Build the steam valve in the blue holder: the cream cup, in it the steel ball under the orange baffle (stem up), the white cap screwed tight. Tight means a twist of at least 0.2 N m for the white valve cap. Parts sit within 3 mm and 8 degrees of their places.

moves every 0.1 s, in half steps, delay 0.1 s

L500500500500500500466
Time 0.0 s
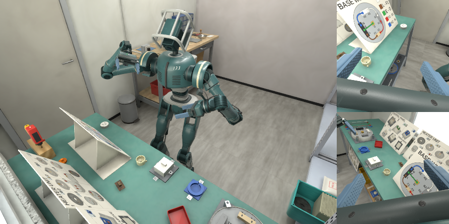C536 R439610505519538409414461466110e380642577 L510646450412540524534519592110e595676477

L479498497500494497500
L449494491501484493500
L420488487501476490500
L401486484501470487500e456470444
L393484482502466486500e436468437
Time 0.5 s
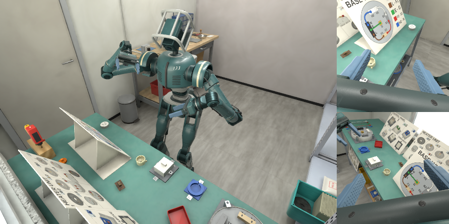C536 R439610505519538409414461466110e380642577 L497645448412545514523517596076e592672471

L391484480504466487500e416468438
L396490481504466487500e408472447
L403500482504464487500e403476458
L417516482506464487500
L433536482506464487500
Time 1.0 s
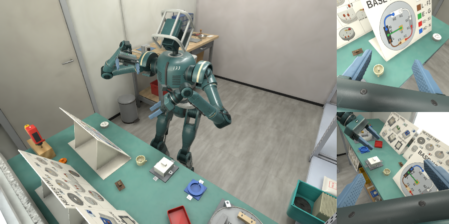C536 R439610505519538409414461466110e380642577 L470643443419557488495512599076e570664456

L452560481508464488500
L471580482508464488500
L486598482511464488500
L498608485511466488500
L502614486509466490500
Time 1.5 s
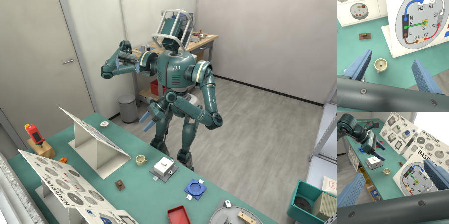C536 R439610505519538409414461466110e380642577 L461663438433568469464507593076e559668457

L505616486511466491500
L505614486512468492500
L501612484512468492500
L493596481512470492500
L485572478510476495500
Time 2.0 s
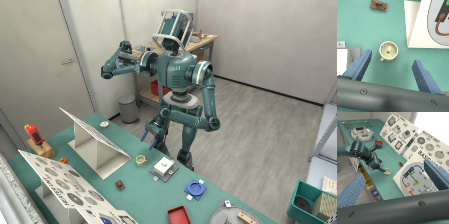C536 R439610505519538409414461466110e380642578 L461694434450576459438501578076e558679464

L486542482506486497500
L494516492501494499500
hold
hold
L497504497
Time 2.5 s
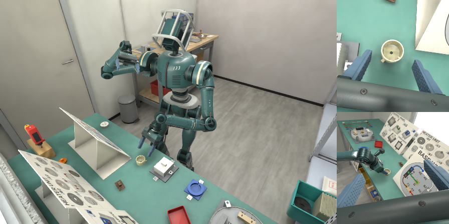C536 R439610505519538409414461466110e380642578 L459701431455579457431500572076e554682467

L486528485
L474552472
L472554472
L476540479
L488522489500500500500
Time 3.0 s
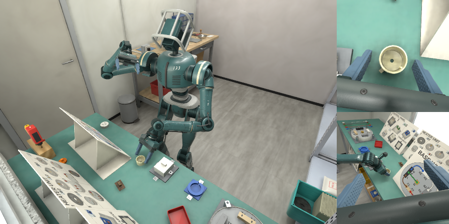C536 R439610505519538409414461466110e380642578 L454711426456579457431500572076e550682468

hold
L500500500
L500500500500500500467
hold
hold
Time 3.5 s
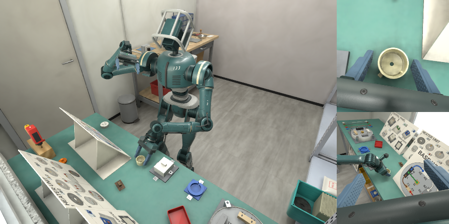C536 R439610505519538409414461466110e380642578 L453713425456579457431500572067e549683468

hold
hold
hold
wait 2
L500480500
L503458500500498500500
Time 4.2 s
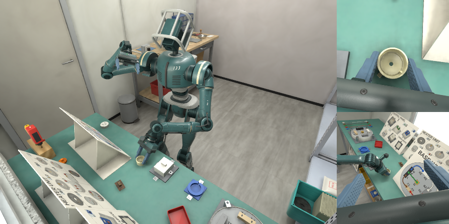C536 R439610505519538409414461466110e380642578 L453712425456579457431500572051e549683468

L513442498500490500500
L528436493500480500500e506476478
L550432478500470500500e522460463
L567432461500466500500e533452460
L580436451501464499500
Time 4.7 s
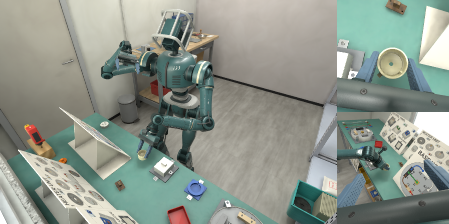C536 R439610505519538409414461466110e380642578 L459698423462579451422500562051e551677463

L585444450503464500500e538462475
L591460450500468500500e553462477
L595476448500472500500e562472488
L598500448500476500500
L598518451500480500500
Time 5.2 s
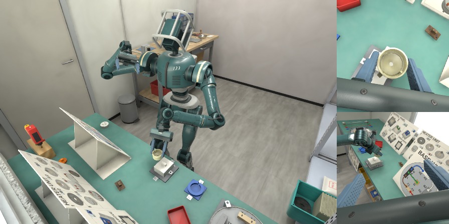C536 R439610505519538409414461466110e380642577 L483685410478579442406500535051e564667456

L598530454500484500500
L598532454500484500500
L595534454499484499500
L595536454499484499500
L595538454500484500500
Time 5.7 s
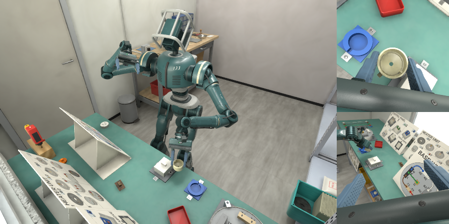C536 R439610505519538409414461466110e380642577 L509692397488579440402500520051e582666461

L590540454500484500500
L559546462500486500500
L525548472500490500490
L506530487
L500510497
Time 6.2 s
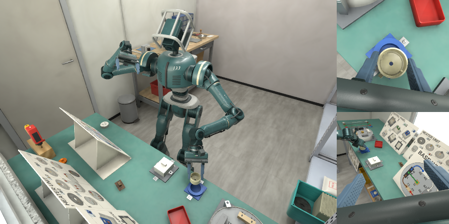C536 R439610505519538409414461466110e380642577 L527703386496579439400500507051e590665465

L500500500
hold
hold
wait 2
L500500497500502500500
L500502492501504499500
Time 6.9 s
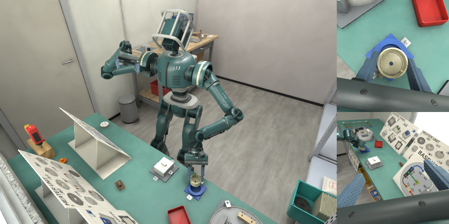C536 R439610505519538409414461466110e380642577 L528705386496579439400500506051e590666465

L499502489501506499500
L499502489500508500500
L499502489499508501500
L501502487500506500500
L499504489500504500500
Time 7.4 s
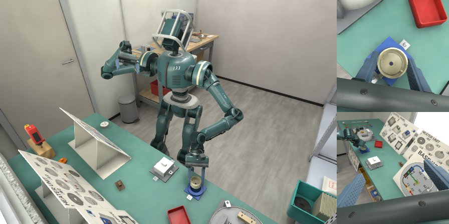C536 R439610505519538409414461466110e380642577 L527705383493579439401500512051e589665464

L500506492
L501508493
L500508494
L498510496
L500512497
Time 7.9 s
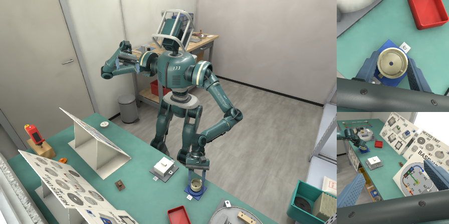C536 R439610505519538409414461466110e380642577 L527707381492579439401500514051e588666464

L500512500
L501512501
L501516501503502500500
L500502500503500500500
hold
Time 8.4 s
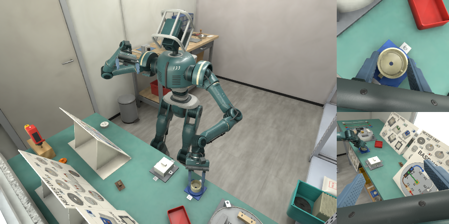C536 R439610505519537409414461466110e380642577 L527708380492578438401500514051e588666464

hold
hold
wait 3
L500504500503502500500
L500504500504504501500
hold
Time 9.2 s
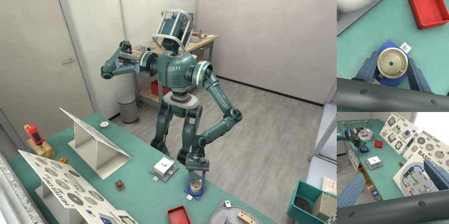C536 R439610505519538409414461466110e380642577 L527708380492579439401500514051e588666464

L503500500500500500500
hold
L501500501500502500500
L501500501500504500500
L500500503
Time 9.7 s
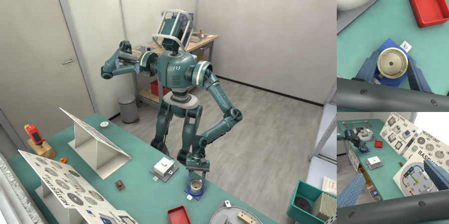C536 R439610505519538409414461466110e380642577 L528709381490580441401500516051e588666464

L499500501501498499500
L499500501501496499500
hold
L497500500
L499500499500502500500
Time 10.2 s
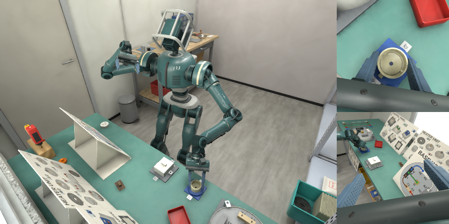C536 R439610505519538409414461466110e380642577 L527709381491580441401500515051e588666464

L500500497500504500500
L501502499
L501504501500498500500
L501508501
L500510500
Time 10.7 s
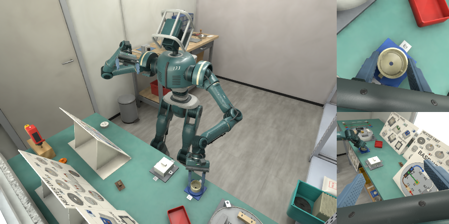C536 R439610505519538409414461466110e380642577 L527709381491580441401500516051e588666464

L500512500
L500510500
hold
hold
L500502500
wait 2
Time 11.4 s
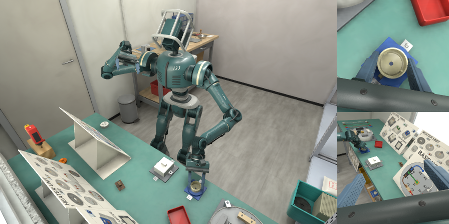C536 R439610505519538409414461466110e380642577 L527711381491580441401500516051e588667464

hold
L500502500500500500519
hold
hold
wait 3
R499500499500500500460
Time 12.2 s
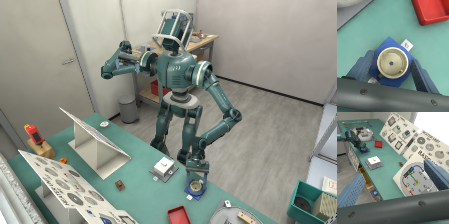C536 R439610505519538409414461466110e380642577 L527711381491580441401500516070e588667464

R485506487506506500460 L500488500
R469516469513514498460 L500476500
R455524454518520498500 L500460500
R446530449521524497500 L500448500500500500512
R441532446522526496460 L497438506499496501500
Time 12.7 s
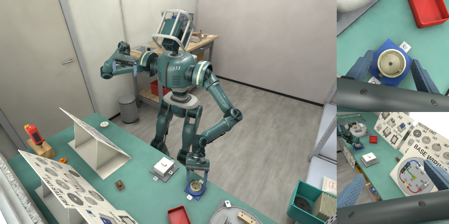C536 R433613499512545411411465471106e380641575 L527706381491580441401500516070e588665464

R442530445521526495460 L494438513499492501500
R442530445522526493460 L475438518499488501500
R442530445522526493460 L454434521497484500500
R441530446521526492464 L443434527497482500500
R442530448519526490500 L445434531497480500500
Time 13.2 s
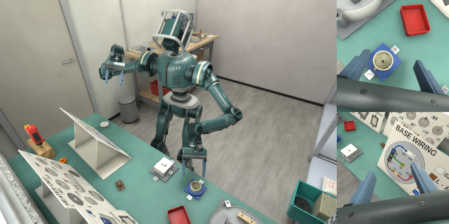C536 R418621484494562422404474486061e382638565 L522689384495579439400499507082e585662460

R445530448521526489500 L455444529497482500500e451488477
R446528446519526488500 L466456523497486500500e465478479
R446528446519526488500 L482476514499492499500e481480485
R446528446519526488500 L492492506
R446528446518526486500
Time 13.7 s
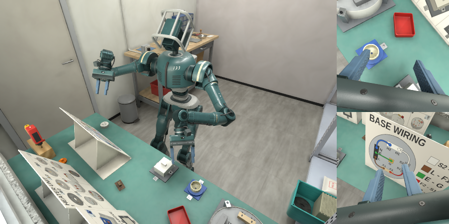C536 R402629470485577437401485506034e385636554 L512676391504577436400500493082e574658454

R446528446516526485500
R446528446515526484500
R449528446513526485500
R458524454512522487500
R467518465508516488500
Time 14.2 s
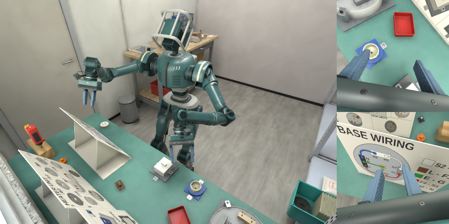C536 R387636455483587454404496528034e391631541 L511676391504577437400500493082e574658454

R481510480503510494500
R491504492
hold
R500498500500500500500
hold
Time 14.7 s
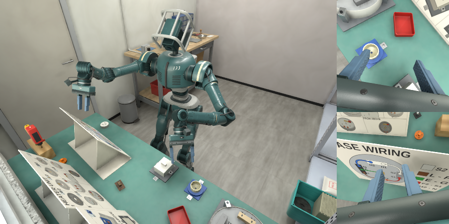C536 R383639450484590459407500536034e395629536 L511676391504577437400500493082e574658454

hold
B500498504
B499495512
B497490522
B496486532
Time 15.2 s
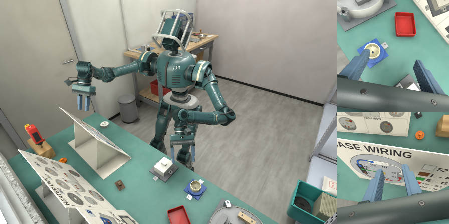C536 R384639449485590459406500535034e394629535 L513676391505577437400500492082e575658456

B496481541
B496477550
B495474558
B494471565
B494469570
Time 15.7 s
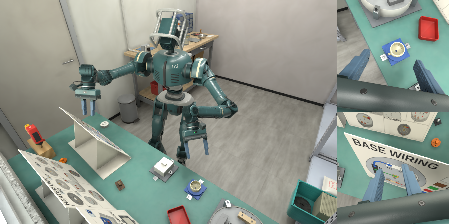C536 R396639437492590457402500519034e393629523 L533676401515577438403500476082e583658475

B494467574
B494465578
B494463580
B494463581
B494464581
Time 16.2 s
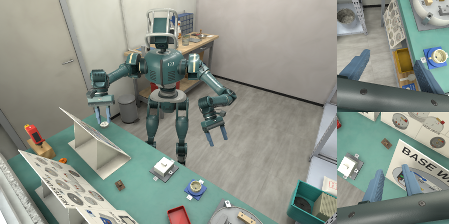C536 R422639421504590457400500491034e394629503 L563676425532577445414500450082e591658509

B494465579
B494466576
B494468571
B494470566
B495473560
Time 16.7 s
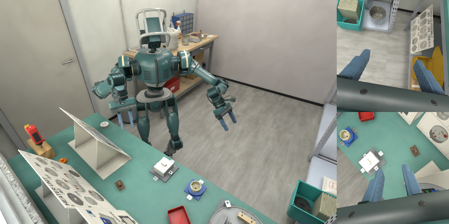C536 R451639412516590460407500462034e401629483 L586676456546577456432500427082e588658546

B495477553
B496481544
B497484535
B498488526
B498493516
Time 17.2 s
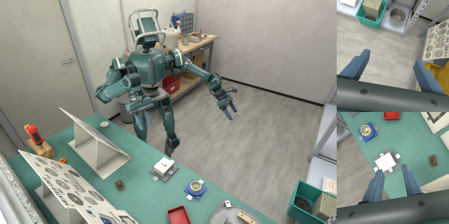C536 R471639411523590463416500446034e409629471 L595676480554577466446500416082e581658568

hold
L501500501 B496498502
B490495503
B483491507
B476487510
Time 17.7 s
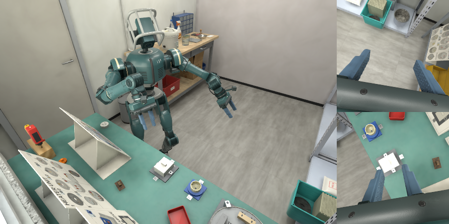C536 R474639412524590464418500443034e409629471 L595677485555577468449500414082e578658573

B470483513
B464479516
B459476518
B454474520
B450472522
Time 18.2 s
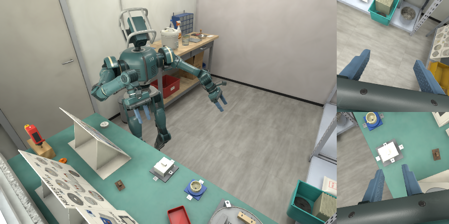C536 R466639425526590465421500439034e399629480 L584676504556577471454500411082e562658591

B446469524
B443467525
B441466526
B439465527
B438464527
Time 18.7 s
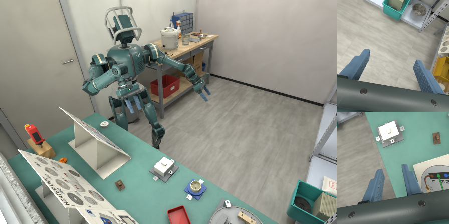C536 R452639446529590468427500432034e381629495 L563676535559577476462500408082e533658620

B437464527
B438464527
B439465527
B441466526
B443467525
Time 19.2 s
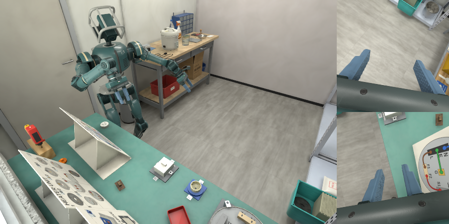C536 R434639469533590471434500425034e358629510 L535676569561577482472500404082e497658649

B446469523
B450472522
B455474520
B460477518
B465480515
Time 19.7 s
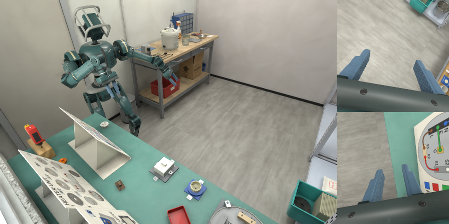C536 R417639486535590474441500420034e338629520 L509676594562577487480500402082e465658671

B471484512
B477488510
B484491507
B491495504
hold
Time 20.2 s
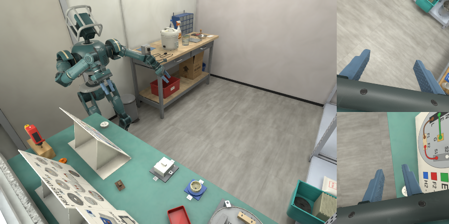C536 R408639494536590475444500417034e327629525 L495676607563577490484500401082e447658682

B500498500
B500494500
B500490500
B501486500
B501483500
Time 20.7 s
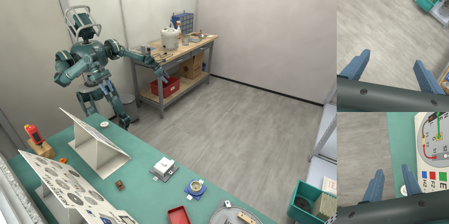C536 R406639493536590476444500417034e324629522 L492676605563577490484500401082e444658679

B501480500
B502477500
B502474500
B503471500
B503469500
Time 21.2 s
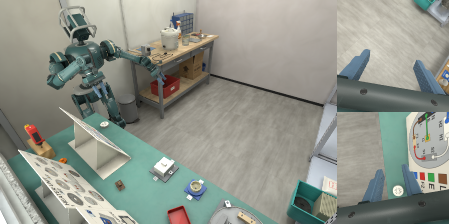C536 R398639483536590476444500417034e316629512 L485676595563577490484500401082e436658669

B503467500
B502465500
B503463499
B503462499
B503461500
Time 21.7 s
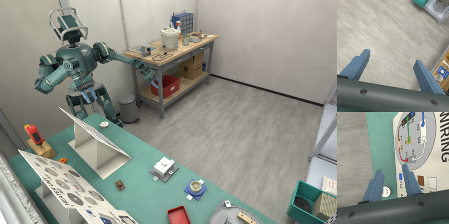C536 R387639470536590476444500417034e306629501 L474676582563577490484500401082e426658657

B503461500
B504461500
B504461500
B503461500
B503463499
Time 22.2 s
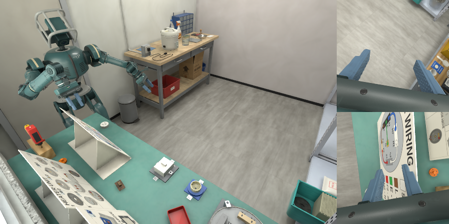C536 R374639454536590476444500417034e293629484 L461676566563577490484500401082e413658641

B503464499
B503466500
B503467500
B503470500
B502472500
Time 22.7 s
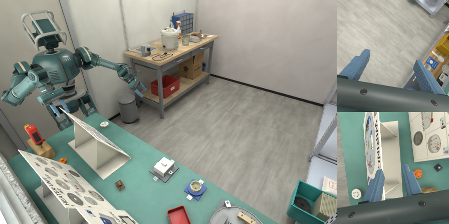C536 R362639438536590476444500417034e281629469 L448676551563577490484500401082e401658626

B502475500
B502478500
B502481500
B501484500
B501488500
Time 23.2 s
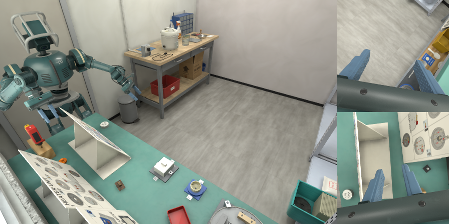C536 R353639428536590476444500417034e272629459 L440676540563577490484500401082e392658616

B500491500
hold
hold
hold
hold
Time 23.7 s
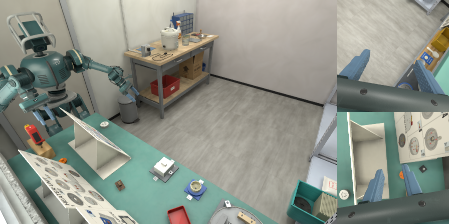C536 R350639425536590476444500417034e270629456 L437676537563577490484500401082e390658613

hold
hold
B494502500
B483507500
B476510499
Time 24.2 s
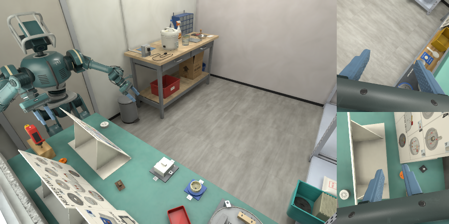C536 R351639426536590476444500417034e269629457 L437676538563577490484500401082e389658613

B478509499
hold
hold
hold
hold
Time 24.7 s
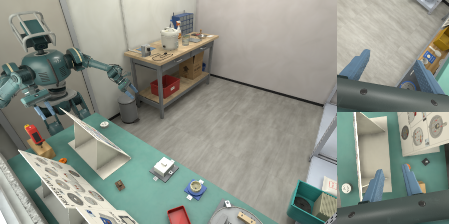C536 R347639434536590475444500417034e266629465 L434676546563577490484500401082e386658621

hold
hold
hold
R491528483 L475514483502496510500e503492484
R480554466 L449528464503494521500e508482464
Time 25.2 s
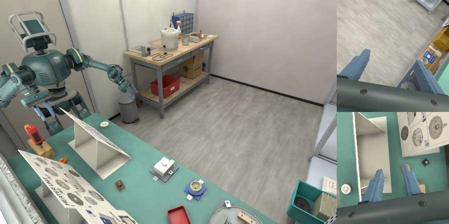C536 R347639434536590475444500417034e266629465 L434676546563577490484500401082e386658621

R472578450500498500500 L429536450504492528500e507478450
R470586446 L419540443505490534500e505474440
R469584451 L414538444503488535500e499480435
R469578453500498497500 L412536442502488534500e491496433
R469574456 L411532441502490531500e488498435
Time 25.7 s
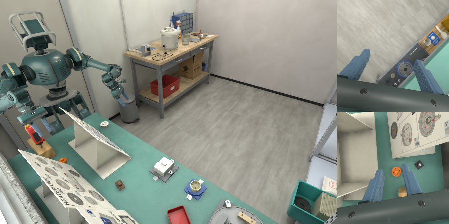C536 R340658422536590476445500417034e257639462 L415685533542591497493500400082e387653608

R469574456 L408528441501492528500e484502437
R471574458 L408524441501492525500e478506437
R473574462499498499500 L406524443501492525500e477502439
R474570466496494496500 L406524443498492526500e476504446
R476566470495492493500 L414530446498492526500
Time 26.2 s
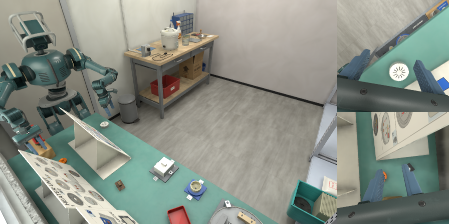C536 R332678411538589476446500416034e250647462 L391693517517599501501501400082e383654590

R479564476495492490500 L443542465498494523500
R480562477495490490500 L475548486498496517500
R484552482495492493500 L494534497
R488538486497494494500
R493520493 L500502500
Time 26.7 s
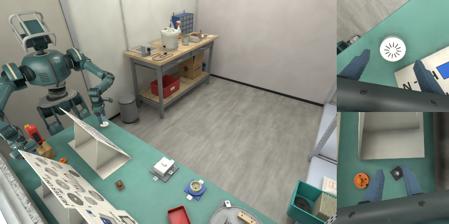C536 R327695404546586476453500411034e243655463 L378702509500600500506500400082e378658583

hold
hold
hold
R503516500 L503518500
R506534503 L503536500500498500500
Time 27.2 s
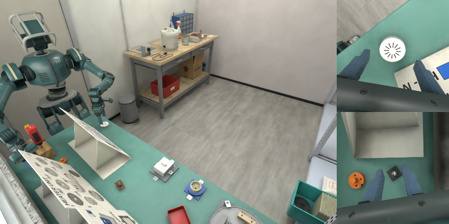C536 R326697403547585476455500411034e242656464 L378703509500600500506500400082e378658584

R507546504 L503542500
R504546501 L501536499
R503544503 L500532500
R504538501 L500528500
R501528501 L501522499
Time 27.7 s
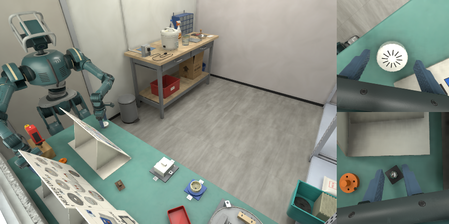C536 R327708404547585476455500411034e244660465 L378712509500600500507500400082e376662584

R500520500 L500518500
R501510501
R501504501
L501500501
R499500499499500501475 L501500501500500500467
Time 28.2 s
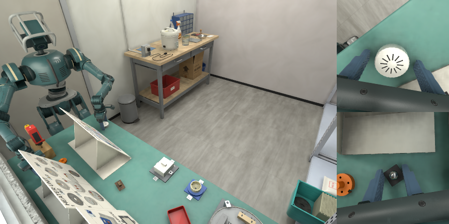C536 R327713404547585476455500411034e245662466 L378716509500600500507500400082e375663584

hold
R500498500500500500500
hold
hold
hold
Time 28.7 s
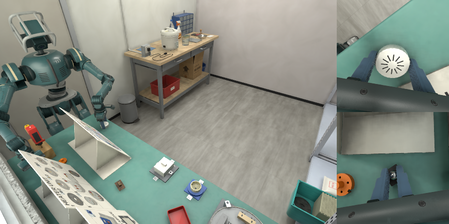C536 R327712404547585476455500411015e245662466 L378716509500600500507500400058e375663584

hold
R500502500500500500494
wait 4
R500482500 L500480500
R499462499 L500460500500502500500
R496442496 L504448504499508501500
R490436499 L512446514501516501500
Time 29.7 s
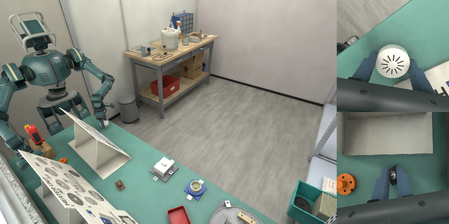C536 R327707404547585476455500411015e244659465 L378710509500600500506500400057e377661585

R498430509503498503500 L530452532500522500500
R508430521505498507500 L547460550500526500500
R522432533506498511500 L557468562500526500500
R527432538505496512500 L559468564500526500500
R527422533503498508500 L557468562501526501500
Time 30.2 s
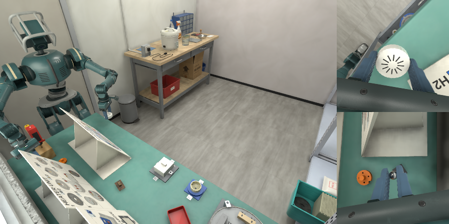C536 R328691408543588479455500410015e244653463 L388700519500600500486500401057e383656594

R527408524 L557470559501524501500
R525402520 L547476550500520500500
R524404521 L536482538501516499500
R520406529501498501500 L519490520501508499500
R515406535
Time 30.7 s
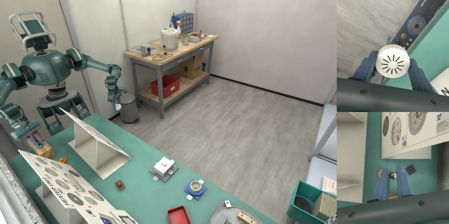C536 R335667415540589480456500410015e252642461 L401693533500600500466500406057e388651606

R509408543 L500500500
R507416549e514474502
R502432545e511482502
R500450535e507482501
R500472518
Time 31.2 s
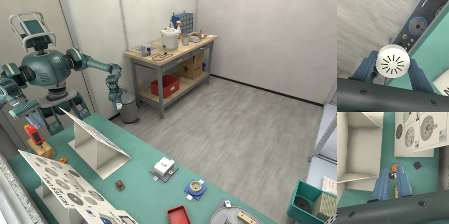C536 R337644426540590481456500410015e256633461 L402692534500600500466500406057e388651607

hold
hold
hold
hold
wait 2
B498503499
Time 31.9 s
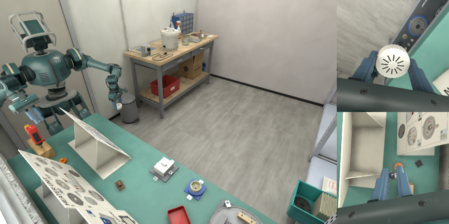C536 R337641428540590481456500410015e256632461 L402692534500600500466500406057e388651607

B496507497
R500498503 B494511495
B492514493
B490517492
B489520490
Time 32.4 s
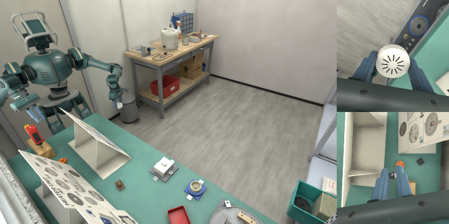C536 R336641432540590480455500411015e256632466 L402692537500600500465500406057e390651610

B487523489
B485525488
B484528487
B482531485
B481533484
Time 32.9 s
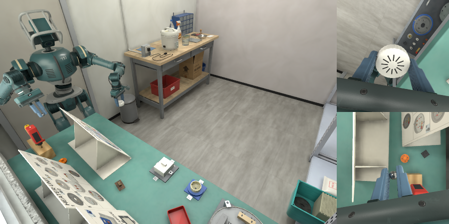C536 R333641443539590479452500413015e255632481 L404692545500600500461500408057e394651618

B480535484
B480536483
B479537482
B478538482
B477540482
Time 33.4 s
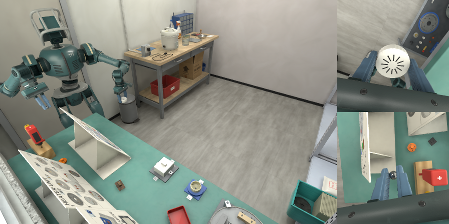C536 R330641462537590476446500416015e254632507 L407692559500600500454500411057e404651634

B477540481
B478540481
B478539481
B478539481
B478538482
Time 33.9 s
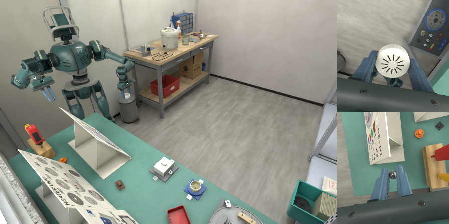C536 R328641480536590474440500420015e255632527 L411692572500600500449500414057e412651645

B479537483
B480535483
B481534484
B482532485
B483529486
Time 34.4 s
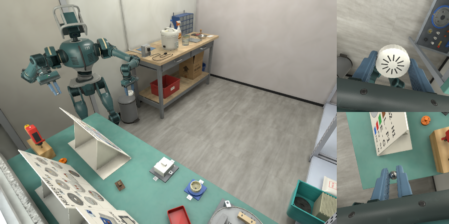C536 R327641498534590471435500424015e257632550 L416692584500600500443500418057e421651657

B484527487
B486524489
B488521490
B490518491
B491515493
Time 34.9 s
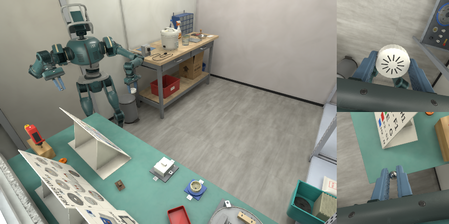C536 R327641511532590470432500427015e260632566 L420692593500600500440500420057e429651666

B493512495
B495508496
B498504497
hold
B503502500
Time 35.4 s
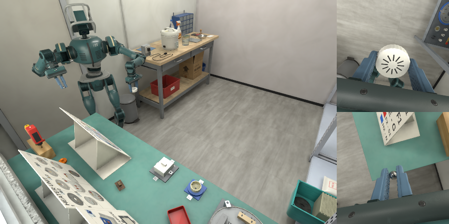C536 R327641516532590469430500428015e261632572 L422692596500600500438500421057e432651669

B507504500
B512506500
B516508500
B520510499
B524512499
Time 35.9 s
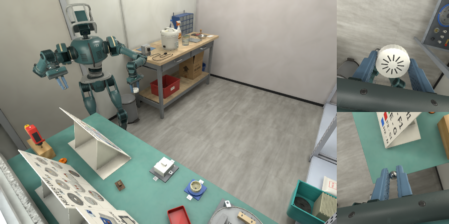C536 R331641513532590469430500428015e265632569 L426692593500600500438500421057e436651666

B528514499
B532516499
B536518499
B539520499
B542521498
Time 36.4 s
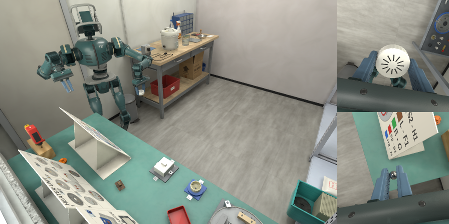C536 R345641502532590469430500429015e279632559 L440692582500600500438500422057e450651655

B546523498
B549524498
B552526498
B555527498
B557528498
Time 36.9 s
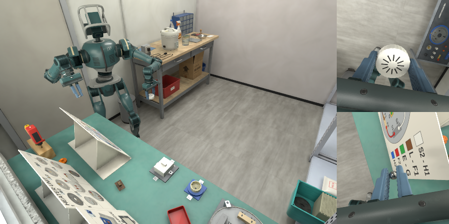C536 R366641485532590469430500429015e301632543 L462692564500600500437500422057e472651637

B559529498
B561531498
B563532498
B565532498
B566532498
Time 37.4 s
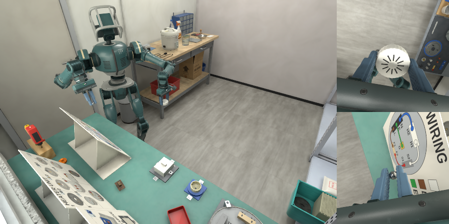C536 R394641464531590469429500430015e329632521 L490692542500600500437500423057e501651615

B567533497
B568533497
B568534498
B568534498
B568534498
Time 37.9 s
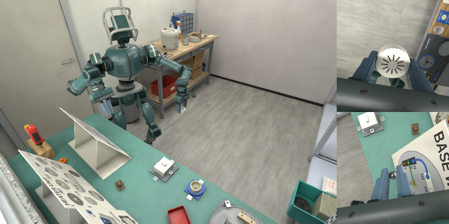C536 R424641439531590468428500430015e360632497 L521692516500600500436500423057e533651589

B568533497
B567533497
B566533498
B564532498
B563531498
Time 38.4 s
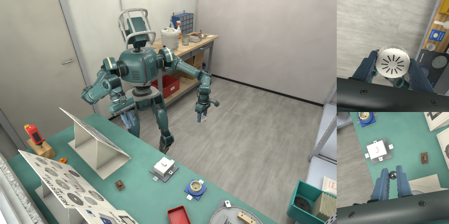C536 R455641413531590468428500431015e391632473 L552692490500600500435500424057e565651563

B562530498
B560530498
B557529498
B555527498
B552526498
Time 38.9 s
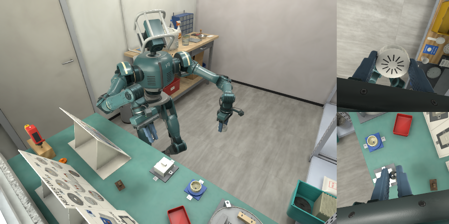C536 R482641391530590468427500431015e418632450 L580692466500600500435500424057e593651539

B550524498
B546523498
B543521498
B540520499
B536518499
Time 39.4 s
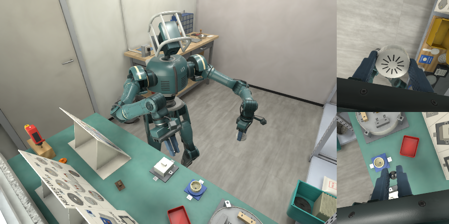C536 R504641372530590468427500432015e440632432 L602692447500600500434500425057e616651520

B532516499
B529514499
B525512499
B520510499
B516508499
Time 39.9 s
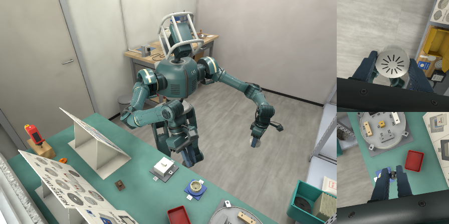C536 R518641360530590468426500432015e454632420 L616692435500600500434500425057e630651507

B512506500
B508504500
hold
hold
hold
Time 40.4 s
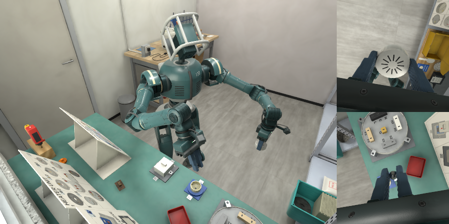C536 R523641356530590468426500432015e459632416 L621693431500600500434500425057e635651503

hold
hold
R502528513504494504500
R506556527509488508500
R506578535511482512500
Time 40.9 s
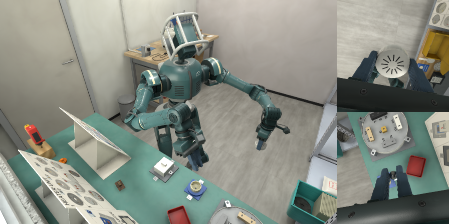C536 R522643357530590469427500431015e459633417 L621692431500600500434500425057e635651503

R506588541512480514500
R507594544514480515500
R507592544514480515500
R507592544512478516500
R506592541511478515500
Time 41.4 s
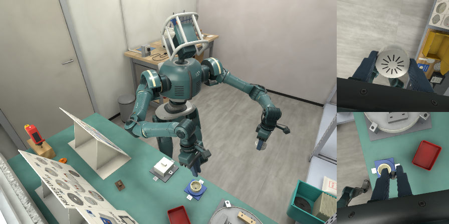C536 R524666368522596484441500419015e457643418 L621692431500600500434500425057e635651503

R506594541509480517500
R506592541509480517500
R508592539509478517500
R509590535508480518500
R511576521505484515500
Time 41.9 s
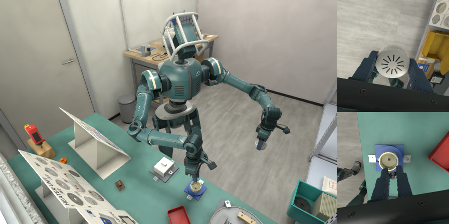C536 R526691379508600496458500409015e459652420 L621692431500600500434500425057e635651503

R513556506503488511500
R508530500503492506500
hold
hold
R500498500
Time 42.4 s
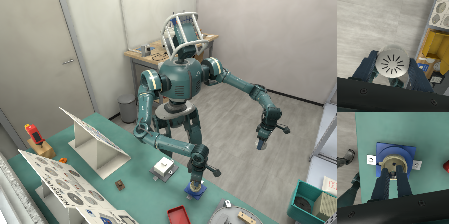C536 R528704381500600500467500405015e465655421 L621692431500600500434500425057e635651503

hold
R499502499
R497506497
R496512499
R497514500
R499516499
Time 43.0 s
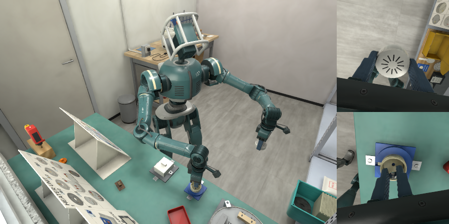C536 R528705381500600500467500406015e465656421 L621692431500600500434500425057e635651503

R499518499
R500520500
R500518500
R501514501
R501508501
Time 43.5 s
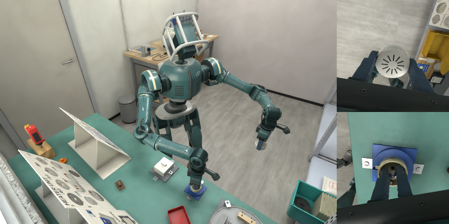C536 R527710381500600500467500406015e465657422 L621692431500600500434500425057e635651503

R500504500
hold
hold
hold
R500500500500502500510
R500500500500502500506
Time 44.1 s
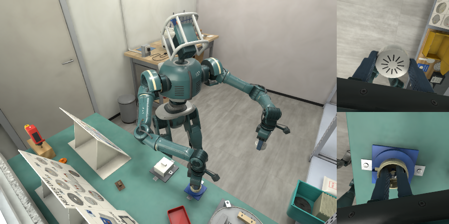C536 R527711381500600500467500406015e465658422 L621692431500600500434500425057e635651503

hold
R500500500500500500497
hold
hold
R500492500
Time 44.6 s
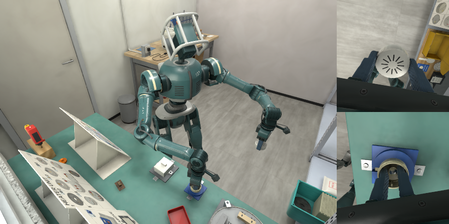C536 R527711381500600500466500406018e465658422 L621692431500600500434500425057e635651503

R500478500
R500460500
R500446500500500500503e500486494
R497440497500504497518
R493438496498514493500
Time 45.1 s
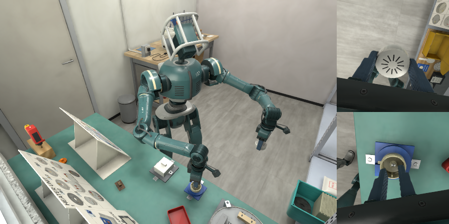C536 R527702381500600500466500406025e465655421 L621692431500600500434500425057e635651503

R477438490495524490500
R454440483492530488500
R436442475492534488500
R429442471492536488500
R429440471491534486500
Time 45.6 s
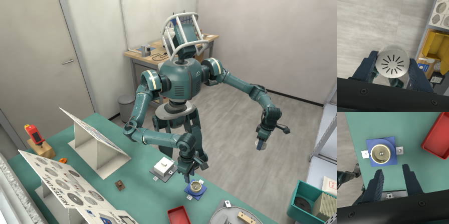C536 R517686377510599493444499417036e453651420 L621692431500600500434500425057e635651503

R428440473491534486500
R426442471489534488500
R426442471488534489500
R426442471487534491500
R425442470487534491500
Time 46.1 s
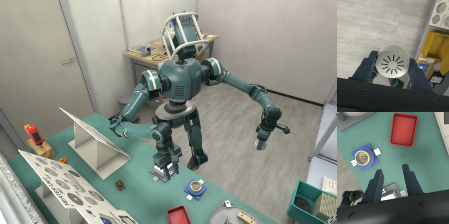C536 R495668368517596476418500442036e433645425 L621692431500600500434500425057e635651503

R425442470487534494500
R423440471487534494500
R423442471486534495500
R423440471484534494500
R423440471484534497500
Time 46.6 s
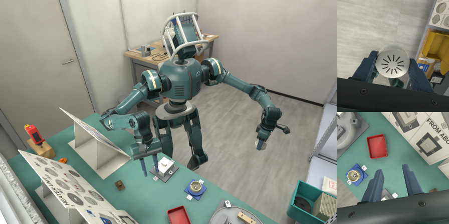C536 R477654361513591461405500468036e425640429 L621692431500600500434500425057e635651503

R423442471484536497500
R423442471483536498500
R421440472484534499500
R428446475486530501500
R442458480489526501500
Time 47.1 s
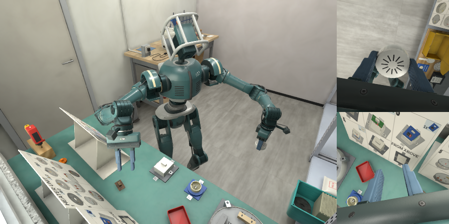C536 R456637354501584445400500499036e419635432 L621692431500600500434500425057e635651503

R463474488493516502500
R484488494
R497498497499502501500
R503500500
hold
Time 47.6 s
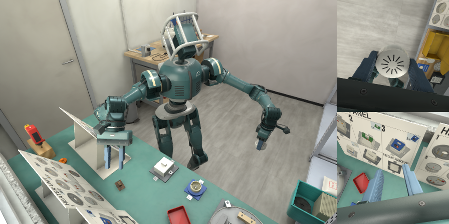C536 R449632351494581442400500510036e418633433 L621692431500600500434500425057e635651503

B498500500
B495498502
B489497505
B483495507
B477494509
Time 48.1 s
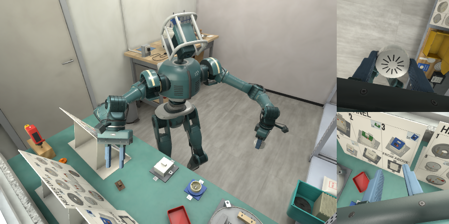C536 R449633353495581442400500508036e418633434 L620693434500600501434500425057e634651506

B472492511
B467490513
B462489515
B457488517
B452486519
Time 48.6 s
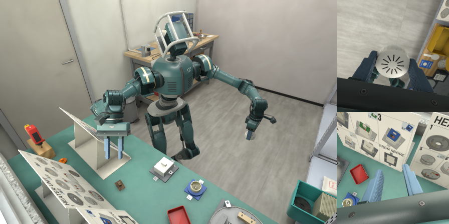C536 R445633364498581441400500504036e411633442 L612692453500600500438500422057e624651524

B448484521
B444483523
B441482524
B438482525
B436481526
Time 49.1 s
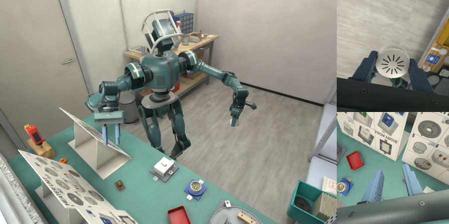C536 R439632382502581441400500495036e399633456 L598692485500600500445500417057e604651555

B433480527
B431479528
B430479528
B429478529
B429478529
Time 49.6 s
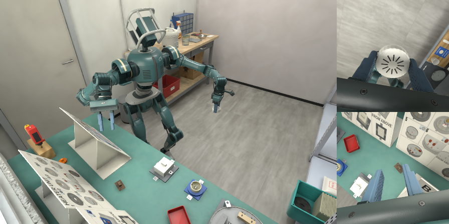C536 R428632404508581442401500485036e381633473 L576692522500600500454500411057e575651592

B429478529
B430479528
B430479528
B432480527
B434480527
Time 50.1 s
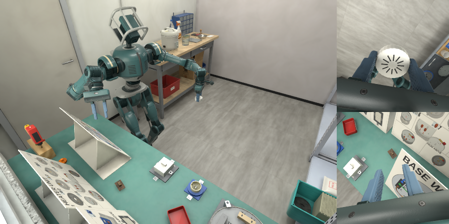C536 R415632424515581443403500475036e361633489 L549692558500600500464500407057e541651628

B437481526
B439482525
B442483523
B445484522
B450485520
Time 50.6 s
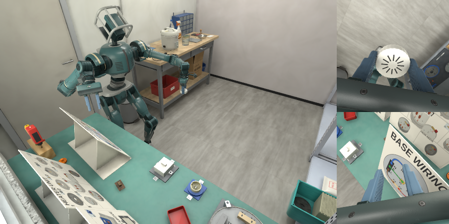C536 R402632442520581445406500466036e342633501 L523692587500600500472500404057e508651656

B454486518
B459488516
B464490515
B469491513
B474493511
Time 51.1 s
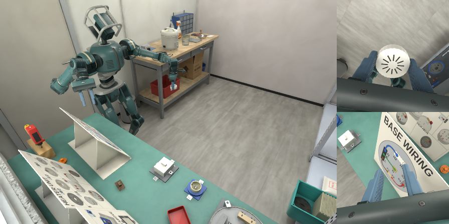C536 R392632452524581446408500460036e327633508 L504692605500600500479500402057e483651674

B480494508
B485496506
B491497503
B496499502
B496496502
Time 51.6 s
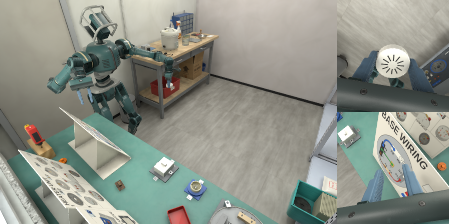C536 R388632456525581447409500458036e321633510 L496692612500600500481500402057e472651681

B491489505
B484482509
B479475513
B475470516
B472467517
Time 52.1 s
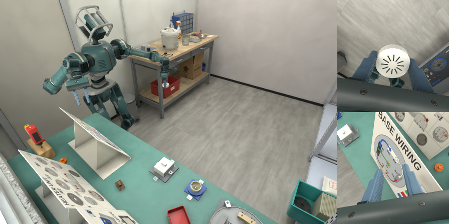C536 R384632455526581447411500455036e316633507 L486692613500600500484500401057e462651682

B471467518
B471467517
B473469516
B477472515
B481477512
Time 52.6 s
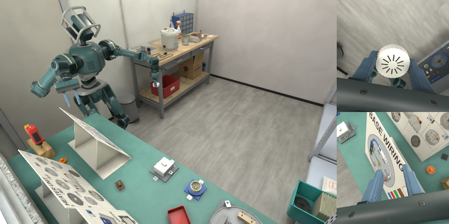C536 R373632451530581449414500449036e302633499 L465692616500600500490500400057e437651683

B486484509
B492491505
hold
hold
hold
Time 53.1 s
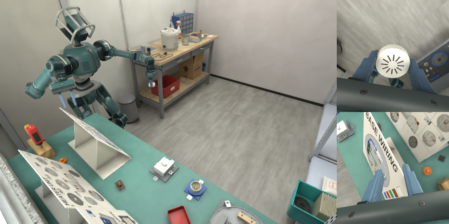C536 R370632449531581450415500447036e296633495 L458692616500600500493500400057e426651683

hold
hold
R479504478503506503500
R455508457506512503500
R439518442509516502500
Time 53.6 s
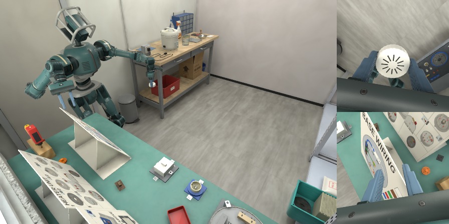C536 R367633446528582450413499450036e296633495 L459692617500600500492500400057e426651683

R433532440510520504500
R438548444513524506500
R445560453517526508500
R453570463517526508500
R459578471516526506500
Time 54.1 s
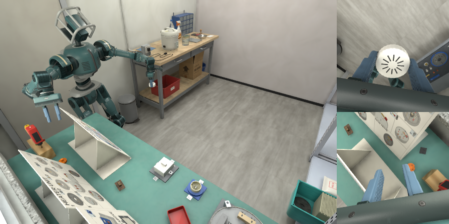C536 R351644432515589457405501469036e292633496 L458692616500600500492500400057e426651683

R463582475517526505500
R468584479519526503500
R474584484516524503500
R478584488514520502500
R485578492508512500500
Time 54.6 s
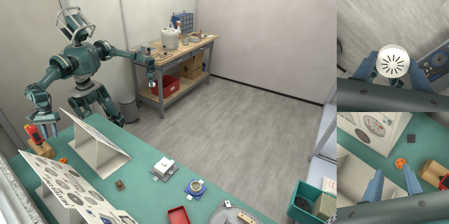C536 R342667426503595469400500491036e293637496 L458692616500600500492500400057e426651683

R490572493
R493570496
R494570500
R497570503499500501500
R499566504
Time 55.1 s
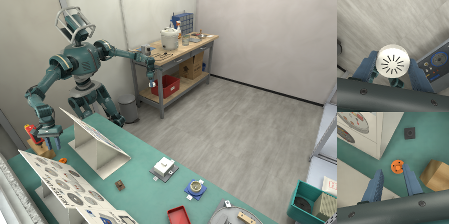C536 R340687425502596471400500495036e291643497 L458692616500600500492500400057e426651683

R502556504
R500542503
R501524501
R500508500
R500500500
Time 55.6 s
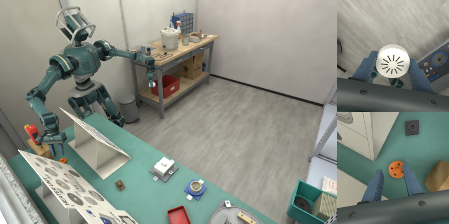C536 R340698426502596471400500495036e290647498 L458692616500600500492500400057e426651683

hold
R500502500
R497520503500502500500
R495540506
R493552507
R495552506
R497542503
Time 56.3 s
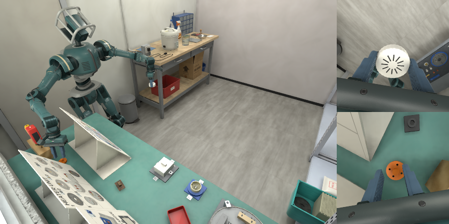C536 R339705427501596471400500495036e289649498 L458692616500600500492500400057e426651683

R497528500
R497514500
hold
hold
R500500500500500500472
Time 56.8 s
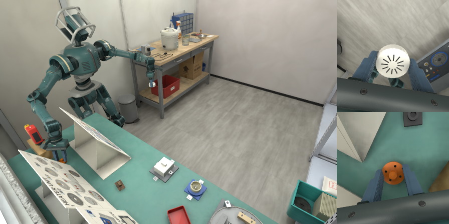C536 R338712427501596471400500495036e289651499 L458692616500600500492500400057e426651683

hold
hold
hold
hold
hold
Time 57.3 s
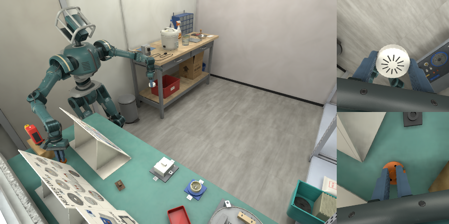C536 R338712427501596471400500495013e289651499 L458692616500600500492500400057e426651683

R500500500500500500494
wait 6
R501478499
R503454497
R510430492
R516414488
R516406488503498500500
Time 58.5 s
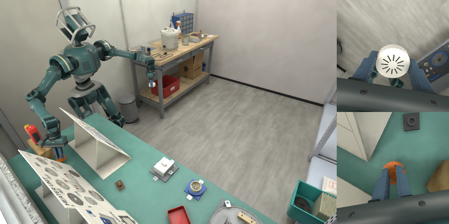C536 R339703426501596471400500495013e289648498 L458692616500600500492500400057e426651683

R512402489
R511400491500498500500
R515400492497496500500
R521398495494490500500
R528394496490484499500
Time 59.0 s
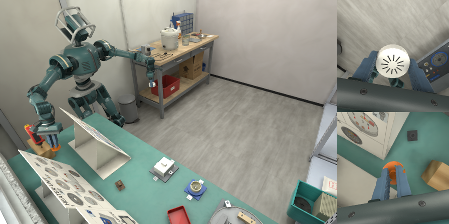C536 R343677423502596471400500494013e296640496 L458692616500600500492500400057e426651683

R534392498486482498500
R541394502484482497500
R551400509486480498500
R563406514486478498500
R575418522487476496500
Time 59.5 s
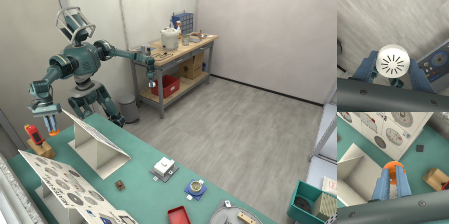C536 R353648424509592461403500477013e303630496 L458692616500600500492500400057e426651683

R584428527488476495500
R592442532488476495500
R596456540488476495500
R596476552490480496500
R590496562493484496500
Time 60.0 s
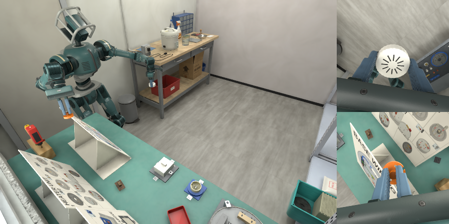C536 R376630432522586455410500456013e316623498 L458692616500600500492500400057e426651683

R580522569
R568540574
R561552576
R555558576
R555560576e523542510
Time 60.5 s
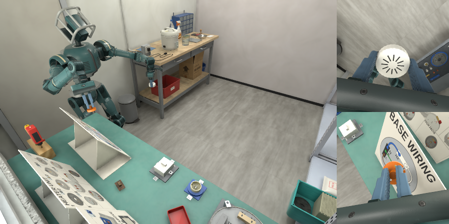C536 R396636451527584453413500450013e322629500 L458692616500600500492500400057e426651683

R556560578e528542514
R555560576
R555560576
R555558576
R556558578500498500500
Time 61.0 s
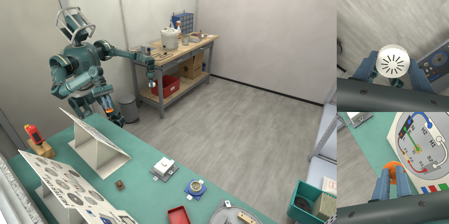C536 R411653472527585454413500450013e330639503 L458692616500600500492500400057e426651683

R556560578
R553558575
R543548563
R532534548e525504517
R518518525e513492506
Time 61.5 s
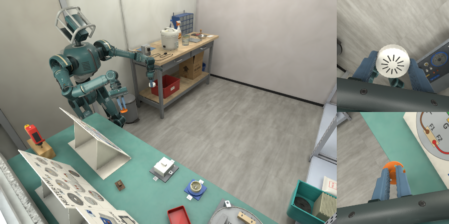C536 R425668491527585454414500449013e340646511 L459692616500600500492500400057e426651683

hold
hold
hold
B502502500
B506507500
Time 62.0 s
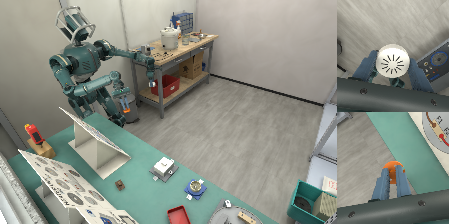C536 R428670495528585454414501449013e341645511 L458692616500600500492500400057e426651683

B512515500
B517522500
B522527500
B525531500
B527533500
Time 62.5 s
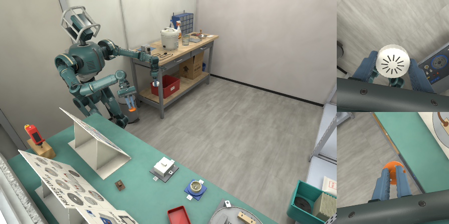C536 R438670499528585454414501449013e352645516 L469692621500600500492500400057e436651687

B527533501
B525531501
B521527500
B517521500
B512514500
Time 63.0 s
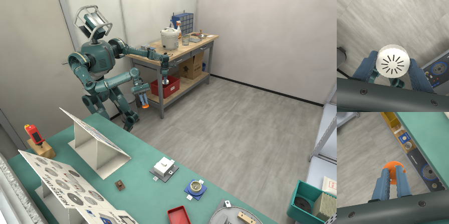C536 R458670507527585454414500449013e372645524 L489693629500600500493500400057e456651695

B506507500
B502502499
B504502497
B509504493
B514507490
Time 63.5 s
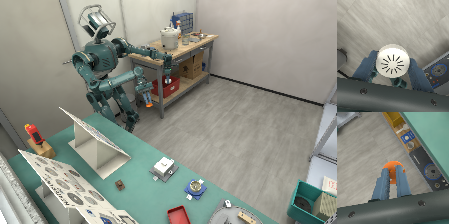C536 R463670509528585454414501449013e377645526 L494692630500600500492500400057e462651697

B518509487
B522511484
B525513481
B529516478
B534517475
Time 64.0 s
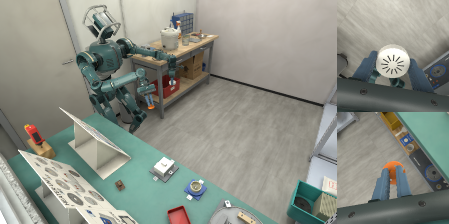C536 R467670502525585453411501454013e382645524 L504692622500600500487500401057e476651690

B538519472
B541520469
B544522467
B547523465
B550524463
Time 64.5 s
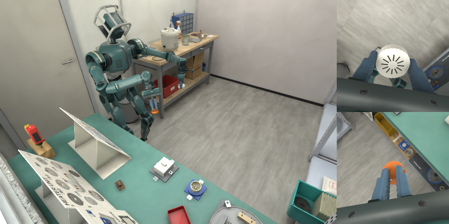C536 R474670489520585450407501464013e392645519 L524692604500600500476500403057e503651675

B554525460
B557527458
B558528457
B560529455
B562530454
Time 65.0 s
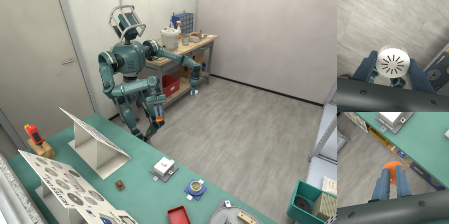C536 R482670469512585448402501478013e405645511 L549692575500600500462500407057e538651648

B565531452
B566531451
B567531451
B568532451
B568532450
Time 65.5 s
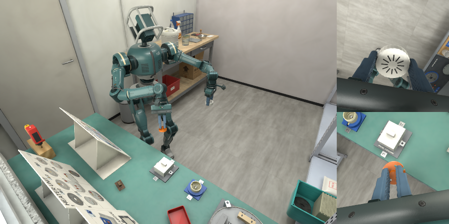C536 R487670444503585447400501496013e419645499 L572692536500600500446500416057e574651610

B568532449
B568532449
B569532449
B568532450
B567532451
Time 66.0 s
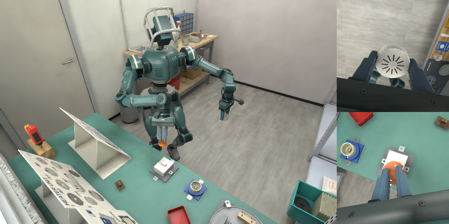C536 R487670417492585447401501515013e431645484 L588692492500600500431500428057e605651563

B566532451
B564531452
B563530454
B561529455
B559528456
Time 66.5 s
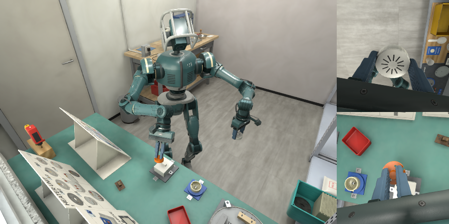C536 R483670391483585449405500533013e440645468 L596692447500600500419500441057e625651514

B556527458
B554526460
B551524462
B548523465
B544522467
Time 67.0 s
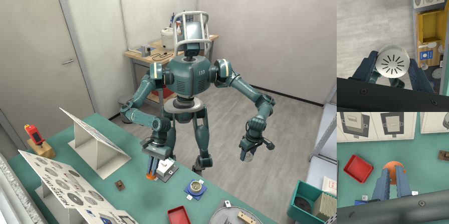C536 R475670371475585453412500547013e444645453 L595692408500600500411500454057e635651470

B541521469
B538519472
B534517475
B530515477
B526513480
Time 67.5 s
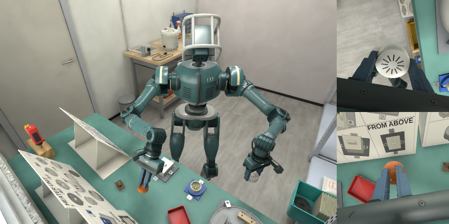C536 R468670356470585456417500556013e447645442 L591693380500600501406500465057e637651437

B522511484
B518509487
B514507489
B509505493
B505503496
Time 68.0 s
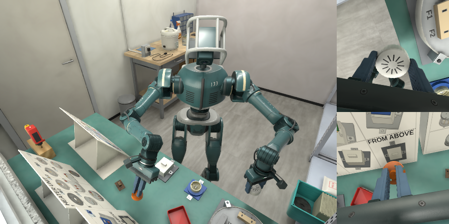C536 R463670349468585458421500561013e447645436 L588692366500600500405500470057e637651420

hold
hold
hold
R528510514501502499500
R557518530506506497500e510504495
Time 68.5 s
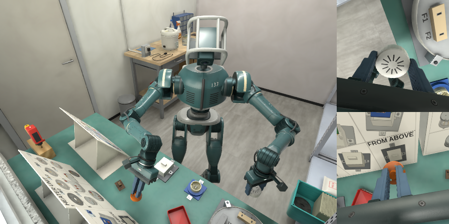C536 R462670349467585458421500562013e447645435 L587692364500600500404500471057e637651418

R580526540507508495500e515498489
R589528545508510494500e518490486
R595532547508510494500e523496486
R593530546508510494500e530500484
R595532547508508494500e533494481
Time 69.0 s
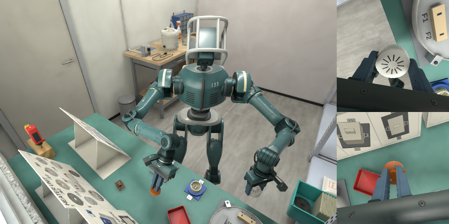C536 R483677359468588465426500567013e451645433 L587692364500600500404500471057e637651418

R595532547507508493500e533490481
R595530547507510493500e539490481
R595530547507510493500e546490479
R596532549507510493500e548486479
R595532547508510491500e554486479
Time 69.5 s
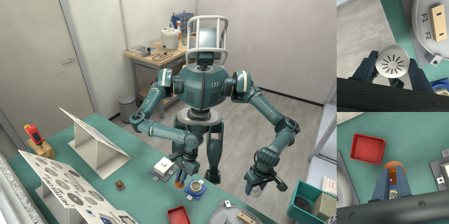C536 R508686372471592473432500574013e462643427 L587692364500600500404500471057e637651418

R593532546508508491500e559500483
R584536544507508493500
R552544526505508494500
R516548506505508494500
R499532499
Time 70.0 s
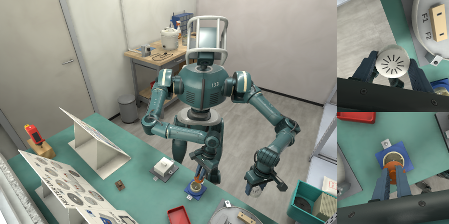C536 R530696383475595481439500579013e475645424 L587692364500600500404500471057e637651418

R499512499
hold
R500500500
hold
R496502496
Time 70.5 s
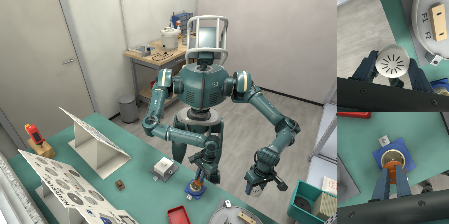C536 R530700383477596483440500580013e475647424 L587692364500600500404500471057e637651418

R493502493
R490504493
R490504493500498500500
R491504495
R494506495
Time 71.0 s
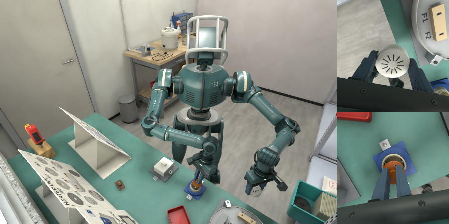C536 R528701382477596483440500580013e474647425 L587692364500600500404500471057e637651418

R494508495
R496510496
R494510497
R496510499
R500512500
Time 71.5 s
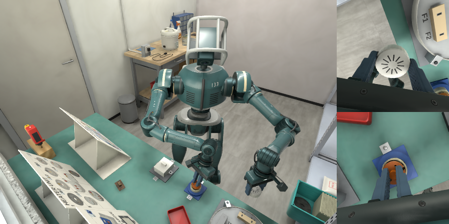C536 R526703381477596483440500580013e473648425 L587692364500600500404500471057e637651418

R500512500
R500512500
R500510500
R500510500
R500512500
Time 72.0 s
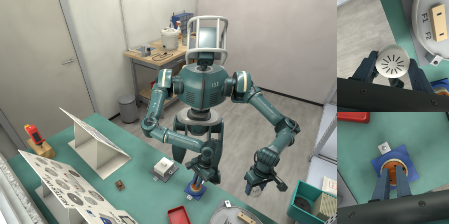C536 R526706381477596483439500580013e473649425 L587692364500600500404500471057e637651418

R500512500
R501510499
R501508499
hold
R500500500
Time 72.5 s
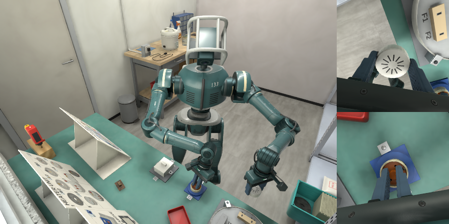C536 R526708381477596483440500580013e474650426 L587692364500600500404500471057e637651418

hold
hold
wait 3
R501500499500500500510
R500500500500500500508
hold
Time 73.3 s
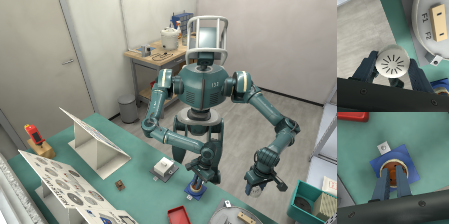C536 R526708381477596483440500580013e474650426 L587692364500600500404500471057e637651418

R500500500
R500494500
R500480500
R500464500
R500448500
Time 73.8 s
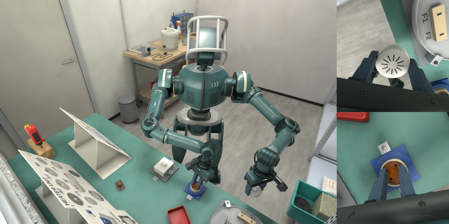C536 R526706381477596483439500580021e473649425 L587692364500600500404500471057e637651418

R496440502499496501500
R486440506495488506500
R464452516489480512500 L488500505
R429470528487474515500 L460502515500498500500
R403486536485472514500 L430504523500496500500
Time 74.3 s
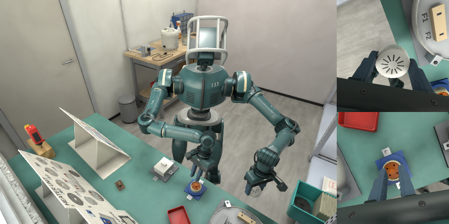C536 R523692382474594477433500574021e468642425 L587692364500600500404500471057e637651418

R394490539485472514500 L411506530500494500500
R396490541485472514500 L404506535500494500500
R397490539484472512500 L400506536500494500500e445498480
R396490538484472512500 L400506536500492500500e441492479
R396490538482472511500 L401506535500492500500
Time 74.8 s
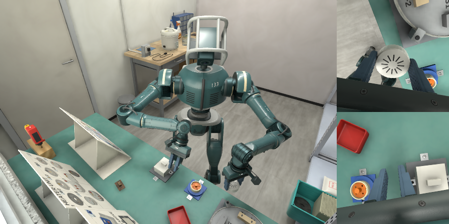C536 R496688393473586456416501554021e440638439 L564694372500600500406500466057e625653414

R408490536483474509500 L401508535500494503500
R427494531488480508500 L401506535499494501500
R452496521490488505500 L401508535500494500500
R476498508496494502500 L401508532500494500500
L420518523499494501500
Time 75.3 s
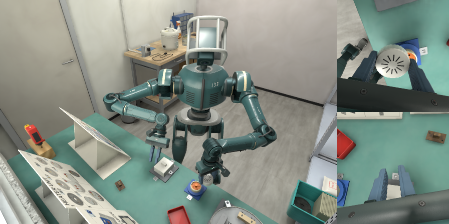C536 R475686402478577440406501535021e419636464 L537696382500600500408500460057e605654410

L458536505499494501500
L487538494
L498520493
L500506500
hold
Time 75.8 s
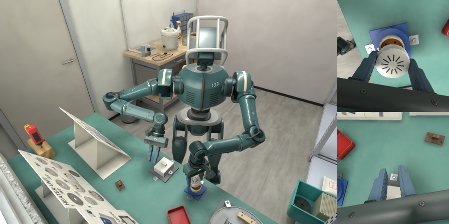C536 R474686402478577440406501534021e418636466 L526702383500600500410500457057e595656411

hold
L503502497
L504504496
L505506494
L508506494
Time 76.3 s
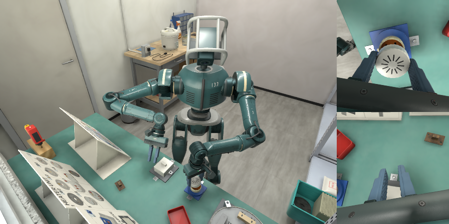C536 R474686402478577440406501534021e418636466 L526703383500600499410500457057e596656411

L507508495501498499500
L504510496
L503510497500500500500
L503510497
L503510497
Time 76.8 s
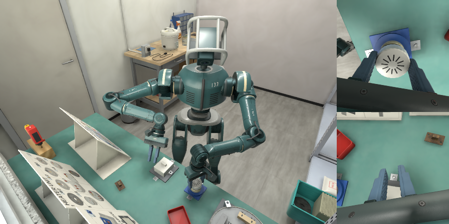C536 R474686402478577440406501534021e419636466 L528705382500600500410500456057e596657412

L501512499
L500512500
L500512500
L500510500
hold
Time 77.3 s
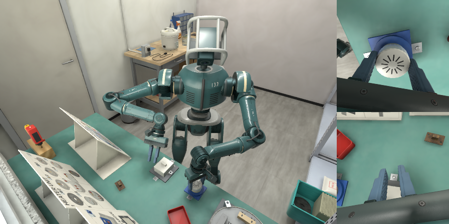C536 R474686402478577440406501534021e419636466 L528708382500600500410500456057e597658412

L500500500
hold
hold
hold
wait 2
L500500500500544500500
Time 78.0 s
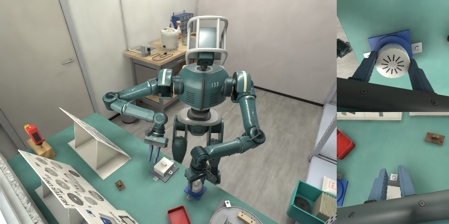C536 R474686402478577440406501534021e418636466 L528708382500600500410500456057e597658412

L500500500500588500500
L501500499500606500500
L501502499499608499500
L501502499499608499500
L501500499499608499500
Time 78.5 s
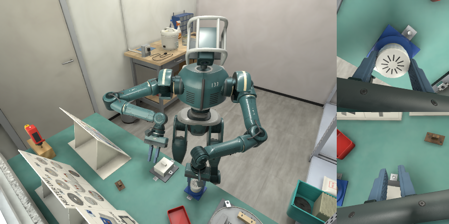C536 R474686402478577440406501534021e418636466 L528708382500600500407500536057e597654411

L503500500500608500500
L503500500499608499500
L501502499499608499500
L501502499499608499500
L503500497499608499500
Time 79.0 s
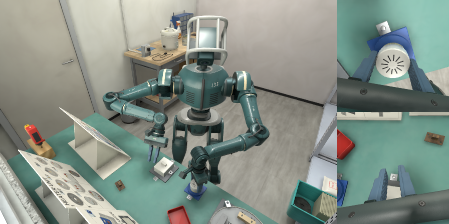C536 R474686402478577440406501534021e418636466 L528708382500600501489499599057e598650409

L503500497499608499500
L503502497499608499500
L503502497497608500500
L503500497497608500500
L501502496497606500500
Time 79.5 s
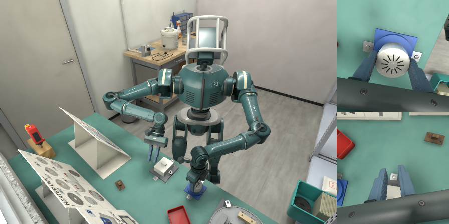C536 R474686402478577440406501534021e419636466 L528708382499600501571500570057e598647408

L501502496497606497500
L501502496497608497500
L501502496497608500500e503498500
L501500496497608500500
L501502496497608500500
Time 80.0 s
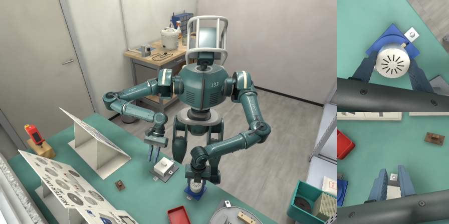C536 R474686402478577440406501534021e419636466 L528708382500600501598500478057e598645408

L500502497497600500510
L500502497497564500500
hold
L500498500500504500500
L500498500500492500500
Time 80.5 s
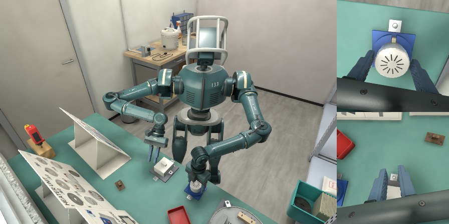C536 R474686402478577440406501534021e419636466 L528708382500600500569500428067e598644408

L499500499500456500500
L500500500500418500500
L500500500501400501500
L500500500501398501500
L500500500500398500500
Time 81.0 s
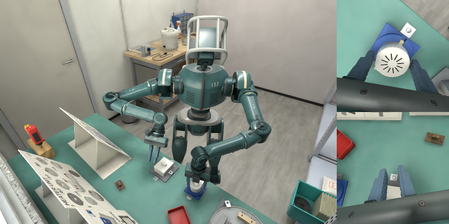C536 R474686402478577440406501534021e419635466 L528708382500600500598500479067e598644408

L500500500500398500500
L500500500501396501500
L500502500501396501500
L500500500500396500500e499518504
L499500501500398500500
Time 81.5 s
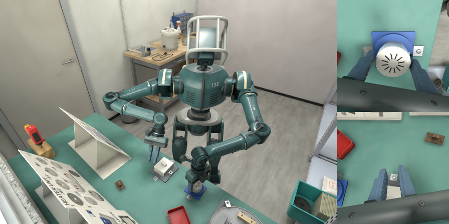C536 R474686402478577440406501534021e419635466 L528708382500600500573500568067e598646408

L499500501500398500500
L500500500500398500500
L500500500501396501500
L500500500501396501500
L501500499500398500500
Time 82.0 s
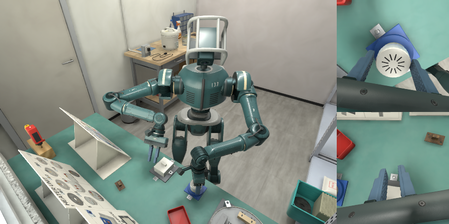C536 R474686402478577440406501534021e419636466 L528708382500600500487500599067e598650409

L500500500500398500500
L499500501500398500500
L500502500500396500500
L500500500500396500500
L500500500500398500500
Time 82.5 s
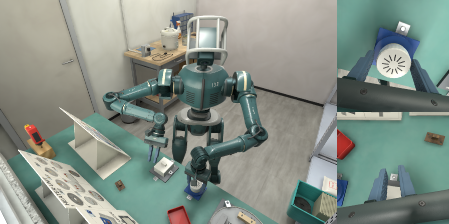C536 R474686402478577440406501534021e418636466 L528708382500600500411500546067e597653410

L500500500500398500500
L500500500501396501500
L500500500500396500500
L500500500500404500500e495520509
L500500500500440500500
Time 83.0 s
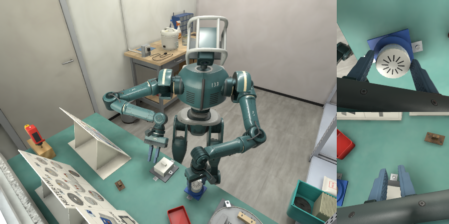C536 R474686402478577440406501534021e418636466 L528708382500600500411500454067e597657411

L501502501500478500500
L500500500
hold
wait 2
L500500500500500500482
hold
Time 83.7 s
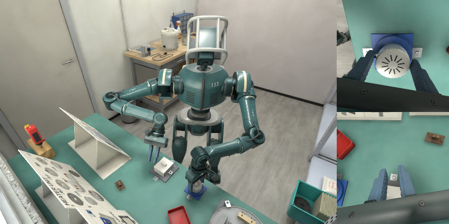C536 R474686402478577440406501534021e419635466 L528708382500600500421500439067e596659412

hold
hold
L500500500500524500500
L500500500500564500500
L501500499500592500500
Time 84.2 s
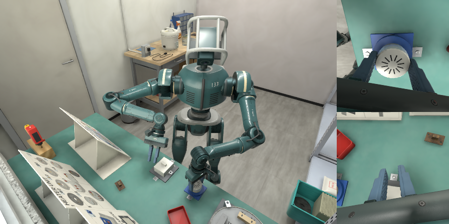C536 R474686402478577440406501534021e419635466 L528708382500600500417500445057e596658412

L501500499499602499500
L501500499499602499500
L500500500499602499500
L501502499500604500500
L501502499500604500500
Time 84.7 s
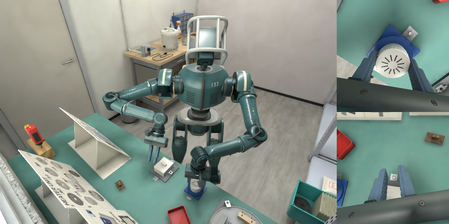C536 R474686402478577440406501534021e419635466 L528708382500600500405500531057e597654411

L501500499499604499500
L503500500499604499500
L503500500499602499500
L501502499499602499500
L503502497499604499500
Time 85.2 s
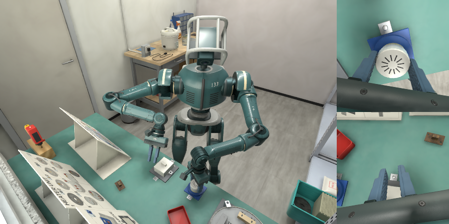C536 R474686402478577440406501534021e418635466 L528708382500600501471499596057e598650409

L503502497499604499500
L503502497497602500500
L503502497497602500500
L503502497499604499500e503496500
L501502496499604499500
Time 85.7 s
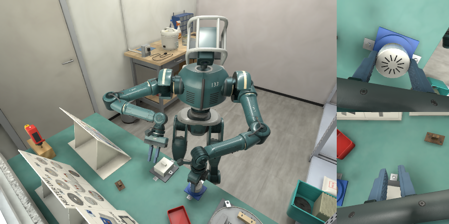C536 R474686402478577440406501534021e419635466 L528708382499600501562500579057e598647408

L501502496497602500500
L501502496497602500500
L501502496497604500500
L501502496497604500500
L501502496497604500500
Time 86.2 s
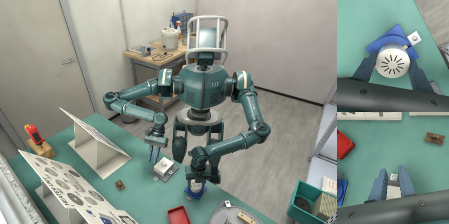C536 R474686402478577440406501534021e419635466 L528708382500600501600500495057e598645408

L500502497497602500500
L500502497497580500510
L500502497499540499500
hold
hold
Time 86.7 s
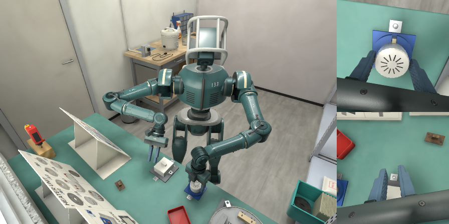C536 R474686402478577440406501534021e419636466 L528709382500600500570500428067e598643408

L499498501499476501500
L500498500500436503500
L500500500501408501500
L500502500500398500500
L499500499500396500500
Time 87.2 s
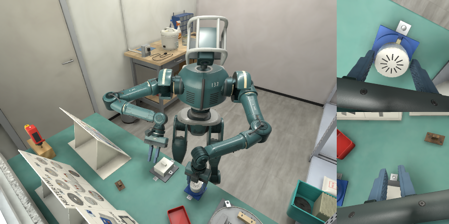C536 R474686402478577440406501534021e419635466 L528709382500600500592500461067e598644408

L500500500501396501500
L500500500501398501500e500516503
L500500500500398500500
L500500500500396500500
L500500500500396500500
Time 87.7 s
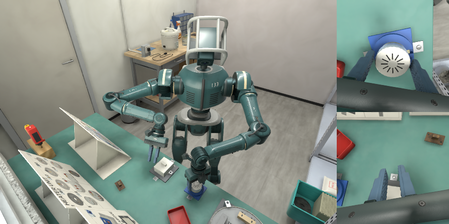C536 R474686402478577440406501534021e419636466 L528709382500600500585500553067e598647408

L500500500501398501500
L500500500501398501500
L500500500500398500500
L500500500500398500500
L500500500500396500500
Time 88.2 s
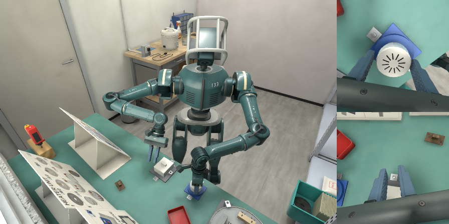C536 R474686402478577440406501534021e418636466 L528709382500600500506500600067e598649409

L500502500500396500500
L500500500500396500500
L500500500500398500500
L500500500500398500500e499520507
L499500501500396500500
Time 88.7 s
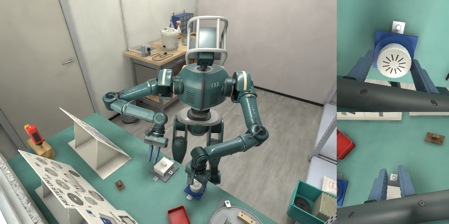C536 R474686402478577440406501534021e418636466 L528709382500600500422500562067e598652410

L499500501501396501500
L500500500500398503500
L501500499500398500500
L500500500500396500500
L500502500500420500500
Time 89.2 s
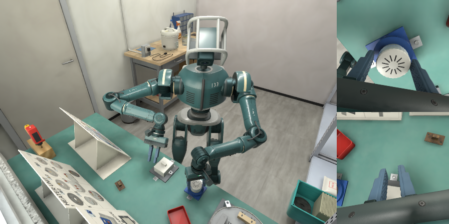C536 R474686402478577440406501534021e418636466 L528708382500600500404500472067e597657411

L500500500500460500500
hold
hold
hold
L500500500500502500493
hold
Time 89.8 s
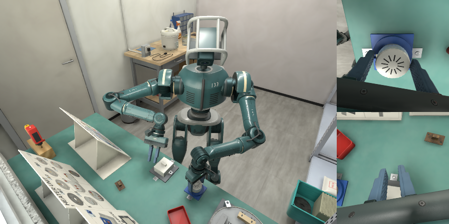C536 R474686402478577440406501534021e418636466 L528709382500600500421500439067e597658412

hold
L500500500500500500493
hold
hold
L500500500500524500500
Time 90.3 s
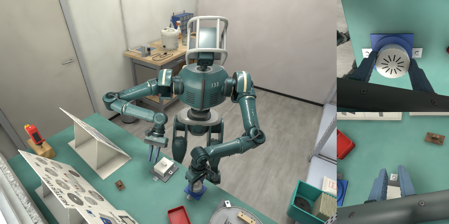C536 R474686402478577440406501534021e418636466 L528709382500600500420500439058e597658412

L500500500500566500493
L501500499499596499504
L503500500499606499500
L503500500499608499500
L500502500500608500500
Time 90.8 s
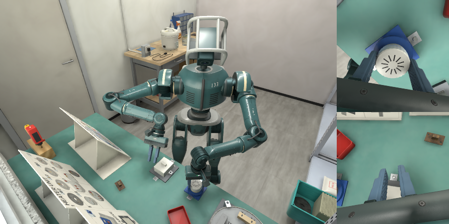C536 R474686402478577440406501534021e418636466 L528709382500600500400500507058e597655411

L501502499500608497500
L501500499499608499500
L501500499499608499500
L501500499499608499500
L501502499499608499500
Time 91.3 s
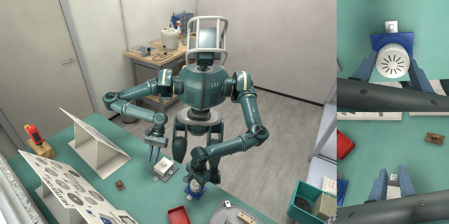C536 R474686402478577440406501534021e418636466 L528709382500600500452500588058e598651409

L503502497499608499500
L503502497499608499500
L503502497499608499500e503496500
L503502497497608500500
L503502497497608500500
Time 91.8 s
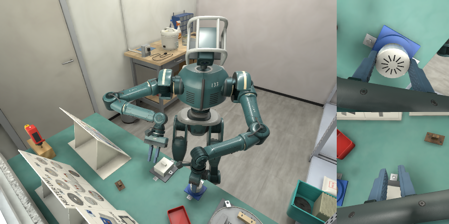C536 R474686402478577440406501534021e419636466 L528709382500600501548499588058e598648409

L501502496497608500500
L501502496499608499500
L501502496499598499500
L501502496497584500500
L503500494497572500500
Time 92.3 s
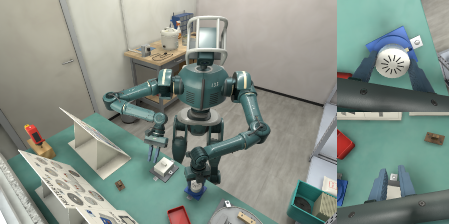C536 R474686402478577440406501534021e419636466 L528709382500600501599500512058e598646408

L503500494497562500500
L503500494499554499500
L501502499499546499500
L503500500499532499500
L504500501500516497500
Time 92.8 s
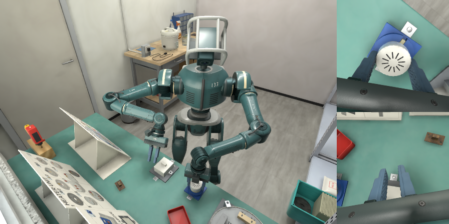C536 R474686402478577440406501534021e418636466 L527709381499600499594501465058e598645408

hold
hold
L500500500500500500500
hold
hold
hold
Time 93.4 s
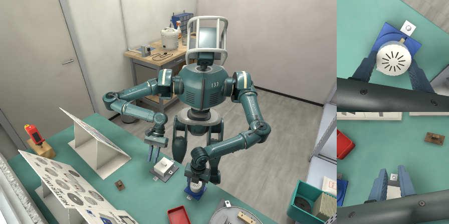C536 R474686402478577440406501534021e419636466 L527709381499600500593501463057e598644408

L501500501500502500515
hold
hold
hold
L500498500
L501488501500502497500
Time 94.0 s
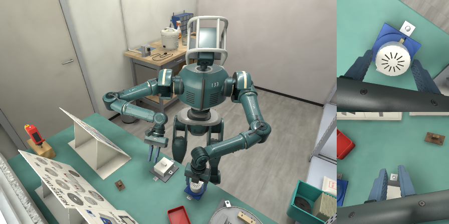C536 R474686402478577440406501534021e419636466 L528709381499600500592501462072e598644408

L503474503
L501458501500502500500
L501446501
L500436500
L500432500
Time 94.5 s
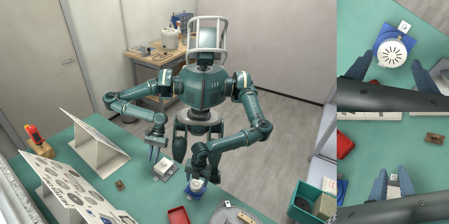C536 R474686402478577440406501534021e418636466 L528700382500600500592500461072e599640407

L500420500
L500408500
L499414501
L500434503
L500464500
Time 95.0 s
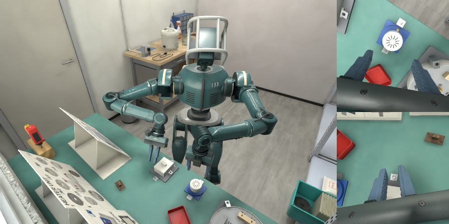C536 R474686402478577440406501534021e418636466 L528679382500600500592500461072e599629406

L500488500
L500498500
hold
hold
hold
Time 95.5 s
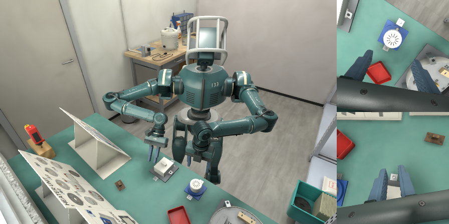C536 R474686402478577440406501534021e418636466 L528674382500600500592500461072e599627406

hold
hold
hold
hold
hold
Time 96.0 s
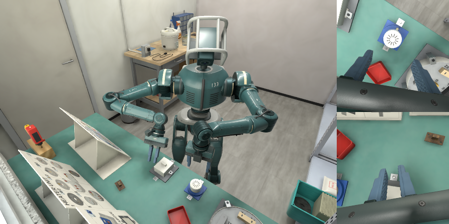C536 R474686402478577440406501534021e418636466 L528674382500600500592500461072e599627406

done
